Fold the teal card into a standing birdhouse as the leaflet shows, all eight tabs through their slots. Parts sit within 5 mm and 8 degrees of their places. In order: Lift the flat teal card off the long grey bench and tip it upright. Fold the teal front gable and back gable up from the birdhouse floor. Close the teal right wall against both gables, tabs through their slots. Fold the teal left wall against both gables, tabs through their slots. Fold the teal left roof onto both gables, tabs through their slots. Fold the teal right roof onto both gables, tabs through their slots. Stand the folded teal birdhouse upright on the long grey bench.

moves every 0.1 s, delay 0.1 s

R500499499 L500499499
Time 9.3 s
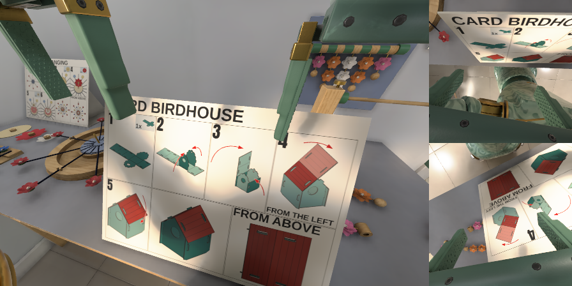C537 R533524275500600500411500545110e590489234 L466517287501600500590499456110e406500300

R500498499 L500498499
R499494498e499494498 L499494498e498493496
R499488498e497488495 L499489498e496487492
R498483497501500500500e496483493 L498483497501500500500e495481490
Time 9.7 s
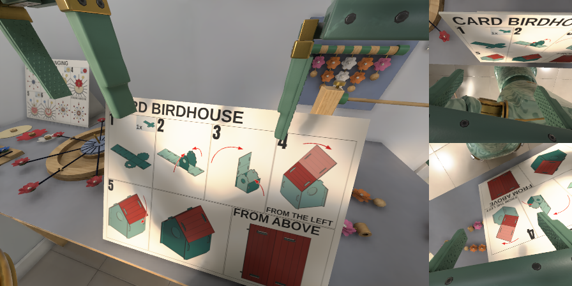C537 R534524275500600500411500545110e589488234 L466517287501600500590499456110e406500299

R499479498e495480492 L499479498501500500500e496478489
R500475499e493477491 L500475499e496474488
R499472499e492475491 L499473499e497472486
R499474499e492475491 L499474498e496472486
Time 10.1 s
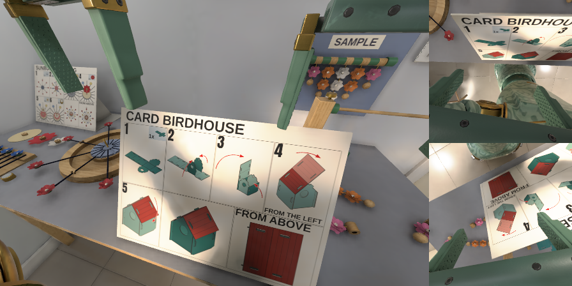C537 R535523279500600501411500545110e590489235 L468516291501600500590500456110e407499299

R499477499e494476492 L499476499e496473487
R500477499e494477492 L500477500e495471485
R500476500e494476492 L500477500e495470484
R500476499e494476492 L500476499e495469484
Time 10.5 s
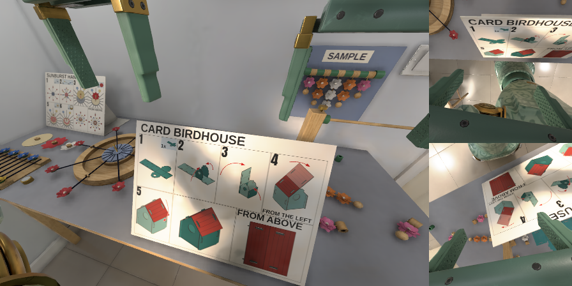C537 R538523284500600501411500545110e589489236 L470516296501600500590499456110e407498298

R500477499e494476493 L500476499e495469483
R500477500e494477493 L500476500e496470484
R500477500e494476494 L499477500e496470485
R500475500e493475493 L499475500501500500500e497470486
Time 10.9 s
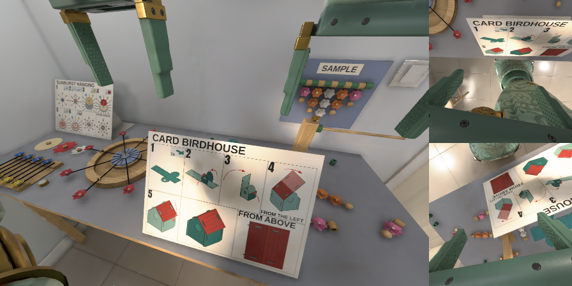C537 R540524289500600501411500545110e588488238 L473517301501600500590499456110e408493296

R500475500e493476493 L500475500e498471486
R500476500e494477494 L500476499e498471487
R500477500e494477494 L498474497501500500500e497473488
R500477500e494476494 L496471494502500499500e495474488
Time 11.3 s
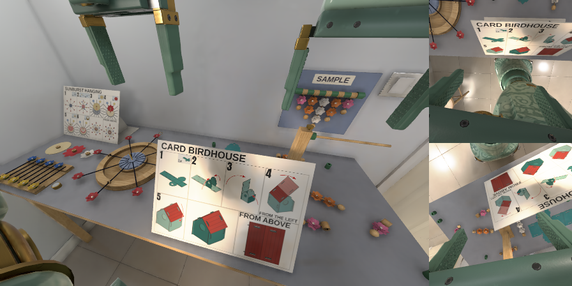C537 R543524294500600501410500545110e588488240 L475517305501600501590499457110e409491295

R500476500e494476494 L495470491e494474488
R500476500e494477495 L495471490502501499500e494474488
R500477500e494477496 L496470491502501499500e495474488
R500478501e495477496 L496471492502500499500e495475489
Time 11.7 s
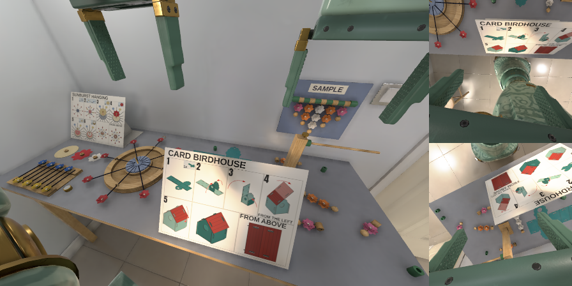C537 R544524297500600501411500545110e588490242 L475516305503600504590499456110e409492295

R500480501e496478496 L496474493e496476492
R501484501e498481497 L497480494501500500500e496480495
R501489501e499487498 L498486496e497486496
Re499494499 L499493498501500500500
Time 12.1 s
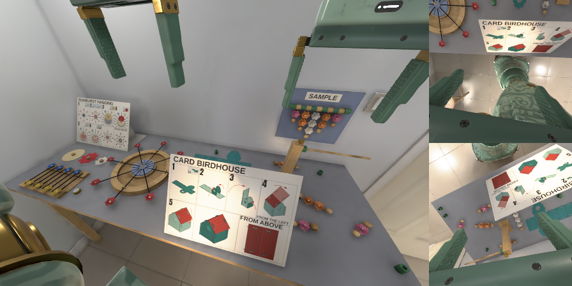C537 R546527301501600501411500545110e588490244 L475516306504600506590499456110e409490294

hold
hold
hold
hold
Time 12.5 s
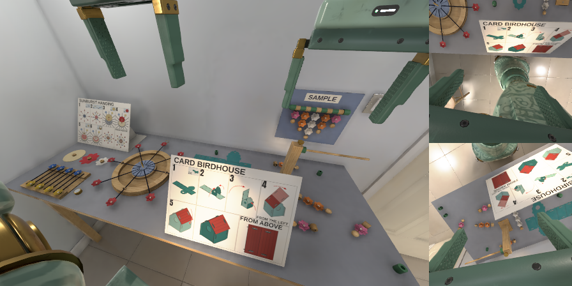C537 R546527302501600501411500545110e587489244 L475515306504600507590499456110e408490294

hold
B500500496
B499501485
B497503471
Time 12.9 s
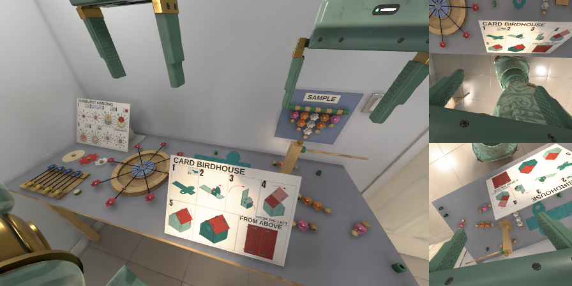C537 R546527301501600501411500545110e588489244 L475515306504600507590499456110e409490294

B496504457
B496505444
B495506434
B494507428
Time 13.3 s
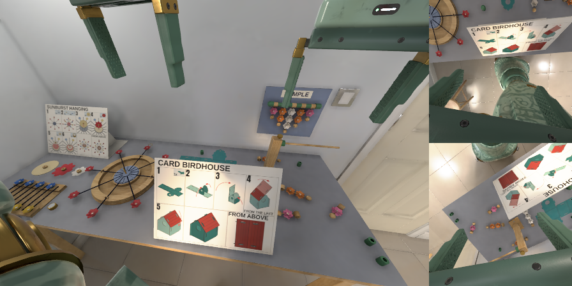C537 R546527301501600501411500545110e587489244 L475515306504600507590499456110e408490294

L500499499 B494507424
B495507424
B495506427
B495506434
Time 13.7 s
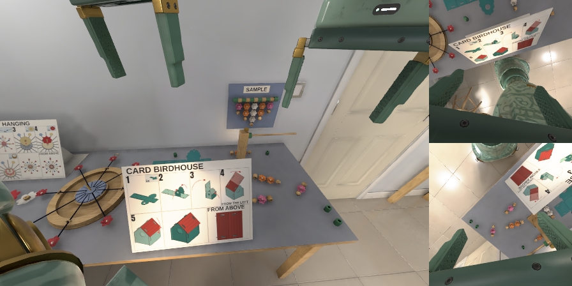C537 R546527301501600501411500545110e587489244 L475515306504600507590499456110e409490294

B495505443
B496504454
B498503468
B499501484
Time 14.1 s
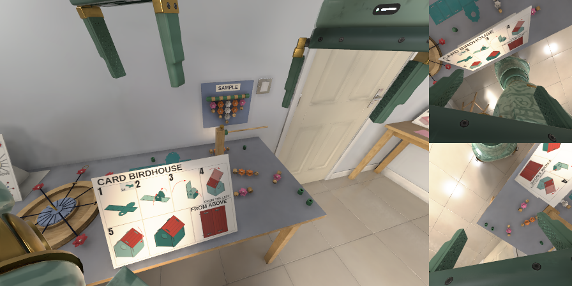C537 R546527302501600501411500545110e587490244 L475515306504600507590500456110e409490294

hold
hold
R500499499
hold
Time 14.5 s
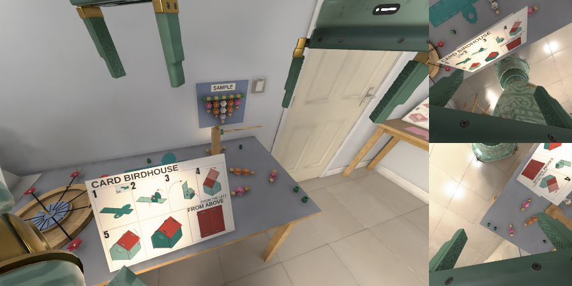C537 R546527302501600501411500545110e587489244 L475515306504600507590499456110e409490294

hold
hold
hold
R500501500501500501500 L511504495497501496500
R501503502502500503500 L524509491492501491500
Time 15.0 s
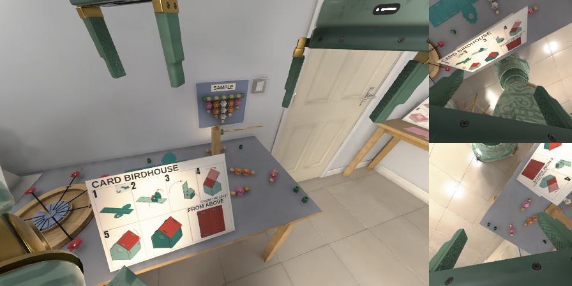C537 R547527302501600501411500545110e588490244 L476515306504600506590499456110e409491295

R503506505505501506500 L540512485486501484500
R505509507507501508500 L551512481482499478500
R506512508508501511500 L556508477478497475500
R506513509510501512500 L556503477476494474500
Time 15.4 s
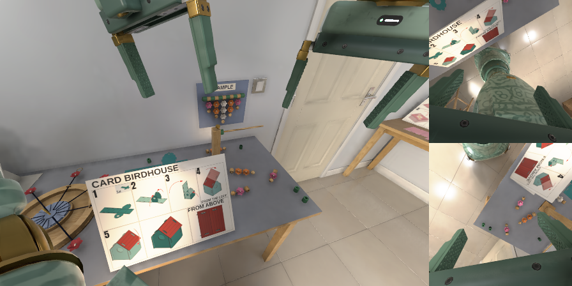C537 R548530304492599509411489545110e597495243 L493520299527595486586469460110e413498306

R506513510511501513500 L553495482475491474500
R506513510511501513500 L549489487474489475500e501523517
R507513510510502514500 L544485493473488476500e499521513
R507512510510502514500 L539482499473486478500
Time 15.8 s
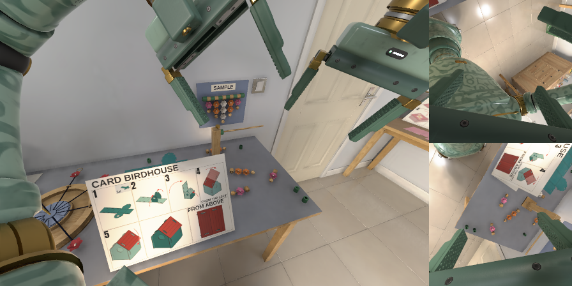C537 R550536308474594524416466543110e609507240 L514518292560571462573433488110e415507314

R506512509511501513500 L534479506473485479500
R506511508511501513500 L529477513472485481500
R506510507511501513500 L524478520472484482500
R506509507511502513500 L520478526472483483500
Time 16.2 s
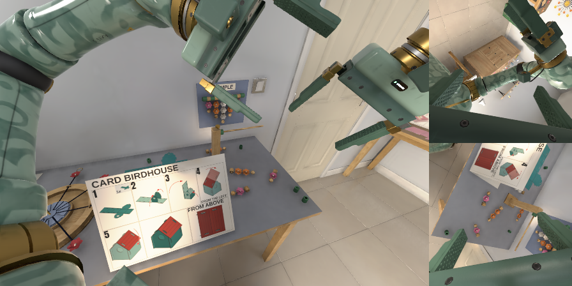C537 R553541312457582538426444537110e619520236 L527509296583535456550419531110e415516318

R506508506510502513500 L515480533471483484500
R506508506510501513500 L510482538471483484500
R506507505511501513500 L506486544471483485500
R506506504511502514500 L501489549471483486500
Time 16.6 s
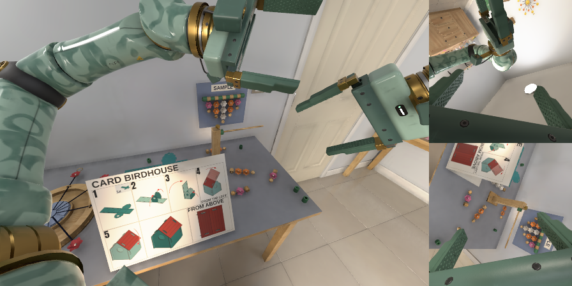C537 R555544315446569549437429530110e624529232 L533503308595504468526430566110e413523320

R506505503511502514500 L497493553470483487500
R506505503511501513500 L492497556470483488500
R506505503510501513500 L488503558471483488500
R506504502510501513500 L485508558471484489500
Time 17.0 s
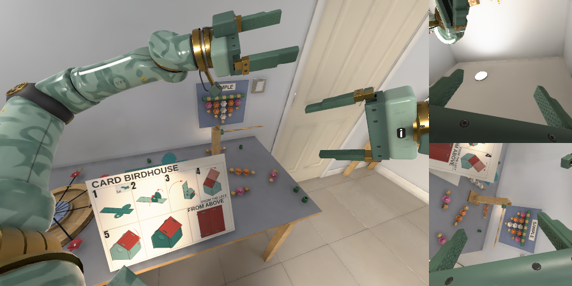C537 R558546316436549560453414519110e629542224 L532500329598479495497462592110e411532321

R506504502511502514500 L482513557472484490500
R506504501511502513500 L480516555474485490500
R506503501509502512500 L477520553475485491500
R505502501508501510500 L475524551475485492500e495520497
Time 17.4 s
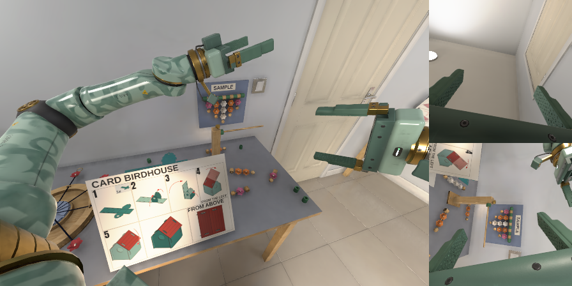C537 R561548317430524567472404505110e630556217 L524505355591469529471507596110e408543321

R503502501506500507500 L474527548475486492500e496518497
R502501500504500504500 L473530546476486492500e494515496
L472531544477486492500
L470533541478487493500
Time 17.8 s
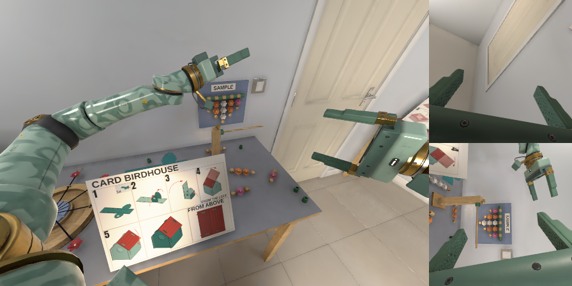C537 R562549317429513569480402498110e630561215 L515515373581474553458538582110e406549320

L470536538478487493500
L469538536478487494500
L468540533478487494500
L467541530479487494500
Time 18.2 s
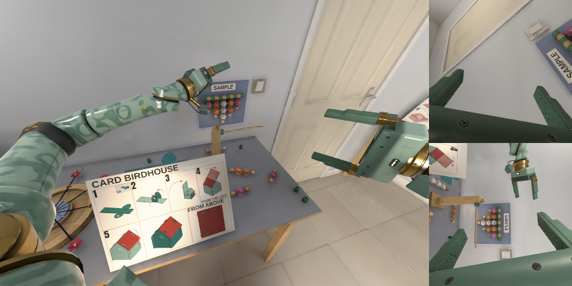C537 R562549317429512569480402497110e630561215 L503530389567487573451566557110e404552318

L467542526479487494500
L467543524479487494500
L467544521479487495500
L466546518479487495500
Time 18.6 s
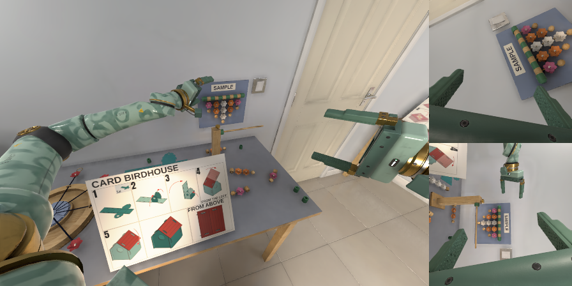C537 R562549317429512569480402497110e630561215 L488550402551509586451584521110e401554315

L465546515479486495500
L465547512479486495500
L464548509479487496500
L464548506479487496500
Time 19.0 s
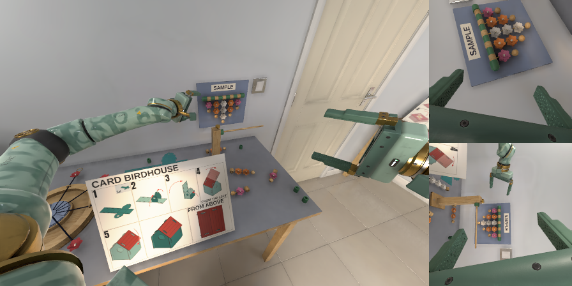C537 R562549317429512569480402497110e630561215 L474569409536532588457589485110e399555314

L464548502479486496500
L464547499479485496500
L463546495478485496500e498498499
L463547492478485496500
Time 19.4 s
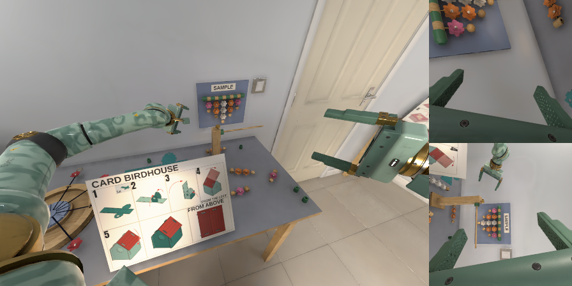C537 R562549317429512569480402497110e630561215 L459590410522556580469581451110e398556313

L463545488478485497500
L463545484477485497500
L463544481476485497500
L463542478476484497500
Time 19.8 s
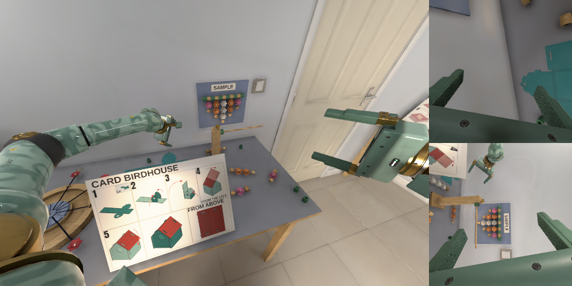C537 R562549317429512569480402497110e630561215 L445606405511576564484565426110e397556312

L464539473475484498500
L463537469474484499500
L463533466473483499500
L464529464473483499500
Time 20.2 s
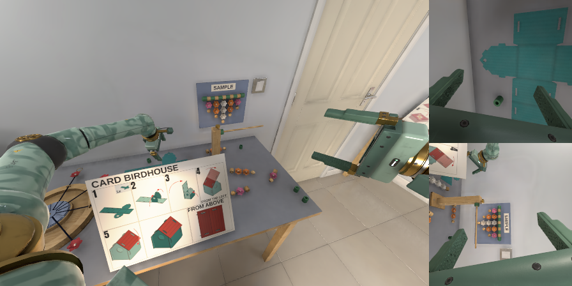C537 R562549317429512569480402497110e630561215 L428625393502595530508530405110e398558313

L471521468477486499500
L480513475483490500500
L489506486490495501500
hold
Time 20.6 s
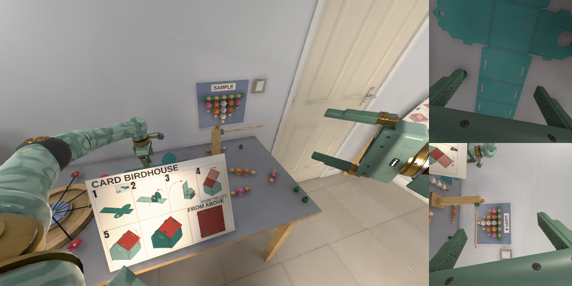C537 R562549317429512569480402497110e630561215 L418633382501600503525503403110e400560313

hold
hold
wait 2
R499500499
hold
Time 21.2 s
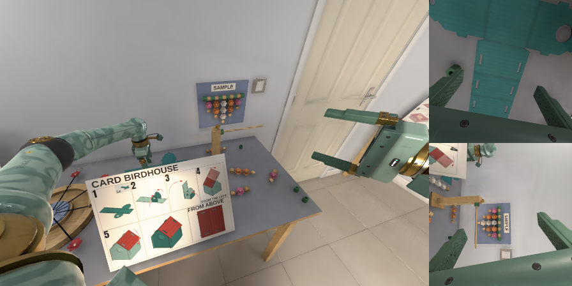C537 R562549317429512569480402497110e630561215 L417634381500600500526500403110e400560314

hold
R500499499
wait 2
Le501492503
Le501488503
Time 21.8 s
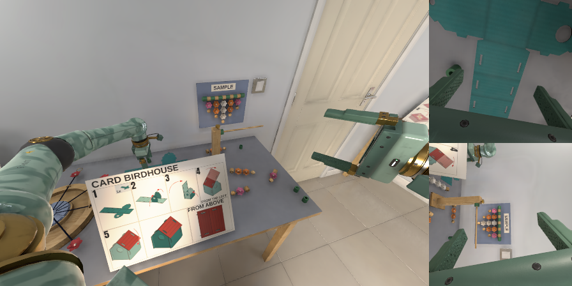C537 R562549317429512569480402497110e630561215 L417634381500600500526500403110e401559314

L499499500e501487503
L499499500e502488503
Le502489503
Le503487503
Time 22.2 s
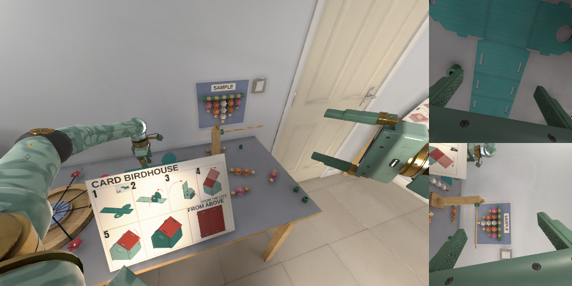C537 R562549317429512569480402497110e630561215 L417634381500600500526500403110e401554316

L499499500
Le503490502
hold
L500498500501500500500
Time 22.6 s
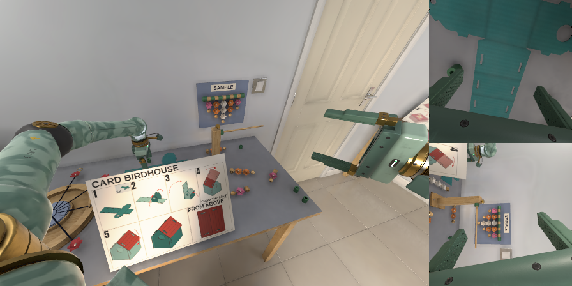C537 R562549317429512569480402497110e630561215 L417634381500600500526500403110e403551317

hold
hold
hold
L500506499
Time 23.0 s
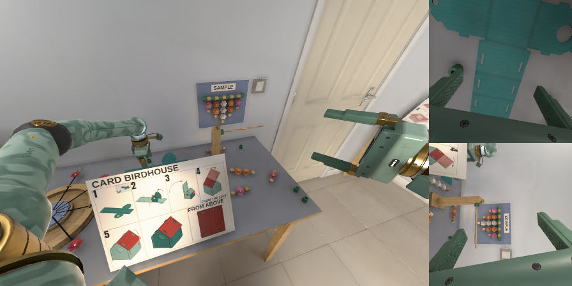C537 R562549317429512569480402497110e630561215 L417634381500600500526500403110e402550317

L500512499
L500520500500499499500
L500525501
L500526500e512511507
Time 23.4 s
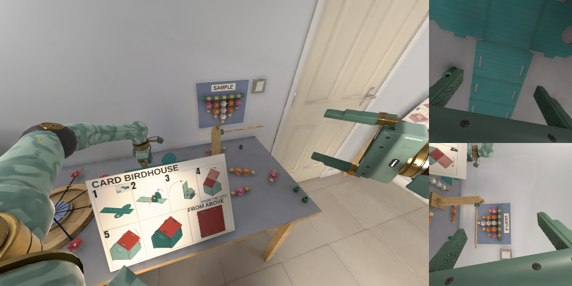C537 R562549317429512569480402497110e630561215 L417640381501600500527500404110e404553318

L500522499
L500516500
L500512499
L500507500
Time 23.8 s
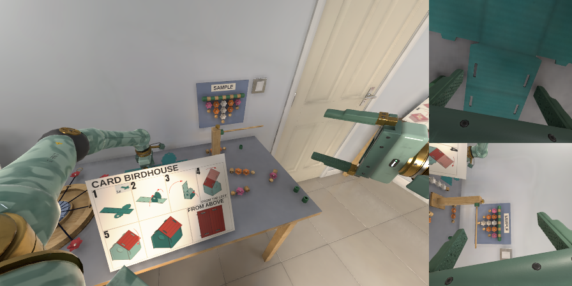C537 R562549317429512569480402497110e630561215 L417649381501600500527500404110e408558320

L500504500
hold
hold
hold
L500503500500499500494
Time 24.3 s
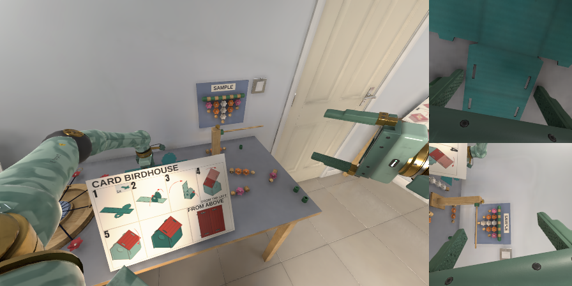C537 R562549317429512569480402497110e630561215 L417650382501600500527500404110e409558320

hold
L500503500500500500494
L500503500500500500494
hold
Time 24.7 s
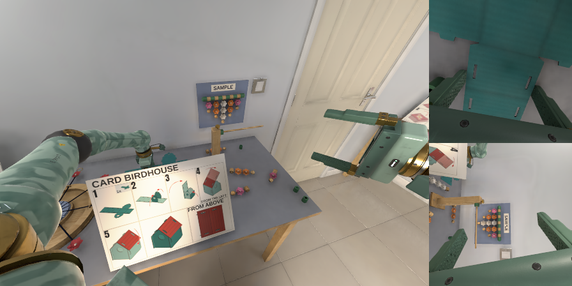C537 R562549317429512569481402497110e630561216 L417650382501600500528500404101e409559320

L500503500500500500494
L500503500500500500494
hold
hold
L500496500
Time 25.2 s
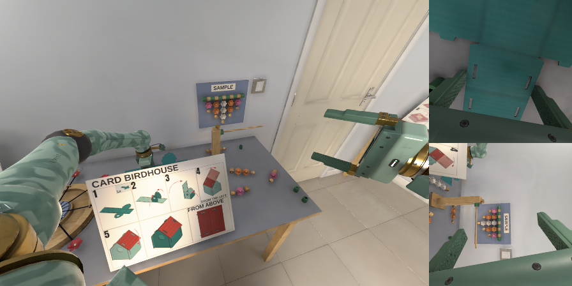C537 R562549317429512569481402497110e630561215 L417650382501600500528500404101e409559320

L500488500
L500475500
L500465498
R499500498 L503457497
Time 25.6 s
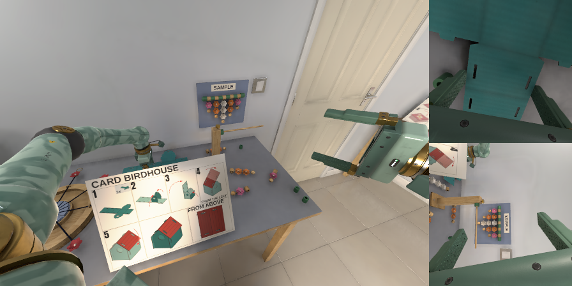C537 R562549317429512569480402497110e630561215 L417641381501600501528500404101e404553318

L506452496
R499501500499500501500 L509449496
L511448494e489480493
R499501499 L511447494e491481493
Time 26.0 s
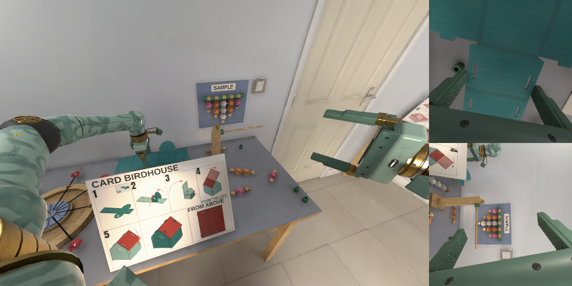C537 R562549317429512569481402498110e630561215 L421621380501600501528501404101e398545314

L511447494e493483494
R498501499 L511447494e496484496
R498500499 L512447494
R498501499500499501500 L514448493
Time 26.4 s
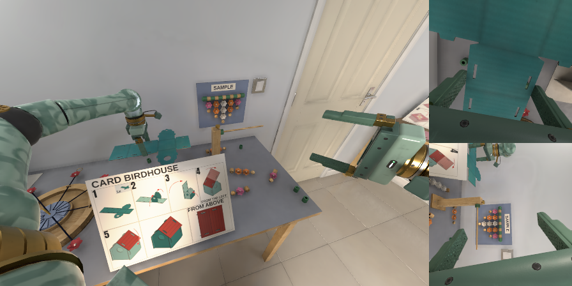C537 R561550317429512569481402498110e630562215 L425602377501600501528500404101e395540312

R498502499499499501500 L517450493500502500500
R498501499 L525452494500506500500
R498501499 L532457493500509499500
R498501499 L541465493500512498500
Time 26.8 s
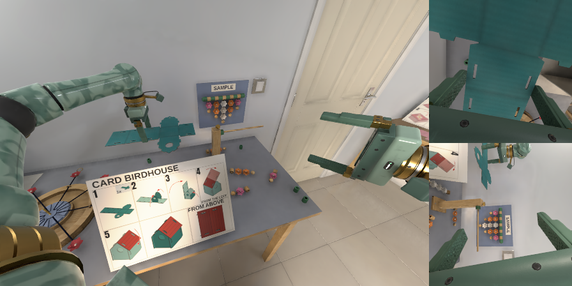C537 R560550317428512568482402499110e630562216 L433582375502600501522501403101e396534312

R498502499499499501500 L547473493500515498500
R498501499 L550480493501517498500e521485512
R498501499 L551484493502518497500e521486511
R498501499 L553487491501518497500
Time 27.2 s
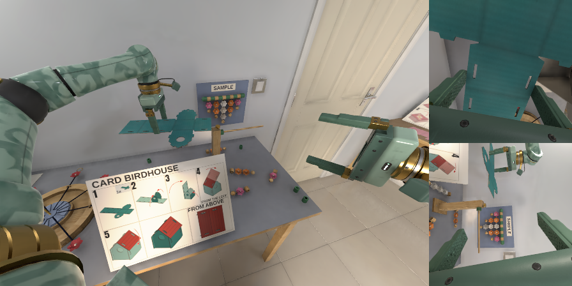C537 R559551317427512568483401499110e629562216 L452571372504600502500502400101e403528316

R498501499 L553490490501518497500
R499501499499499500500 L553492489501517497500
R499501499 L553494488501517497500
R499500499 L553496486502517497500
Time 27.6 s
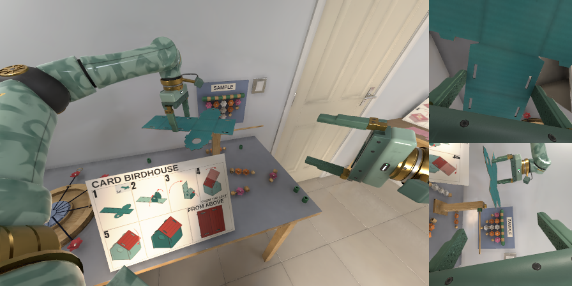C537 R559551316427513567483401500110e629562216 L474567368508600502475504403101e414524321

R498500499500500501500 L552498485502517497500
L551499484501516497500e530496509
R499500499 L552500484501516497500e532496508
L552500484501516497500
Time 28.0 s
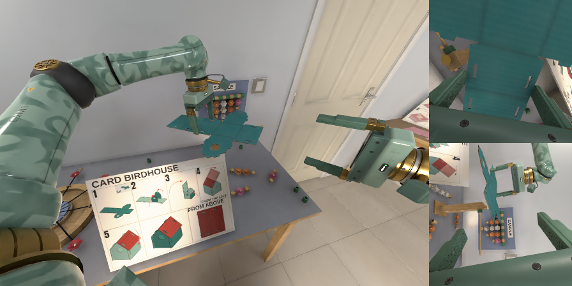C537 R558552316427512567484401500110e629563216 L498566361513599501450507413101e429522326

R500500499 L550500484501516497500
R499500499 L541500486501513498500
L529500490501509498500
L515500495
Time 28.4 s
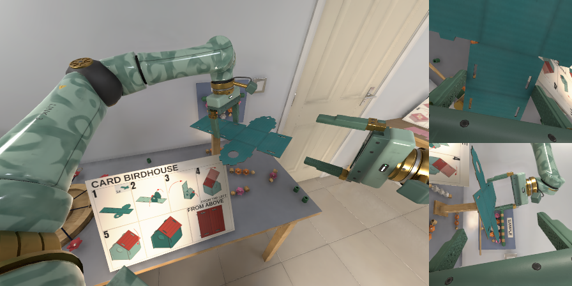C537 R558552316427512567484401500110e629563216 L514566355515599500436509424101e440522327

L504499498500502499500
hold
L499499500
R500501500500500500460
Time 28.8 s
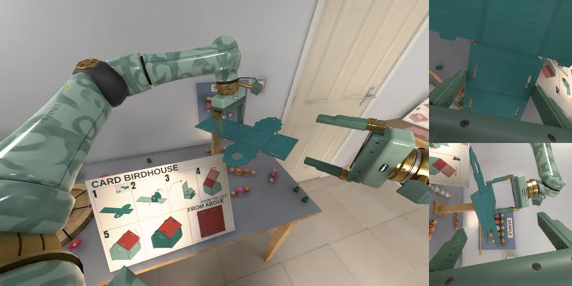C537 R558552316427512567484401500110e629563216 L517566355516599499434510426101e443522328

R498505503500500500460
R495511506500500501460
R491518510500501501500
R489523514501501501500
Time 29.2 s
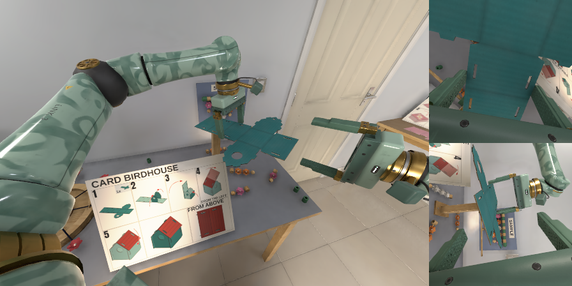C537 R557555318426511567485401500110e628564217 L517566355516599499434510426101e443522328

R487521515
R486515514501501500460
R488508511500501500460e496499512
R492503507
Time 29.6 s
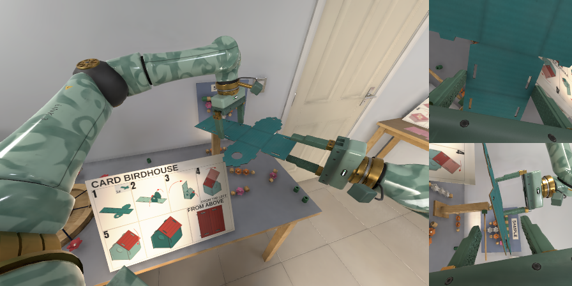C537 R551563324427510568485401499047e625569223 L517566355516599499434510426101e443522328

R497501503
hold
hold
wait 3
R500499499500500500470
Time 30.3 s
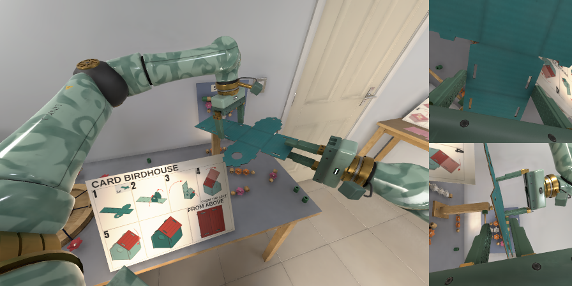C537 R550563325427510568486401500030e625569225 L517567355516599499434510426101e443522328

hold
hold
hold
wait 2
L500500499501500500510
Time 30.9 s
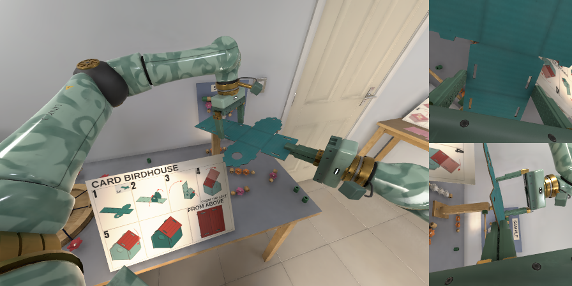C537 R550563325427510568485401500001e625569225 L517567355516599499434510426101e443522328

hold
hold
R499500500 L500499500
hold
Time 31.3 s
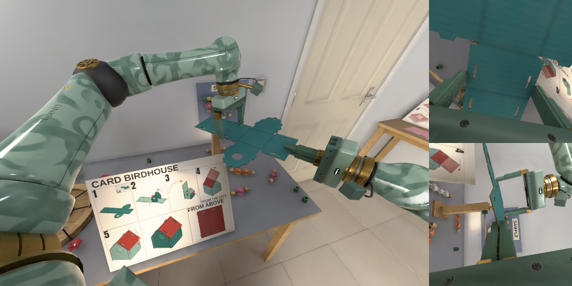C537 R550563325427510568485401499001e625569225 L517567355516599500434510426101e443522328

hold
hold
hold
L498494500
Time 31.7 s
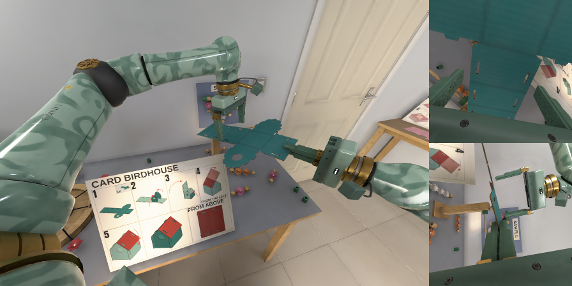C537 R550564325427510568485401500001e625569225 L517567355516599500434511426110e443522328

L495483501
R503497498497500503500 L494475502502499498500
R507494496492501508500 L495473502506499495500
R510493495487503512500 L497475500509500493500
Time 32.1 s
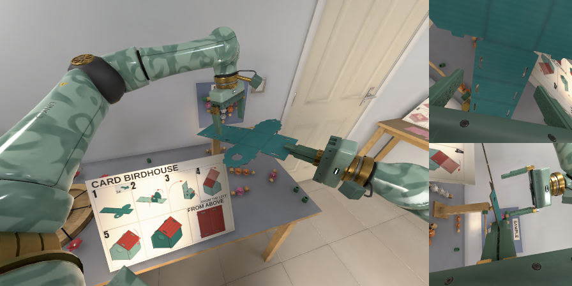C537 R551563325427510568488401503001e625568224 L515560356518598502435513425110e440519326

R510492494486503514500 L500480498510500492500
R510492494486503514500 L503485497510499492500
R511493495486502514500 L506489495510499492500
R511492495486502514500 L507492494509500492500
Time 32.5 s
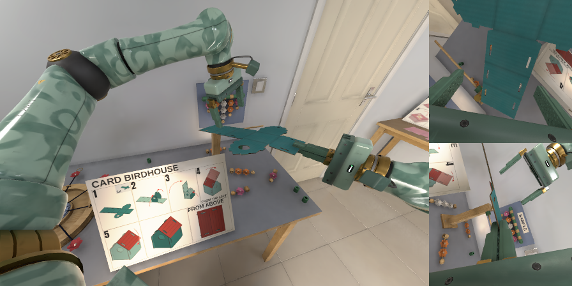C537 R555560323428510569508403523001e627566221 L516552355529594516438531428110e433518325

R511492495486503514500 L508493493509500492500e488499497
R511491495487503513500 L508494493510500492500
R510492495487503513500 L509495493510500491500
R510492494486503514500 L509496493509500491500
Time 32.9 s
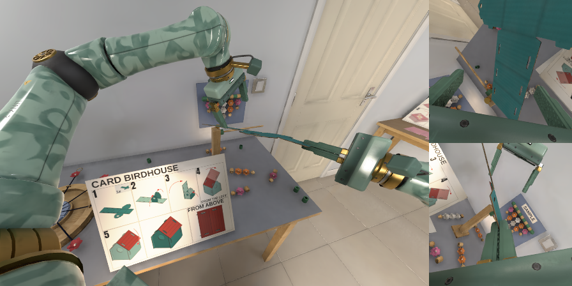C537 R560557321429509570528413540001e629563217 L519549352539587529443548434110e428519324

R510492494486502514500 L509496493509500491500
R511492495486502514500 L509495493509500491500
R511492495486502513500 L509495492509500491500
R511491495486503513500 L508496492509500491500
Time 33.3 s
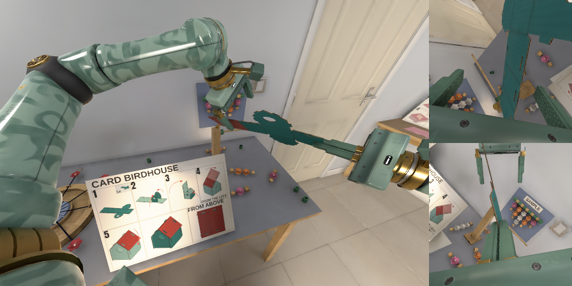C537 R564554319429509570544428554001e630561214 L522548350549578539449562440110e426520324

R510491495486503514500 L508496493509500491500
R510492494486503514500 L508496492509500491500
R511492494486502514500e503489491 L508497492509500491500
R511492495486502513500 L508497491509500491500
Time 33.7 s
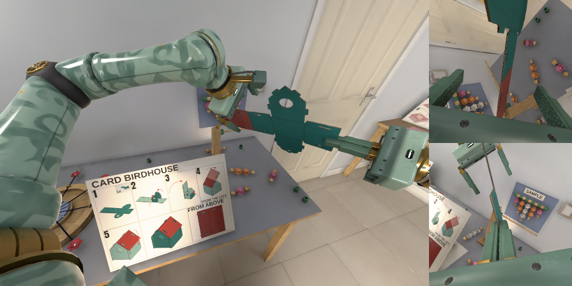C537 R568551317431510571559451564001e631558211 L526546347558566549458575448110e424523324

R511491495487503513500 L508496491509500490500
R510492495486503514500 L509497489508500490500
R511491495486503514500 L512497487508500490500
R511491495486502513500 L518497482508500491500
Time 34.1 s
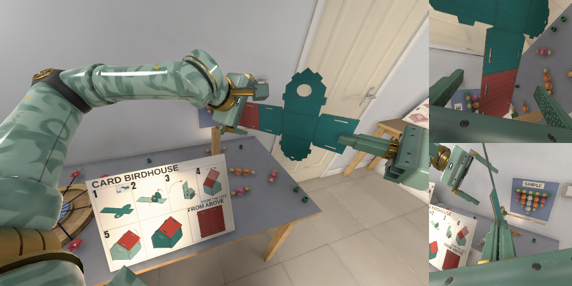C537 R573548315431510572569477569001e632554207 L529545343566550556470586458110e423526325

R511491495486502513500 L523497478509499490500
R510492495487502513500 L529496473508499491500
R509493495488503512500 L535495467507499491500
R508494496491502510500 L539494463506500493500e558493503
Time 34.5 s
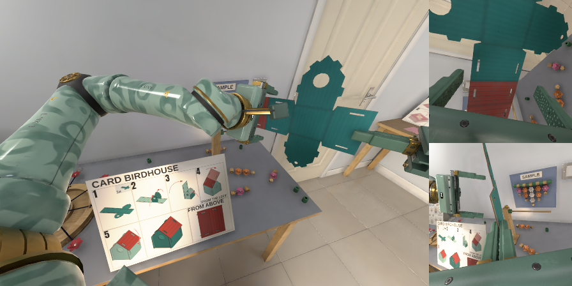C537 R578544313432512572573505568001e633550204 L539544335571534562482593468110e434528328

R506495497493501507500 L541494461505500495500e561491499
R504496498495501504500 L536494466503500497500e556491494
R502497499497501503500 L528496473502500498500e544493492
L517497482501500498500
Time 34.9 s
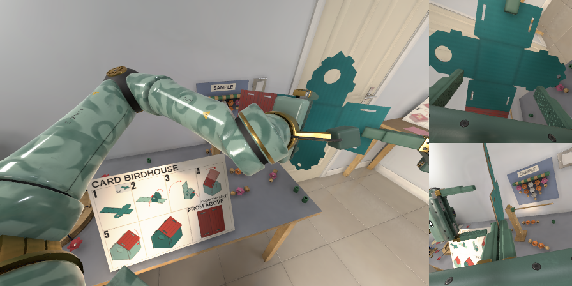C537 R580542312432512572573521565001e633548202 L556542319573524564490596475110e461524327

hold
R500500500500500500500 L501499498
hold
R500499499
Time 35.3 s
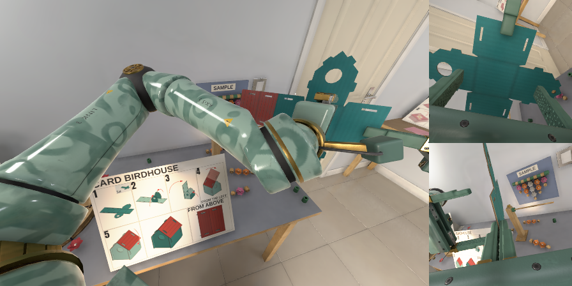C537 R581542312432512572573523565001e633549202 L559541316573523564492597475110e465524326

hold
hold
L499500500
hold
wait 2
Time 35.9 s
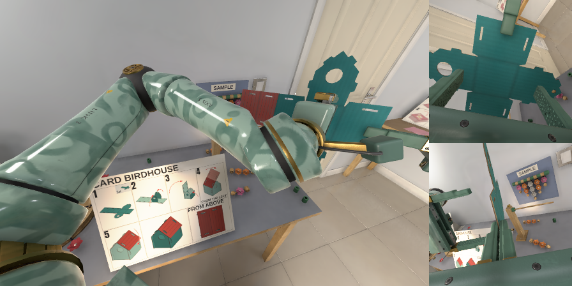C537 R581542312432512572573523565001e633549202 L559541316573523564491597475110e464524326

L507500503
L515500508
R500499499 L524501513500499500500
L527500515
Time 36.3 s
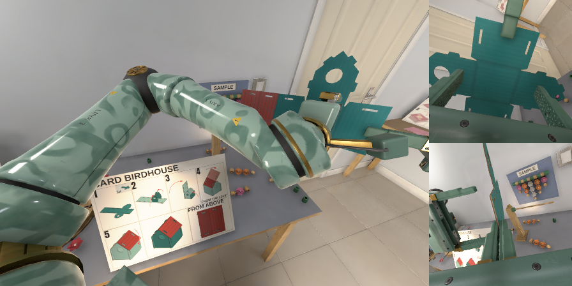C537 R581542312432512572573523565001e633549202 L563541318573523565491597475110e466525326

L523501513
L516502511
L512503511
L511504512
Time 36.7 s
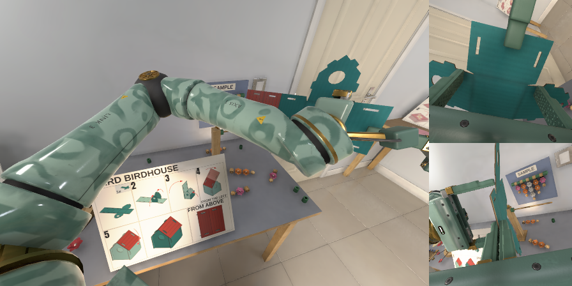C537 R582542312433512573574523563001e633548202 L573542324573523565492596475110e472528325

L511505514
L510505516
L509505520
L508506522e499503501
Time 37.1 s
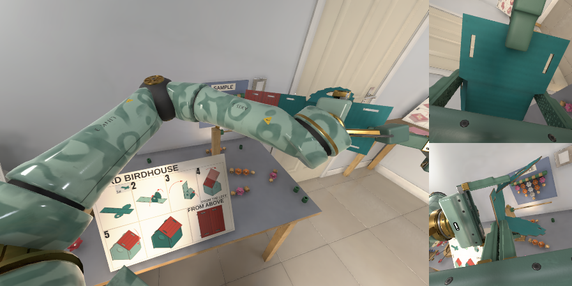C537 R581542312433512573574523564001e633548202 L577544329573523565492597475110e473529325

L508506522
L509505520
L508504514
L506502508
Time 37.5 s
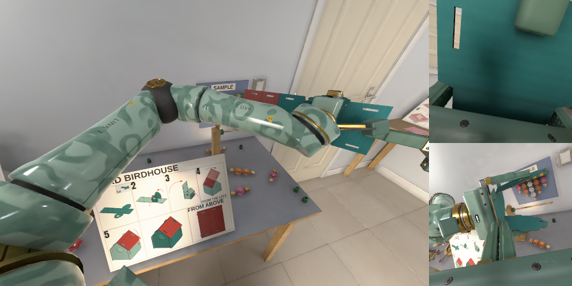C537 R581542312432512573573522564001e633548202 L581547338572523565492596475110e473531325

L503500503
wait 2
L500500500
hold
R498500499500499500500 L500499498501502500490
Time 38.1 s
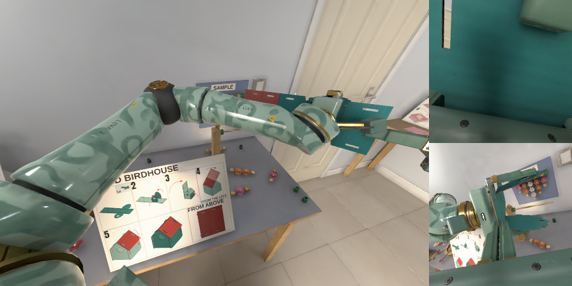C537 R581542312432512573573523564001e633548202 L582547339573523565492596475110e474532325

R497500497501498501500 L500499495501505499490
R494502495503497501500 L499498492502509498490
R492503492506496501500 L499497487504513498490
R490503491507495501500 L499496484505516497500
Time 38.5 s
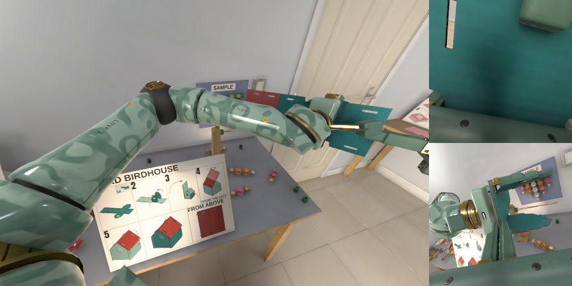C537 R579543311430509571571521567001e633550202 L582547337578520559491597478090e471532326

R489503490507494501500 L499496481505518497497
R489503491507494501500 L498497481505518497500
R489503491507494500500 L497497480504518497500
R489502491507494499500 L496497479504518496500e482505504
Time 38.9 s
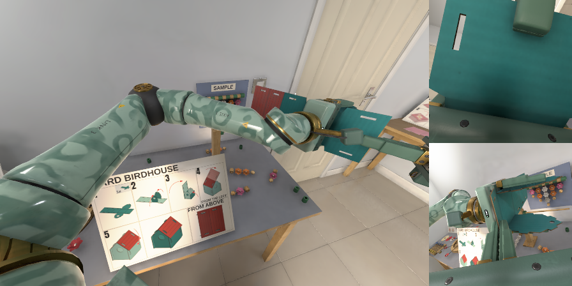C537 R575544307425502566565515574001e633555201 L581545329591513539491599488087e464534329

R489502491507494499500 L496497478505518496500
R489501491507493499500 L495497478505518497500
R489501491506493498500 L495497478505518497500
R489501491506494497500 L494497478505518496500
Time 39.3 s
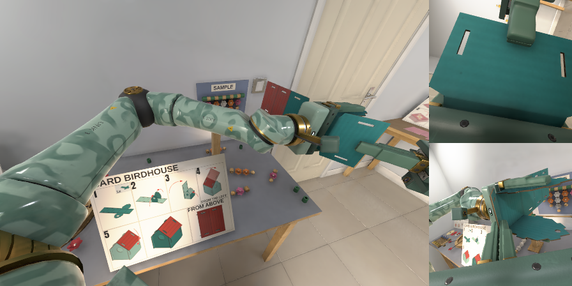C537 R570545303418497558558505582001e632559202 L579544319599506512494600497087e455537330

R489501490506494497500 L493497477504518496500
R489501490506493497500 L492497477504518497500
R489501491505493496500 L492498476505518497500
R490500493504494496500 L492498480504516497500
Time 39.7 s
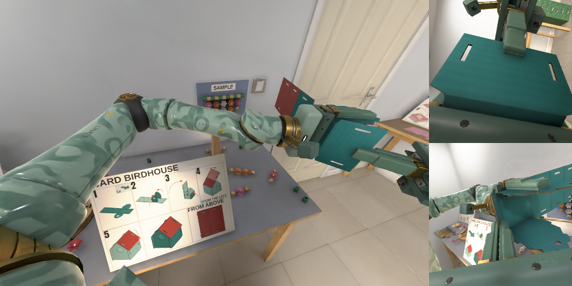C537 R566546299414497551551497586001e631561202 L576543311600502490499600504087e452540331

R492500494503495497500 L494498485503512497500
R495500496502497498500 L496499491502507498500
hold
R499499499 L500499499500501500500
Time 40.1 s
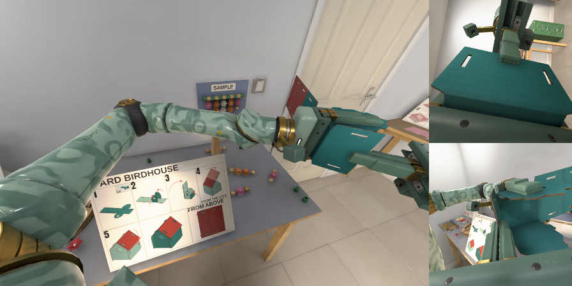C537 R564546298412499547547491588001e631561203 L574543305597499476503600508087e450544331

hold
hold
L500498499
hold
L500498499
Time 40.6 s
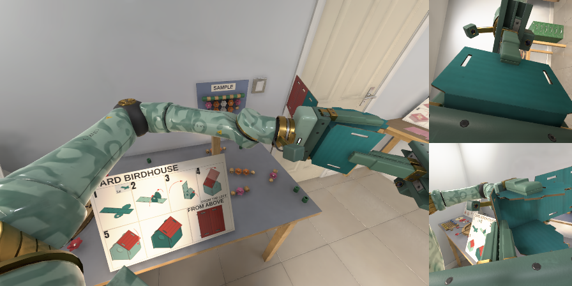C537 R564546298412498547547491588001e631561203 L574543305597499476503600508087e450543331

hold
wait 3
L500499499
hold
hold
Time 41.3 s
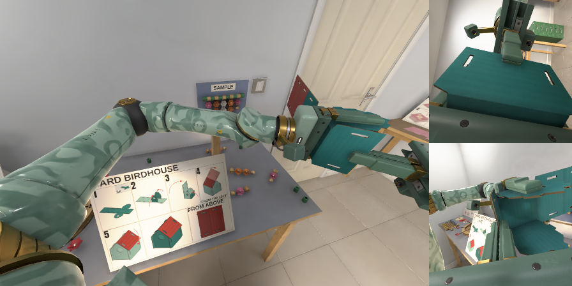C537 R564546298412498547547491588001e631561203 L574542305597499476503600508087e450543331

L500499499
L500499499500500500495
hold
L500499499
hold
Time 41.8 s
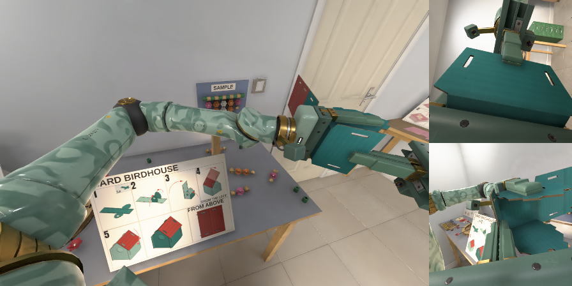C537 R564546298412498547547491588001e631561203 L574542305597499476503600508083e450543331

hold
hold
L500500500500500501500
L500501500500500502500
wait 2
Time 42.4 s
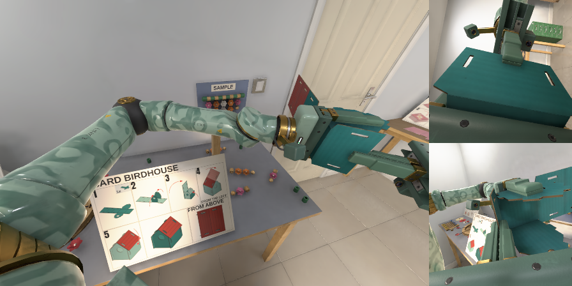C537 R564546298412498547547491588001e631561204 L574542305597501476501600508083e450542331

R500500500500497499500e501495504
R501499502500494499500e500496510
R501499503499491499500
R501499503499491499500
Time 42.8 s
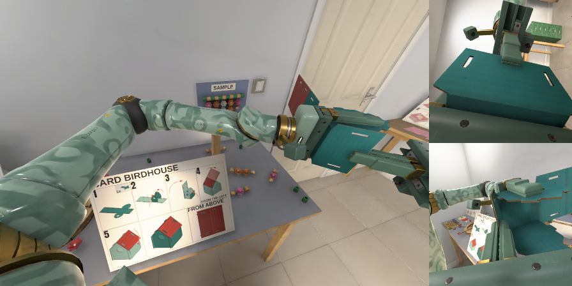C537 R564546298409498541541491591001e631560207 L574542305597501476501600508082e450542331

R501499503500491498500
R500499503500491498500
R500499504499491499500
R500499504500491499500
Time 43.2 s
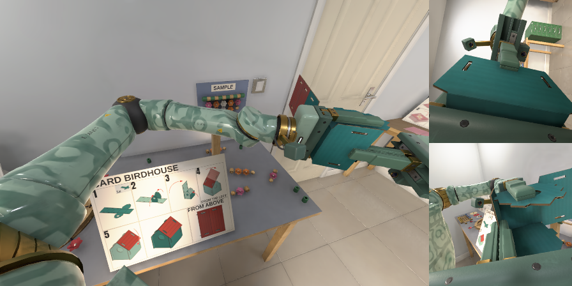C537 R565545300404500529529491595001e630560215 L574542305597501476501600508082e450541331

R500499503500492499500
R500499502500494499500
R500499501500496500500
R499499501500499500500
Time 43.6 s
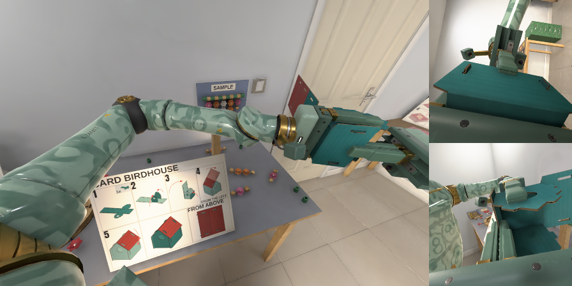C537 R565545301402501519519491598001e629560220 L574542306597501476501600508083e450542331

R498500500500502500500
R498500499500503500500
R499500498500502500500
hold
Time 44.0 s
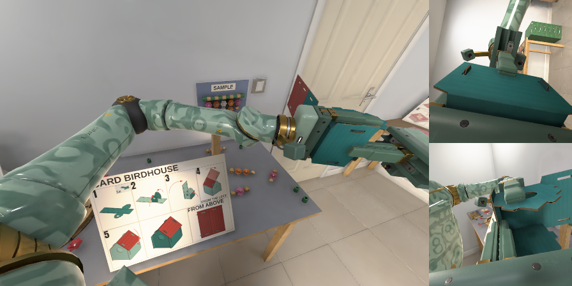C537 R565545301402501520520491598001e629560220 L574543305597501476501600508082e450542331

hold
hold
L500499499501500500527
hold
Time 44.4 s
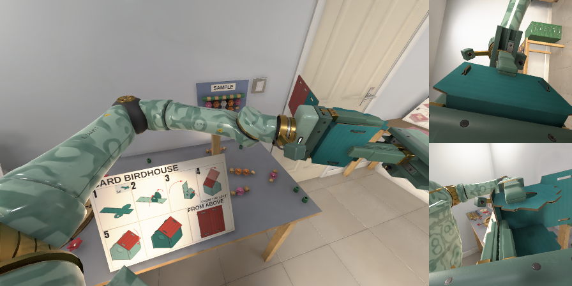C537 R565545301402501521521491597001e629560219 L574542305597501476501600508091e450541331

hold
hold
L495500501
L486499503
L473499507
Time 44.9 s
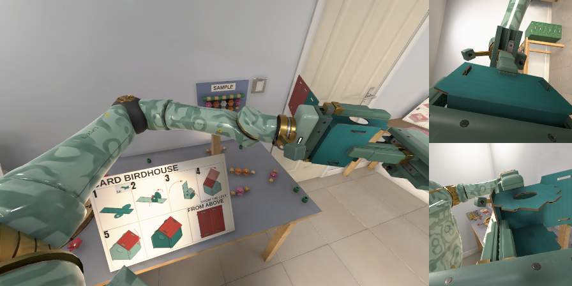C537 R565546301402501521521491597001e629560219 L574542305597501476501600509109e450541331

L461499511
L455499517
L455498524
L467498523488500503500
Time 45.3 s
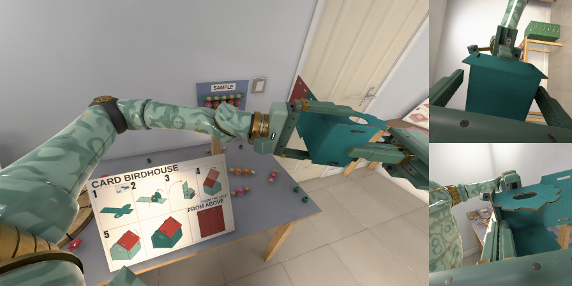C537 R565546301402501521520491598001e629560219 L559542310597501476501600509109e435541330

L484498513468500508500
L496499503453500511500
L500499499448499513500
L500500499447499513500
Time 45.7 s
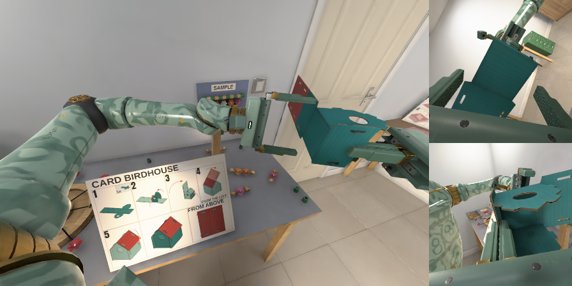C537 R565546301402501521520491598001e629560219 L551542316597501475489592461109e426539328

L499499500448499513500
L500500500448499513500
L500500499448499513500
L500500499459499510500
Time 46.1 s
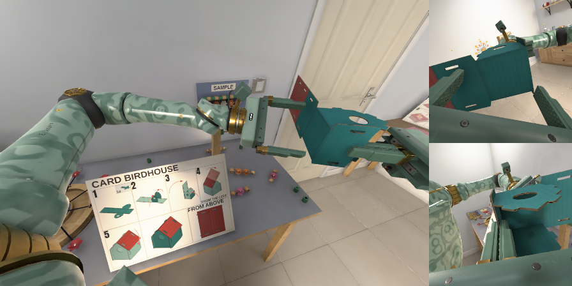C537 R565546301402501521520491598001e629560219 L551542316597501476478545414109e426536328

L499499499480500505500
hold
L500499500500500500500
hold
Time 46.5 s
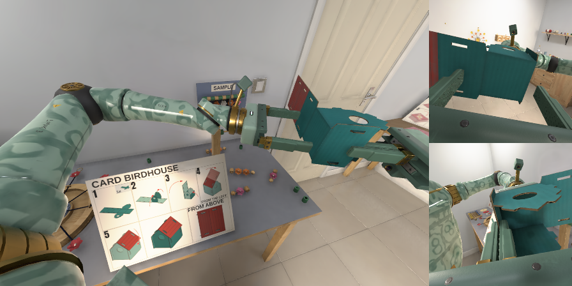C537 R565546301402501521520491598001e629560219 L551542316597501475475508403109e426533327

hold
L504499497500499499500
L509499496500498498500
L514500495499498498500
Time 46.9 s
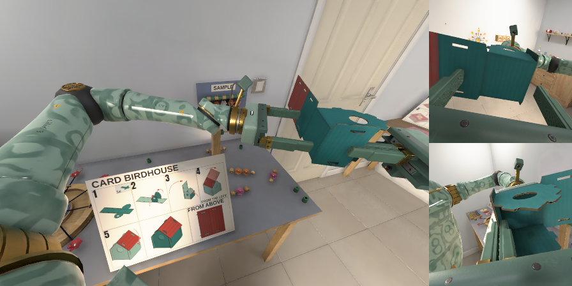C537 R565546301402501521520491598001e629560219 L551542316597500476476508403109e427534328

L516499495499498499500
L517499494
L516499494
L515499492
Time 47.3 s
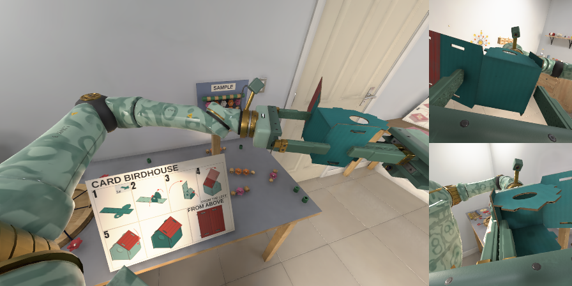C537 R565545301402501521521491597001e629560219 L559541314598499479479507403109e434541330

R499499499500500500500 L514500491
L510500492
L507500494
R498500500 L504499496
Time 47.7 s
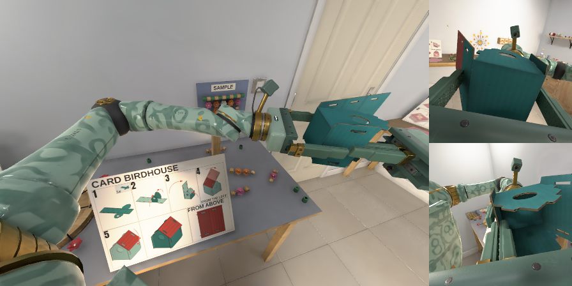C537 R565545301402501521521491597001e629560219 L564542311598499479479507402110e439544331

hold
hold
hold
L499499499500500499467
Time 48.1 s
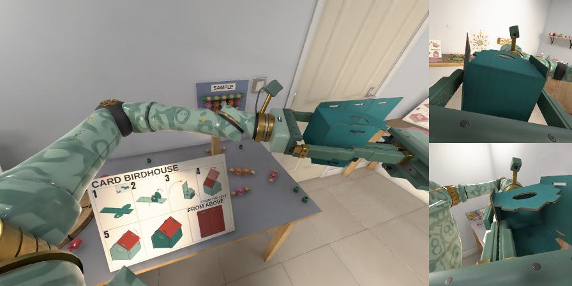C537 R565546301402501521521491597001e629560219 L564541310598499479479507403109e440544331

hold
hold
hold
L500500499
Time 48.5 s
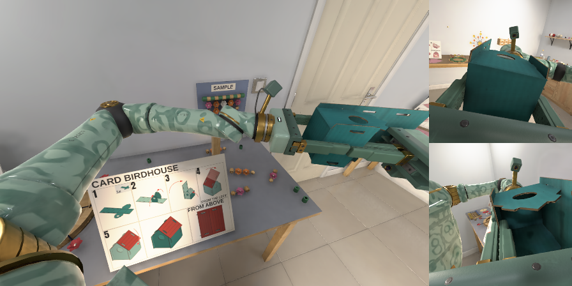C537 R565546301402501521521491597001e629560219 L564541310598498479479507403081e440545331

L500500499500500500495
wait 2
R506499498500500500513
R513498496
R526495493500501500500
R532489492
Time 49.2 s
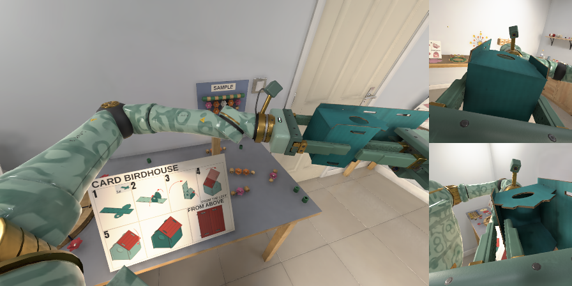C537 R570545299402501521521492597014e630560217 L564542310598498479479507403081e440545331

R531475492
R524461494
R519455502
R517458512
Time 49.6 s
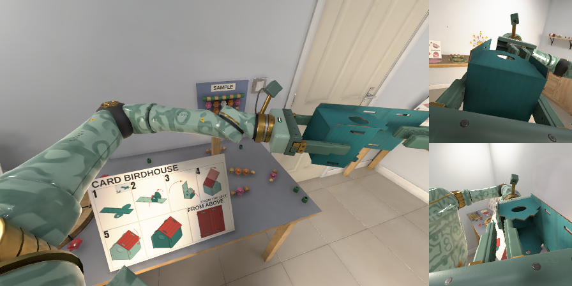C537 R582531298402501522522492597014e631553217 L564542310598498479479507402081e440545331

R515471529e491479535
R513484543
R511493551
R509499550
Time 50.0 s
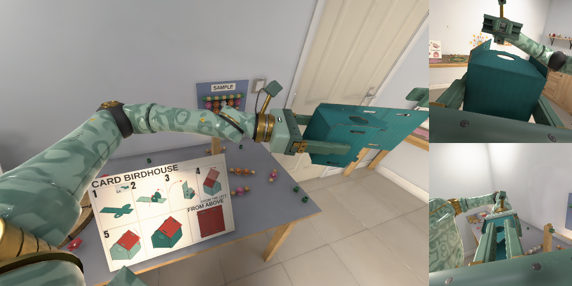C537 R587523310402501521521492597014e627547229 L564541310598498479479507402081e440545331

R505516539
R501534525501501500500
R499546511
R496545500
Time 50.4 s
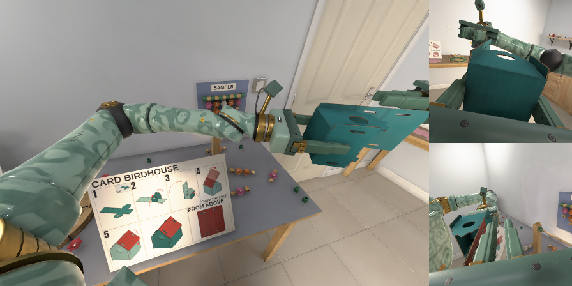C537 R589532324402501521521491597014e617544246 L564541310598498479479507402081e440545331

R491532487
R487515478 L499499499
R487505477
R490502482
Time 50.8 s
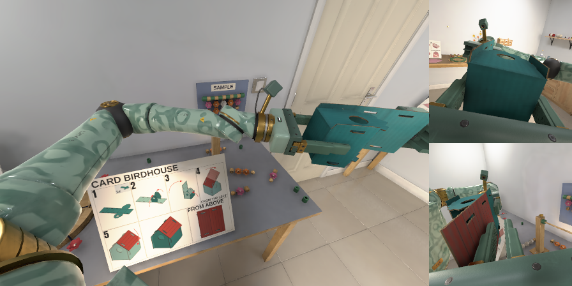C537 R585543319402501522522491597014e621554239 L564541310598498479479507403081e440545331

R493501488
R495500492
hold
R498499497
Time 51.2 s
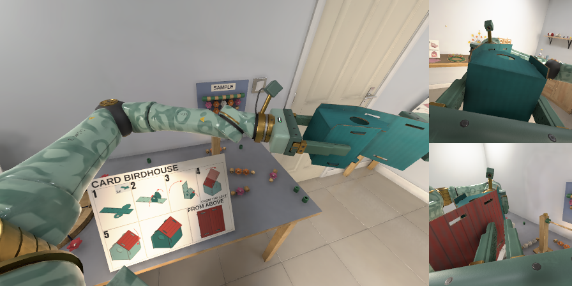C537 R583544315403501522522491597013e625557232 L564541309597498477477507403081e440543331

hold
hold
R501504502500500503500
R505509505501500507500
R509517510503501512500
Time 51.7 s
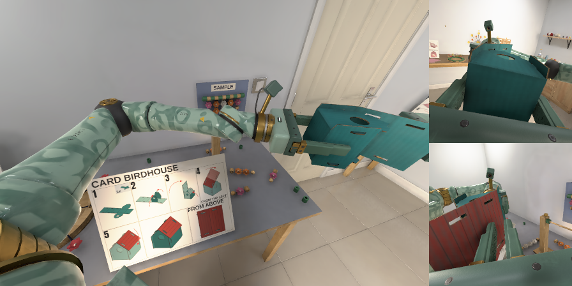C537 R583545315403498523523492597014e624559233 L564541310598499478478507403081e440544331

R511520513504502515500
R508520510505504517500e490524504
R504517505506506517500
R500515501507507517500
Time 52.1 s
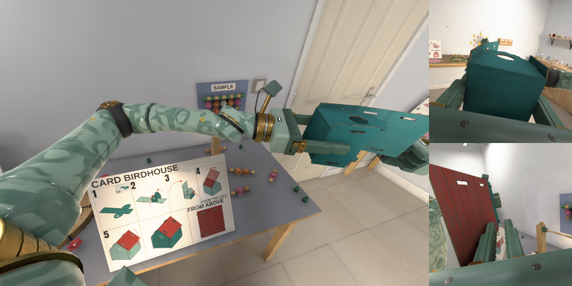C537 R587553319406476526528491595014e620569235 L564542310598498479479507402081e440545331

R498514499507507517500
R498513499506507517500
R498513498506507517500
R496511496507508517500
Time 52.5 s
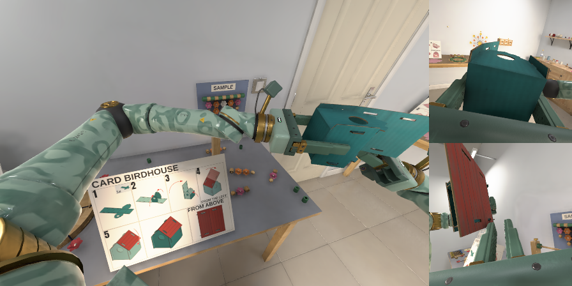C537 R586559319418452531540490591014e615582231 L564542310598498479479507402081e440545331

R493509494507509516500
R488504490507512513500
R486500487506514511500
R487498487504512508500
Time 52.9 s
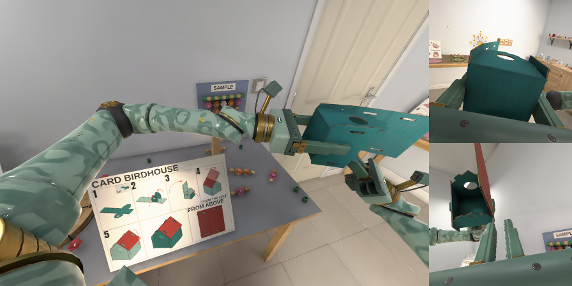C537 R584562317433435535553491584014e611592226 L564542310598498479479507403081e440545331

R490498490503508506500
R495498495502504503500
R498499498
hold
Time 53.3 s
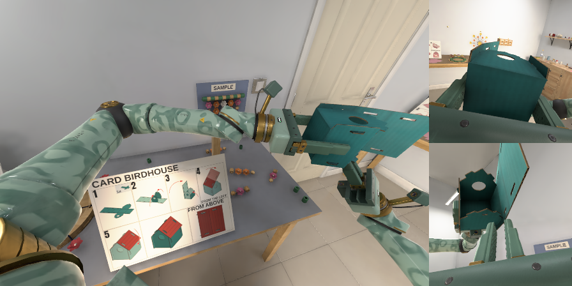C537 R580561313444427540564492576014e607599219 L564542310598498479479507403081e440545331

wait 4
R500500500
hold
hold
hold
R499499501500500500530
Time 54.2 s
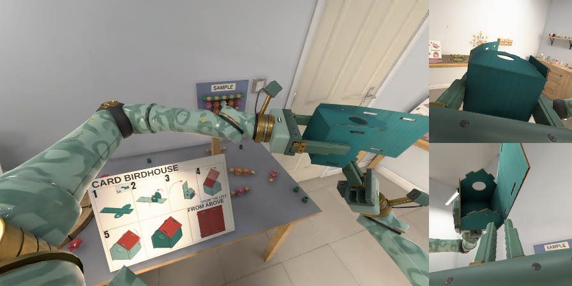C537 R580561314444427540564492576014e607599219 L564542310598498479479507402081e440545331

R499497502
R499494502
R499492501
R499490500
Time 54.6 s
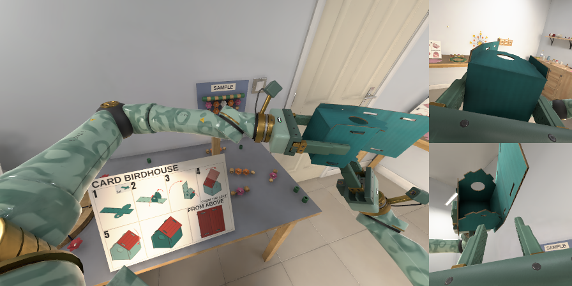C537 R579559314444427540564492576044e607599220 L564542310598498479479507402081e440545331

R500489499
R500491499
R500493498e504497498
R499495499e504497499
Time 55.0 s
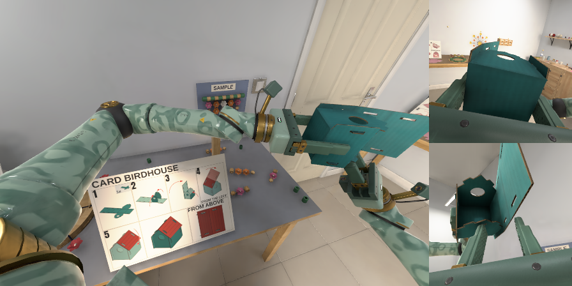C537 R579556314444427540564492576044e608598220 L564542310598498479479507403081e440545331

R499495499
R499496500500500501500
hold
hold
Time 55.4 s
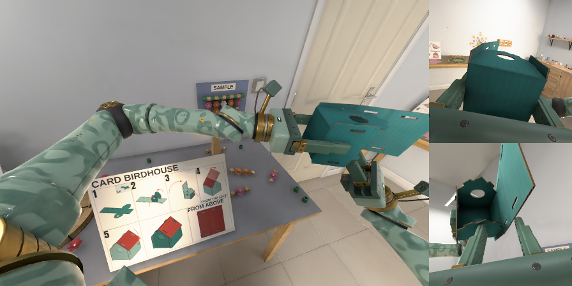C537 R579555314444427540565493576044e609597220 L564541310598497479479507403081e439545331

hold
R500501499
R500503500
hold
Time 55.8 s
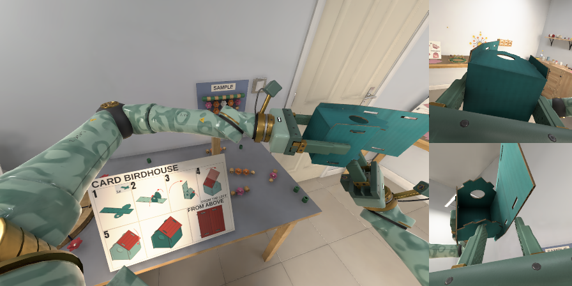C537 R579555314445427540565493576044e609598220 L564541310598498479479507403081e440545331

R499501500
hold
hold
R500504499500500500486
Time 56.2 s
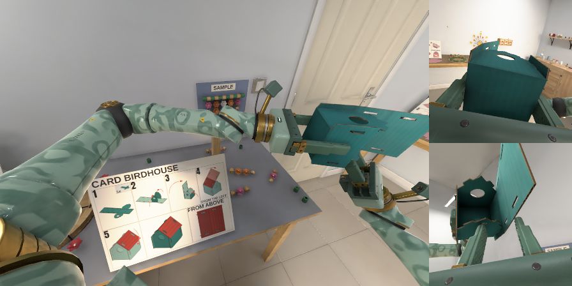C537 R579556314445427540565493576044e608598220 L564541310598498479479507402081e440545331

R499509498499501499500
R497513494497502496500
R496512488494504493500
R495508482490505489500
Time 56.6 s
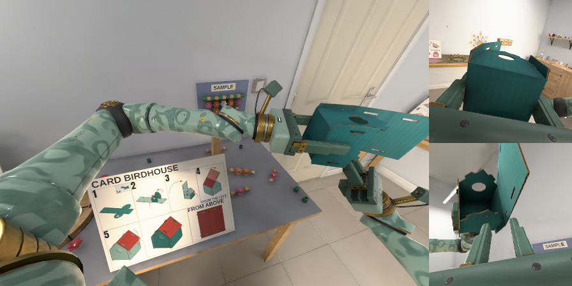C537 R578560312442432545566493574030e610598215 L564541310598498479479507403081e440545331

R495503481488506487500
R497496484487506487500
R500491489486506487500
R502487492486506487500
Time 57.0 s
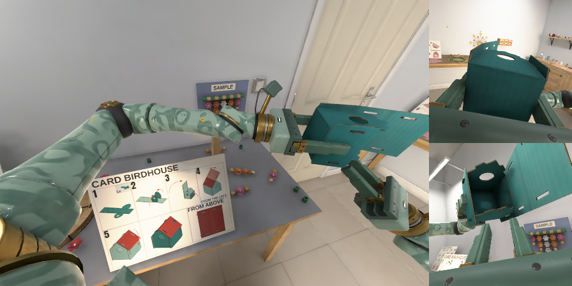C537 R577560306437450559571494570030e617593203 L564541310598498479479507403081e440545331

R504486493486506487500
R504486493486506487500
R503486494485505487500
R501486496485505488500
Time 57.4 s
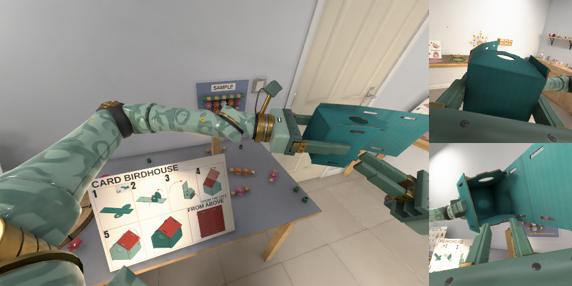C537 R579554303436475573576494565030e627576193 L564541310598498479479507403081e440545331

R500486499487505489500
R495490506492504493500
R489495512
R487498513499500499500
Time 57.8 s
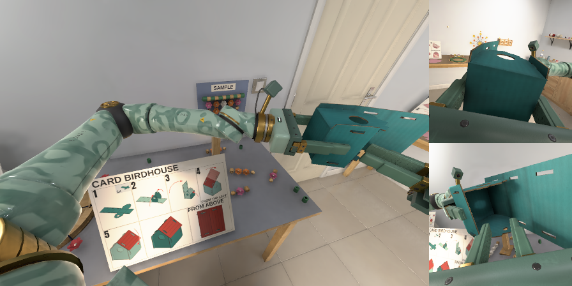C537 R577550306439495579579494561030e632558193 L564541310598498479479507402081e440545331

R491499510
R495499504
hold
hold
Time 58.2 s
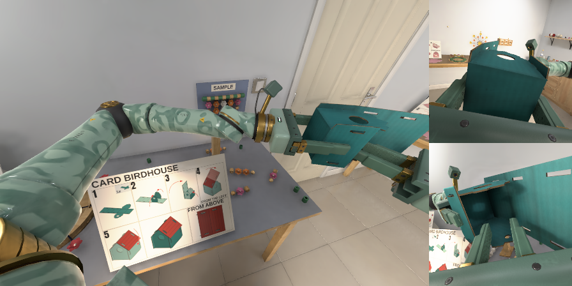C537 R575549308439495579579494561030e632557196 L564541310598498479479507402081e440545331

hold
R500502500
R500504500
R500504500
R500503500
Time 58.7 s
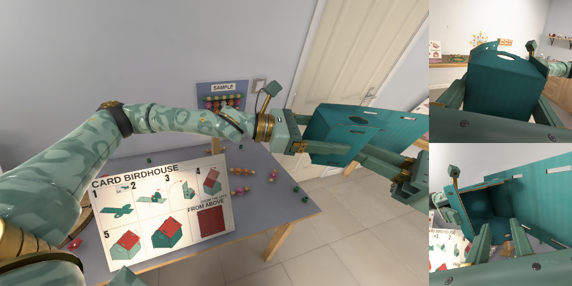C537 R575550308439495579579494561030e632558196 L564541310598498479479507403081e440545331

R499502500
R499502500
hold
hold
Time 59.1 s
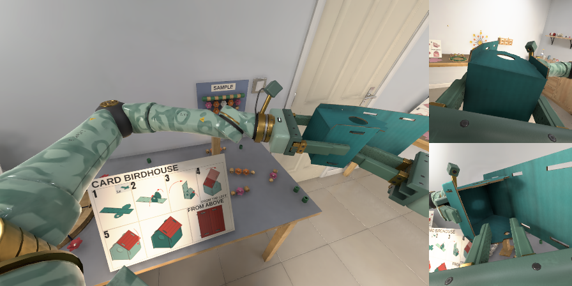C537 R575551308439495579579493561030e632559197 L564542310598499479479507402081e440544331

hold
R500501500
hold
R500501500
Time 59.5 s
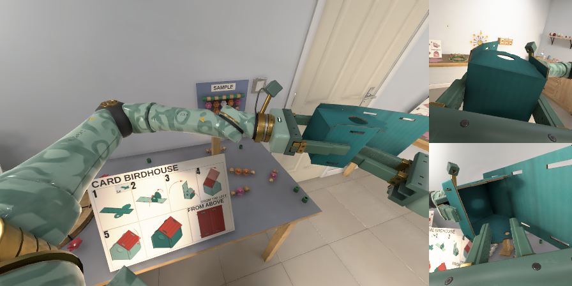C537 R575552308439495579579493561030e632559197 L564542310598499479479507402081e440544331

hold
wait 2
R500497499500500500484
R502495497
R512495486500498499500
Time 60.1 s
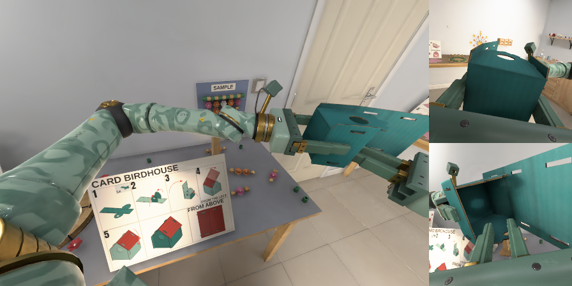C537 R575551308439495579579494561014e632559196 L564541310598498479479507403081e440545331

R522498476500494499500e500491474
R523506478500488498500e499497485
R517513487501484498500e499505502
R510520497500481499500
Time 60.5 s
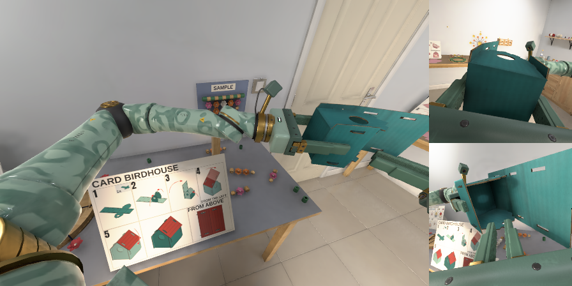C537 R583554301428497569569492572014e632558191 L564542310598498479479507402081e440545331

R506522503500480499500
R505522506500480498500
R505520510499481498500
R506512523499482498500
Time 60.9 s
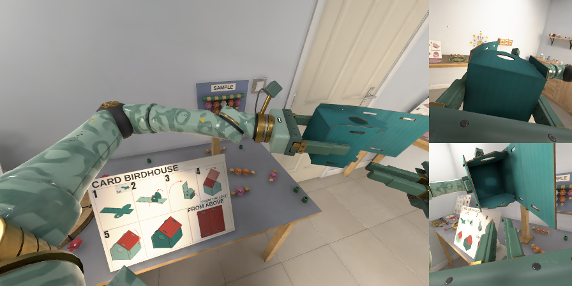C537 R586563303412499547547491588014e631563205 L564542310598498479479507402081e440545331

R506505537500483498500
R505498544500485499500
R505493543500488499500
R501479531500492499500
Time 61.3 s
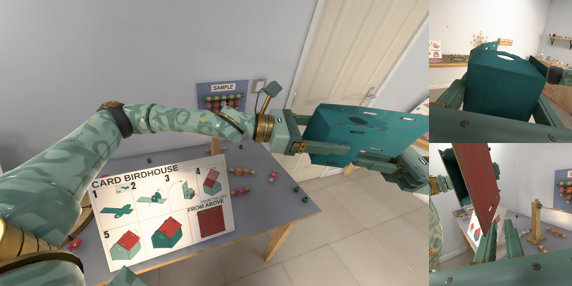C537 R588564316404500528528492596014e625564227 L564542310598498479479507402081e440545331

R497461514500495499500
R493453498
R490457488e512483486
R489471483
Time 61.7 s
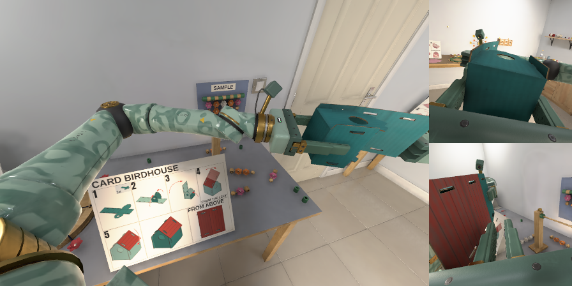C537 R586547321402501521521491597014e621554239 L564542310598498479479507403081e440545331

R489487482500500500500
R491498485
R494501490
R496500494
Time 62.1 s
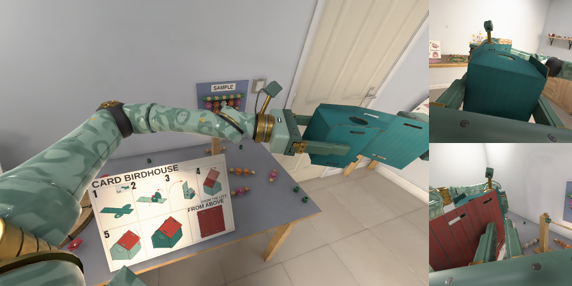C537 R583544315402501522521491597014e625554232 L564542310598498478478507403081e440544331

hold
hold
hold
R498500498
R497501496
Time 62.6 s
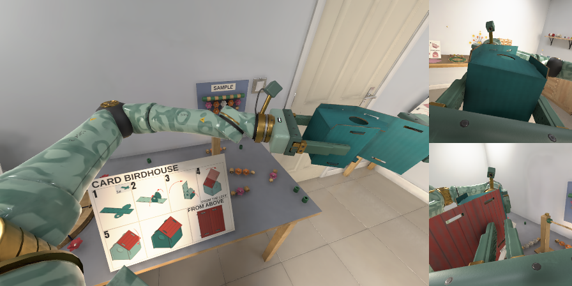C537 R582544314402501522521491597014e625554232 L564542310598498478479507403081e440544331

R496501495
R495501495
R496501496
R497500497
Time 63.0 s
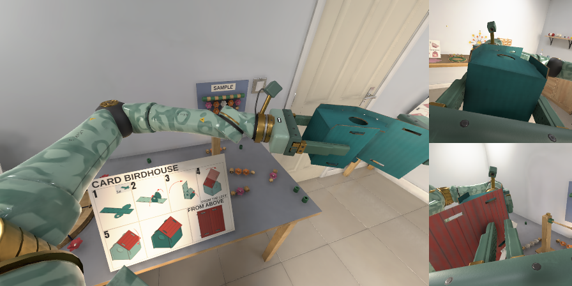C537 R581545313402501522522491597014e626555230 L564542310598499478478507403081e439544331

hold
R499500498
R505500494
R512500489
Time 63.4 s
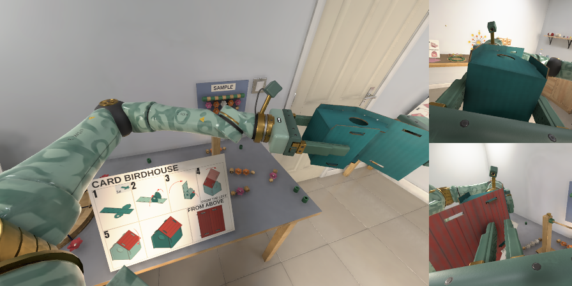C537 R581545313402501522522491597013e626555229 L564542310597499478478507403081e439543331

R515501478
R511502469
R498502467
R485502470499499500500
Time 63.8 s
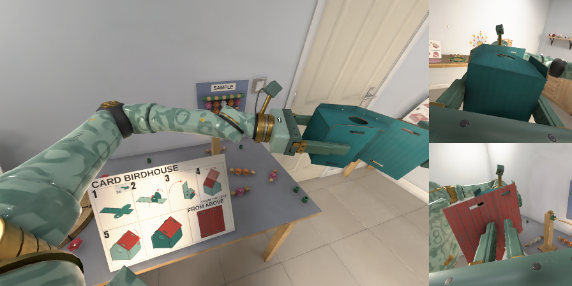C537 R586545303402501522522491597014e630556218 L564542310598498478478507403081e440544331

R475502477499499500500
R473502483
R476501491
R481500498e500499500
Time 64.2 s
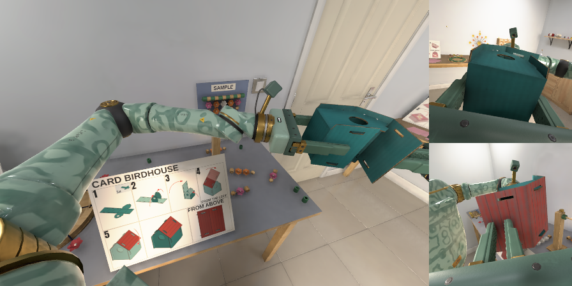C537 R576546294402501522522492597014e631557211 L564542310598498478478507403081e440544331

R486499503e500498504
R490500505
R493500504
R496499504
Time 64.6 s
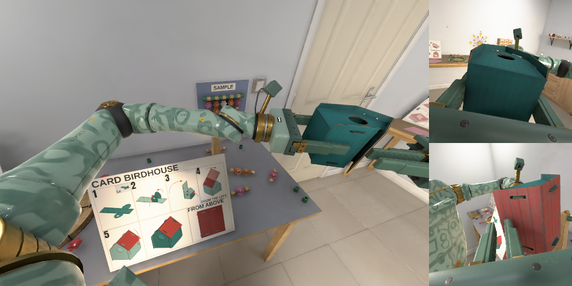C537 R571546296402501521521492597014e631557213 L564541310598498479479507403081e439544331

R497499503
hold
hold
hold
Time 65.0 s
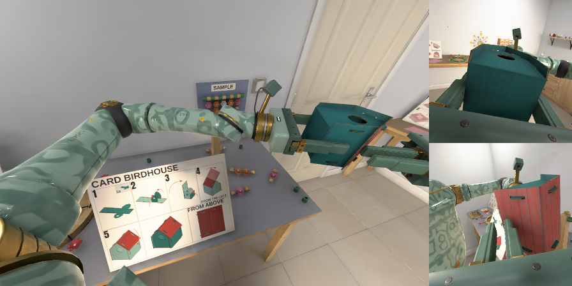C537 R570546297402501521521492597014e631557214 L564541310598498479479507402081e439544331

R504500498
R510499496
R521499500
R529498505
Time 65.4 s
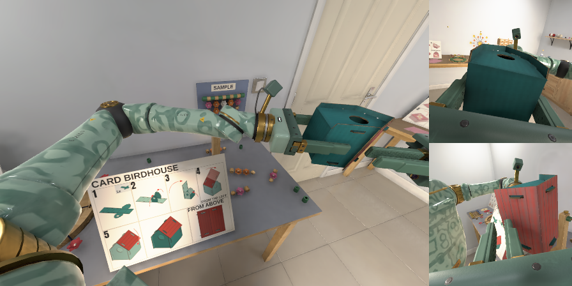C537 R575546296402501521521492597014e631557213 L564541310598498479479507402081e440545331

R527498512
R521497514
R511498510
hold
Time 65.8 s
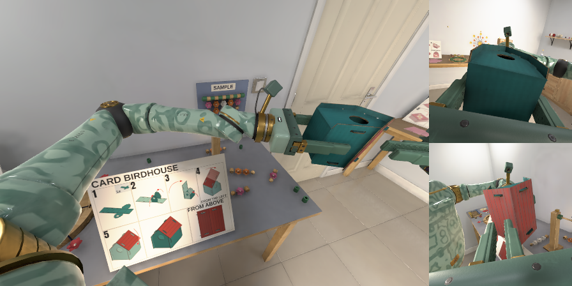C537 R584545301402501521521492597014e630556218 L564541310598498479479507402081e440545331

hold
hold
R499500501500500500540
R499500503500500500540
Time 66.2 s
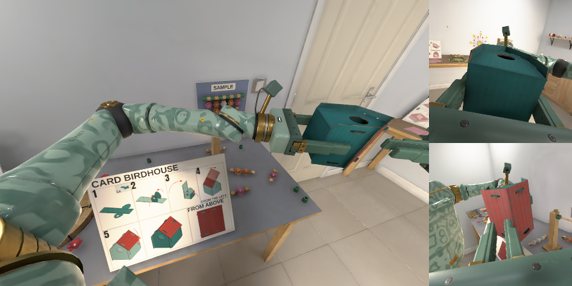C537 R584545301402501521521492597016e630556218 L564541310598498479479507403081e440545331

R498499506500500500540
R497499509501500500540
R490499511501500500540
R483499511500500500520
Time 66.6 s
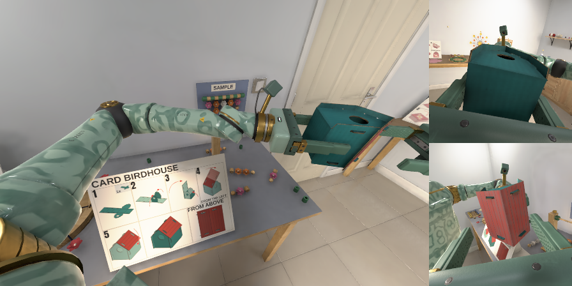C537 R583545304402501521521491597099e629556221 L564541310598498479479507402081e440545331

R475499509
R472500507e497501506
R472500506e498499504
R476499504e498501505
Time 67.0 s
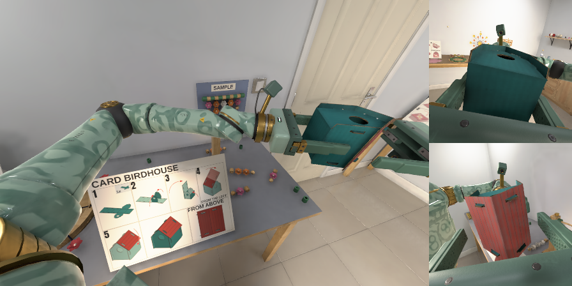C537 R571545308402501521521492597110e628557225 L564542310598498479479507403081e440545331

R483500503e498503504
R489500502
R494499500
hold
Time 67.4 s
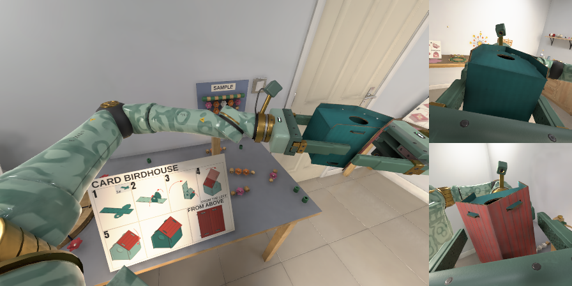C537 R566545309402501521521492597110e627557227 L564541310598498479479507403081e440545331

hold
R500500500
R500500500500500500475
hold
hold
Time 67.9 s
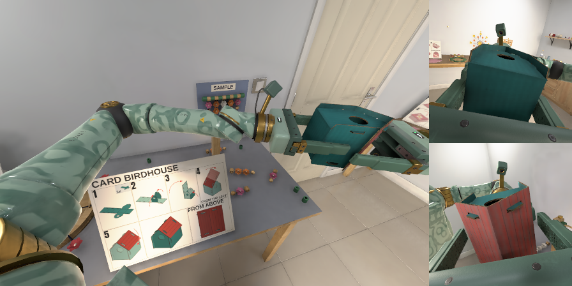C537 R566545309402501521521492597089e627557227 L564542310598498479479507402081e440545331

hold
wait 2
L500499499500500500529
hold
hold
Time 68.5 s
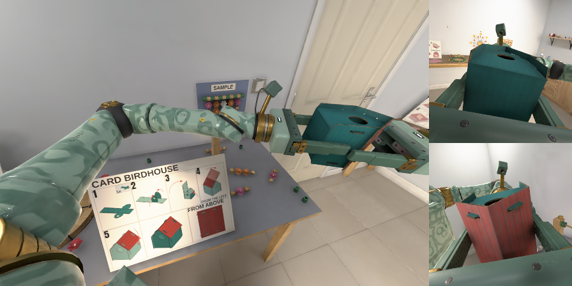C537 R566545309402501521521492597089e627557227 L564541310598498479479507403109e440545331

L499500500
R504499498 L494500501
R512499497 L485500503
R520504496500501498500 L471500505
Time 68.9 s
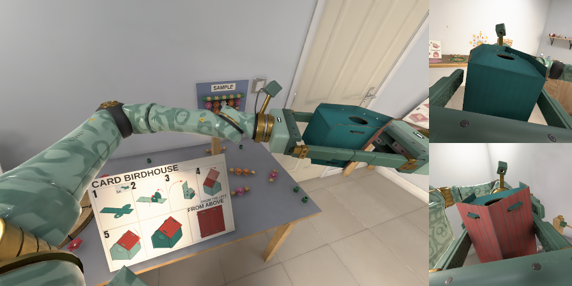C537 R567545309402501521521492597089e627557226 L563542311598498479479507402110e437544330

R525513497499501494500 L458499507
R520524500498500489500 L450498504
R506533506497500484500 L449495496
R494538510496500481500 L455494489
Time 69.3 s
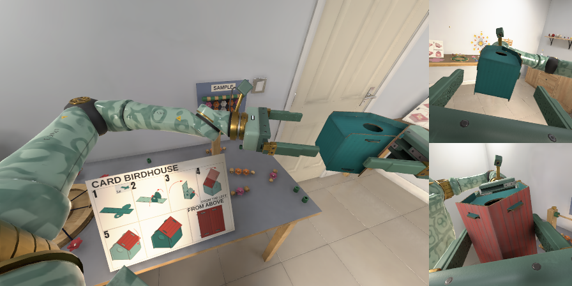C537 R576551308403509522521491597089e628556225 L548541313598498479479507402110e423541327

R490539511496501481500 L467495487
R490540511496501481500 L480496489
R491540511497501481500e496491512
R492538511497501481500
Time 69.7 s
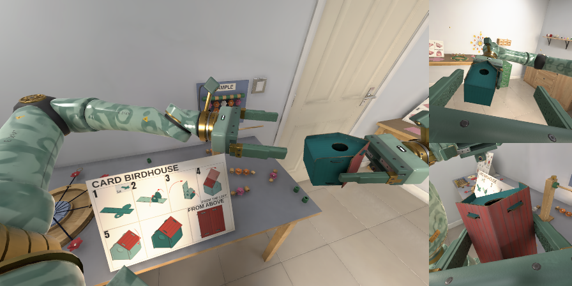C537 R573567313409535521519492598089e627554229 L534540308598498479479507402110e409537321

R492537511496501481500
R492536511496501481500
R492534510496501481500
R492533510497500481500
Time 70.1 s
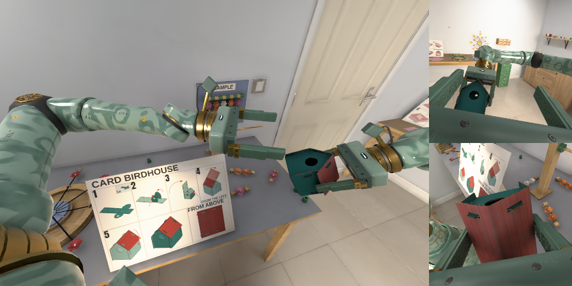C537 R570583317421559519518492598089e624551235 L534539308598498479479507402110e408537320

R492532510496500481500
R493530511496500481500
R493528511496500481500
R493527510496500481500
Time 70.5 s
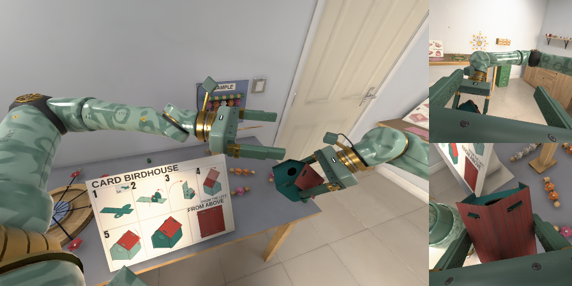C537 R566598323442581514515494599089e617547246 L534539308598498479479507403110e408537320

R493526510496500481500
R493525510496499481500
R494524511496499481500
R494524511496499481500
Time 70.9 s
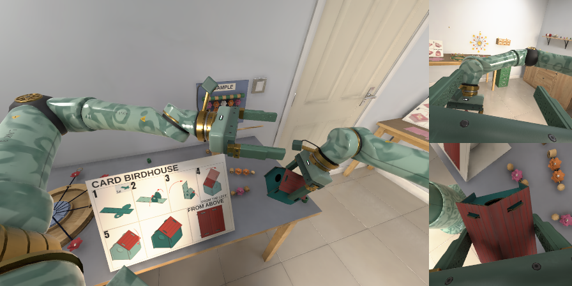C537 R564608326463592509513496599089e610545255 L534539308598498479479507403110e408537321

R494525511496499481500
R495528511496500482500
R496533513497500483500
R497536512498500487500
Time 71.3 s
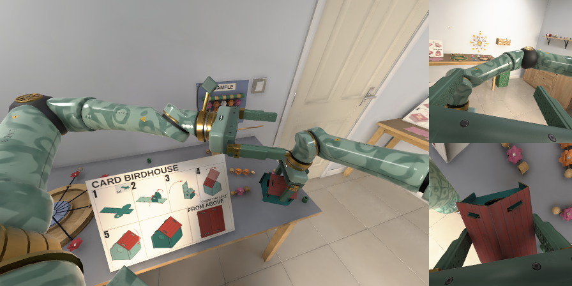C537 R562620332491600502511499599089e592546268 L534539308598498479479507403110e408537321

R498535509499499493500
R500530504
R501524501
R500517500
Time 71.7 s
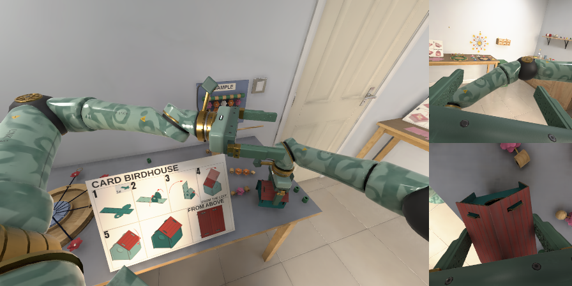C537 R561634335500600500510500599088e583554271 L534539308598498479479507403110e408537320

R499511499
R500507499
R501505499
R500503500
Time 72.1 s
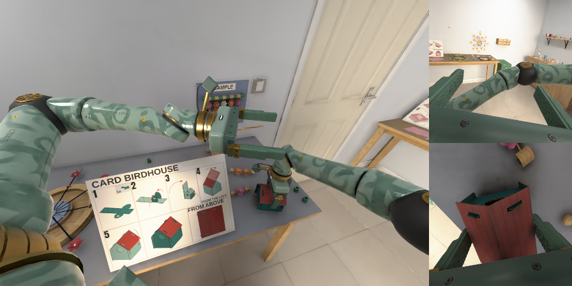C537 R561638335500600500510500599088e582557271 L534539308598498479479507403110e408537320

hold
hold
hold
R500500499500500501522
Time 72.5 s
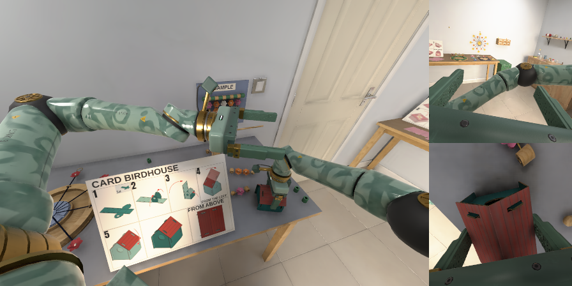C537 R561639335500600500510500599088e582557271 L534539308598498479479507403110e408537321

hold
hold
hold
R500499500
R500494500
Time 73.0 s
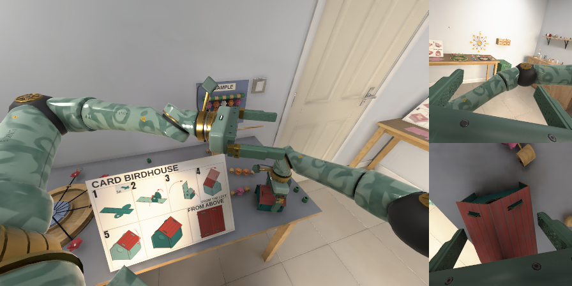C537 R561639335500600500510500599110e582557271 L534539308598498479479507403110e408537320

R500488500
R500477500
R500468499
R500461499
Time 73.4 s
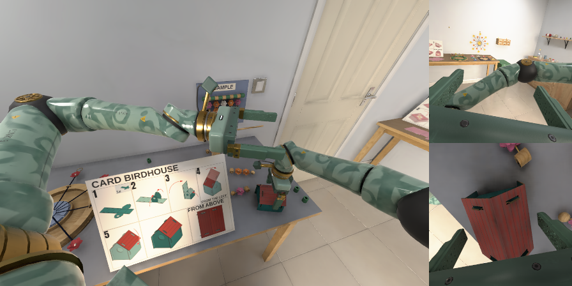C537 R561632335500600500510500599110e584554271 L534539308598498479479507403110e408537320

R499459498
R499456498
R499456497
R499464496
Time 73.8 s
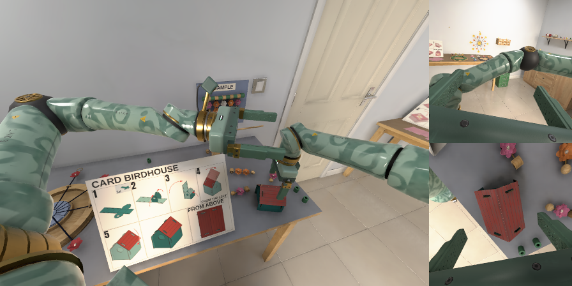C537 R561613335500600500510500599110e588540269 L534539308598498479479507403110e408537320

R499475496
R499487498
hold
hold
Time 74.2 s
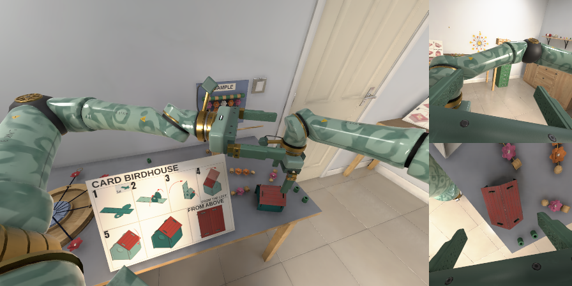C537 R561606334500600500510500599110e589535269 L534539308598498479479507403110e408537321

hold
hold
hold
hold
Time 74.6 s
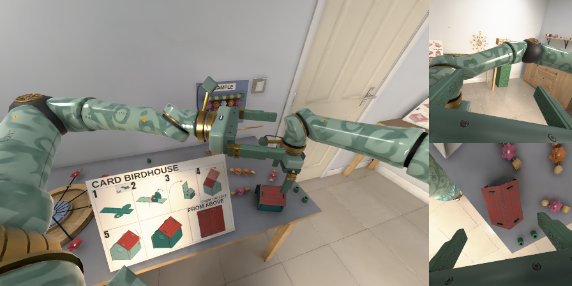C537 R561606334500600500511500599110e589535269 L534539308598498479479507403110e408537321

hold
hold
hold
hold
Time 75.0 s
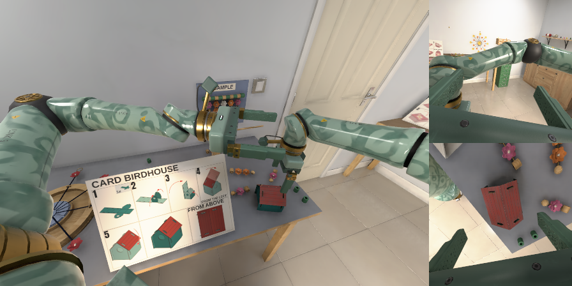C537 R561606334500600500510500599110e589535269 L534539308598498479479507403110e408537320

done
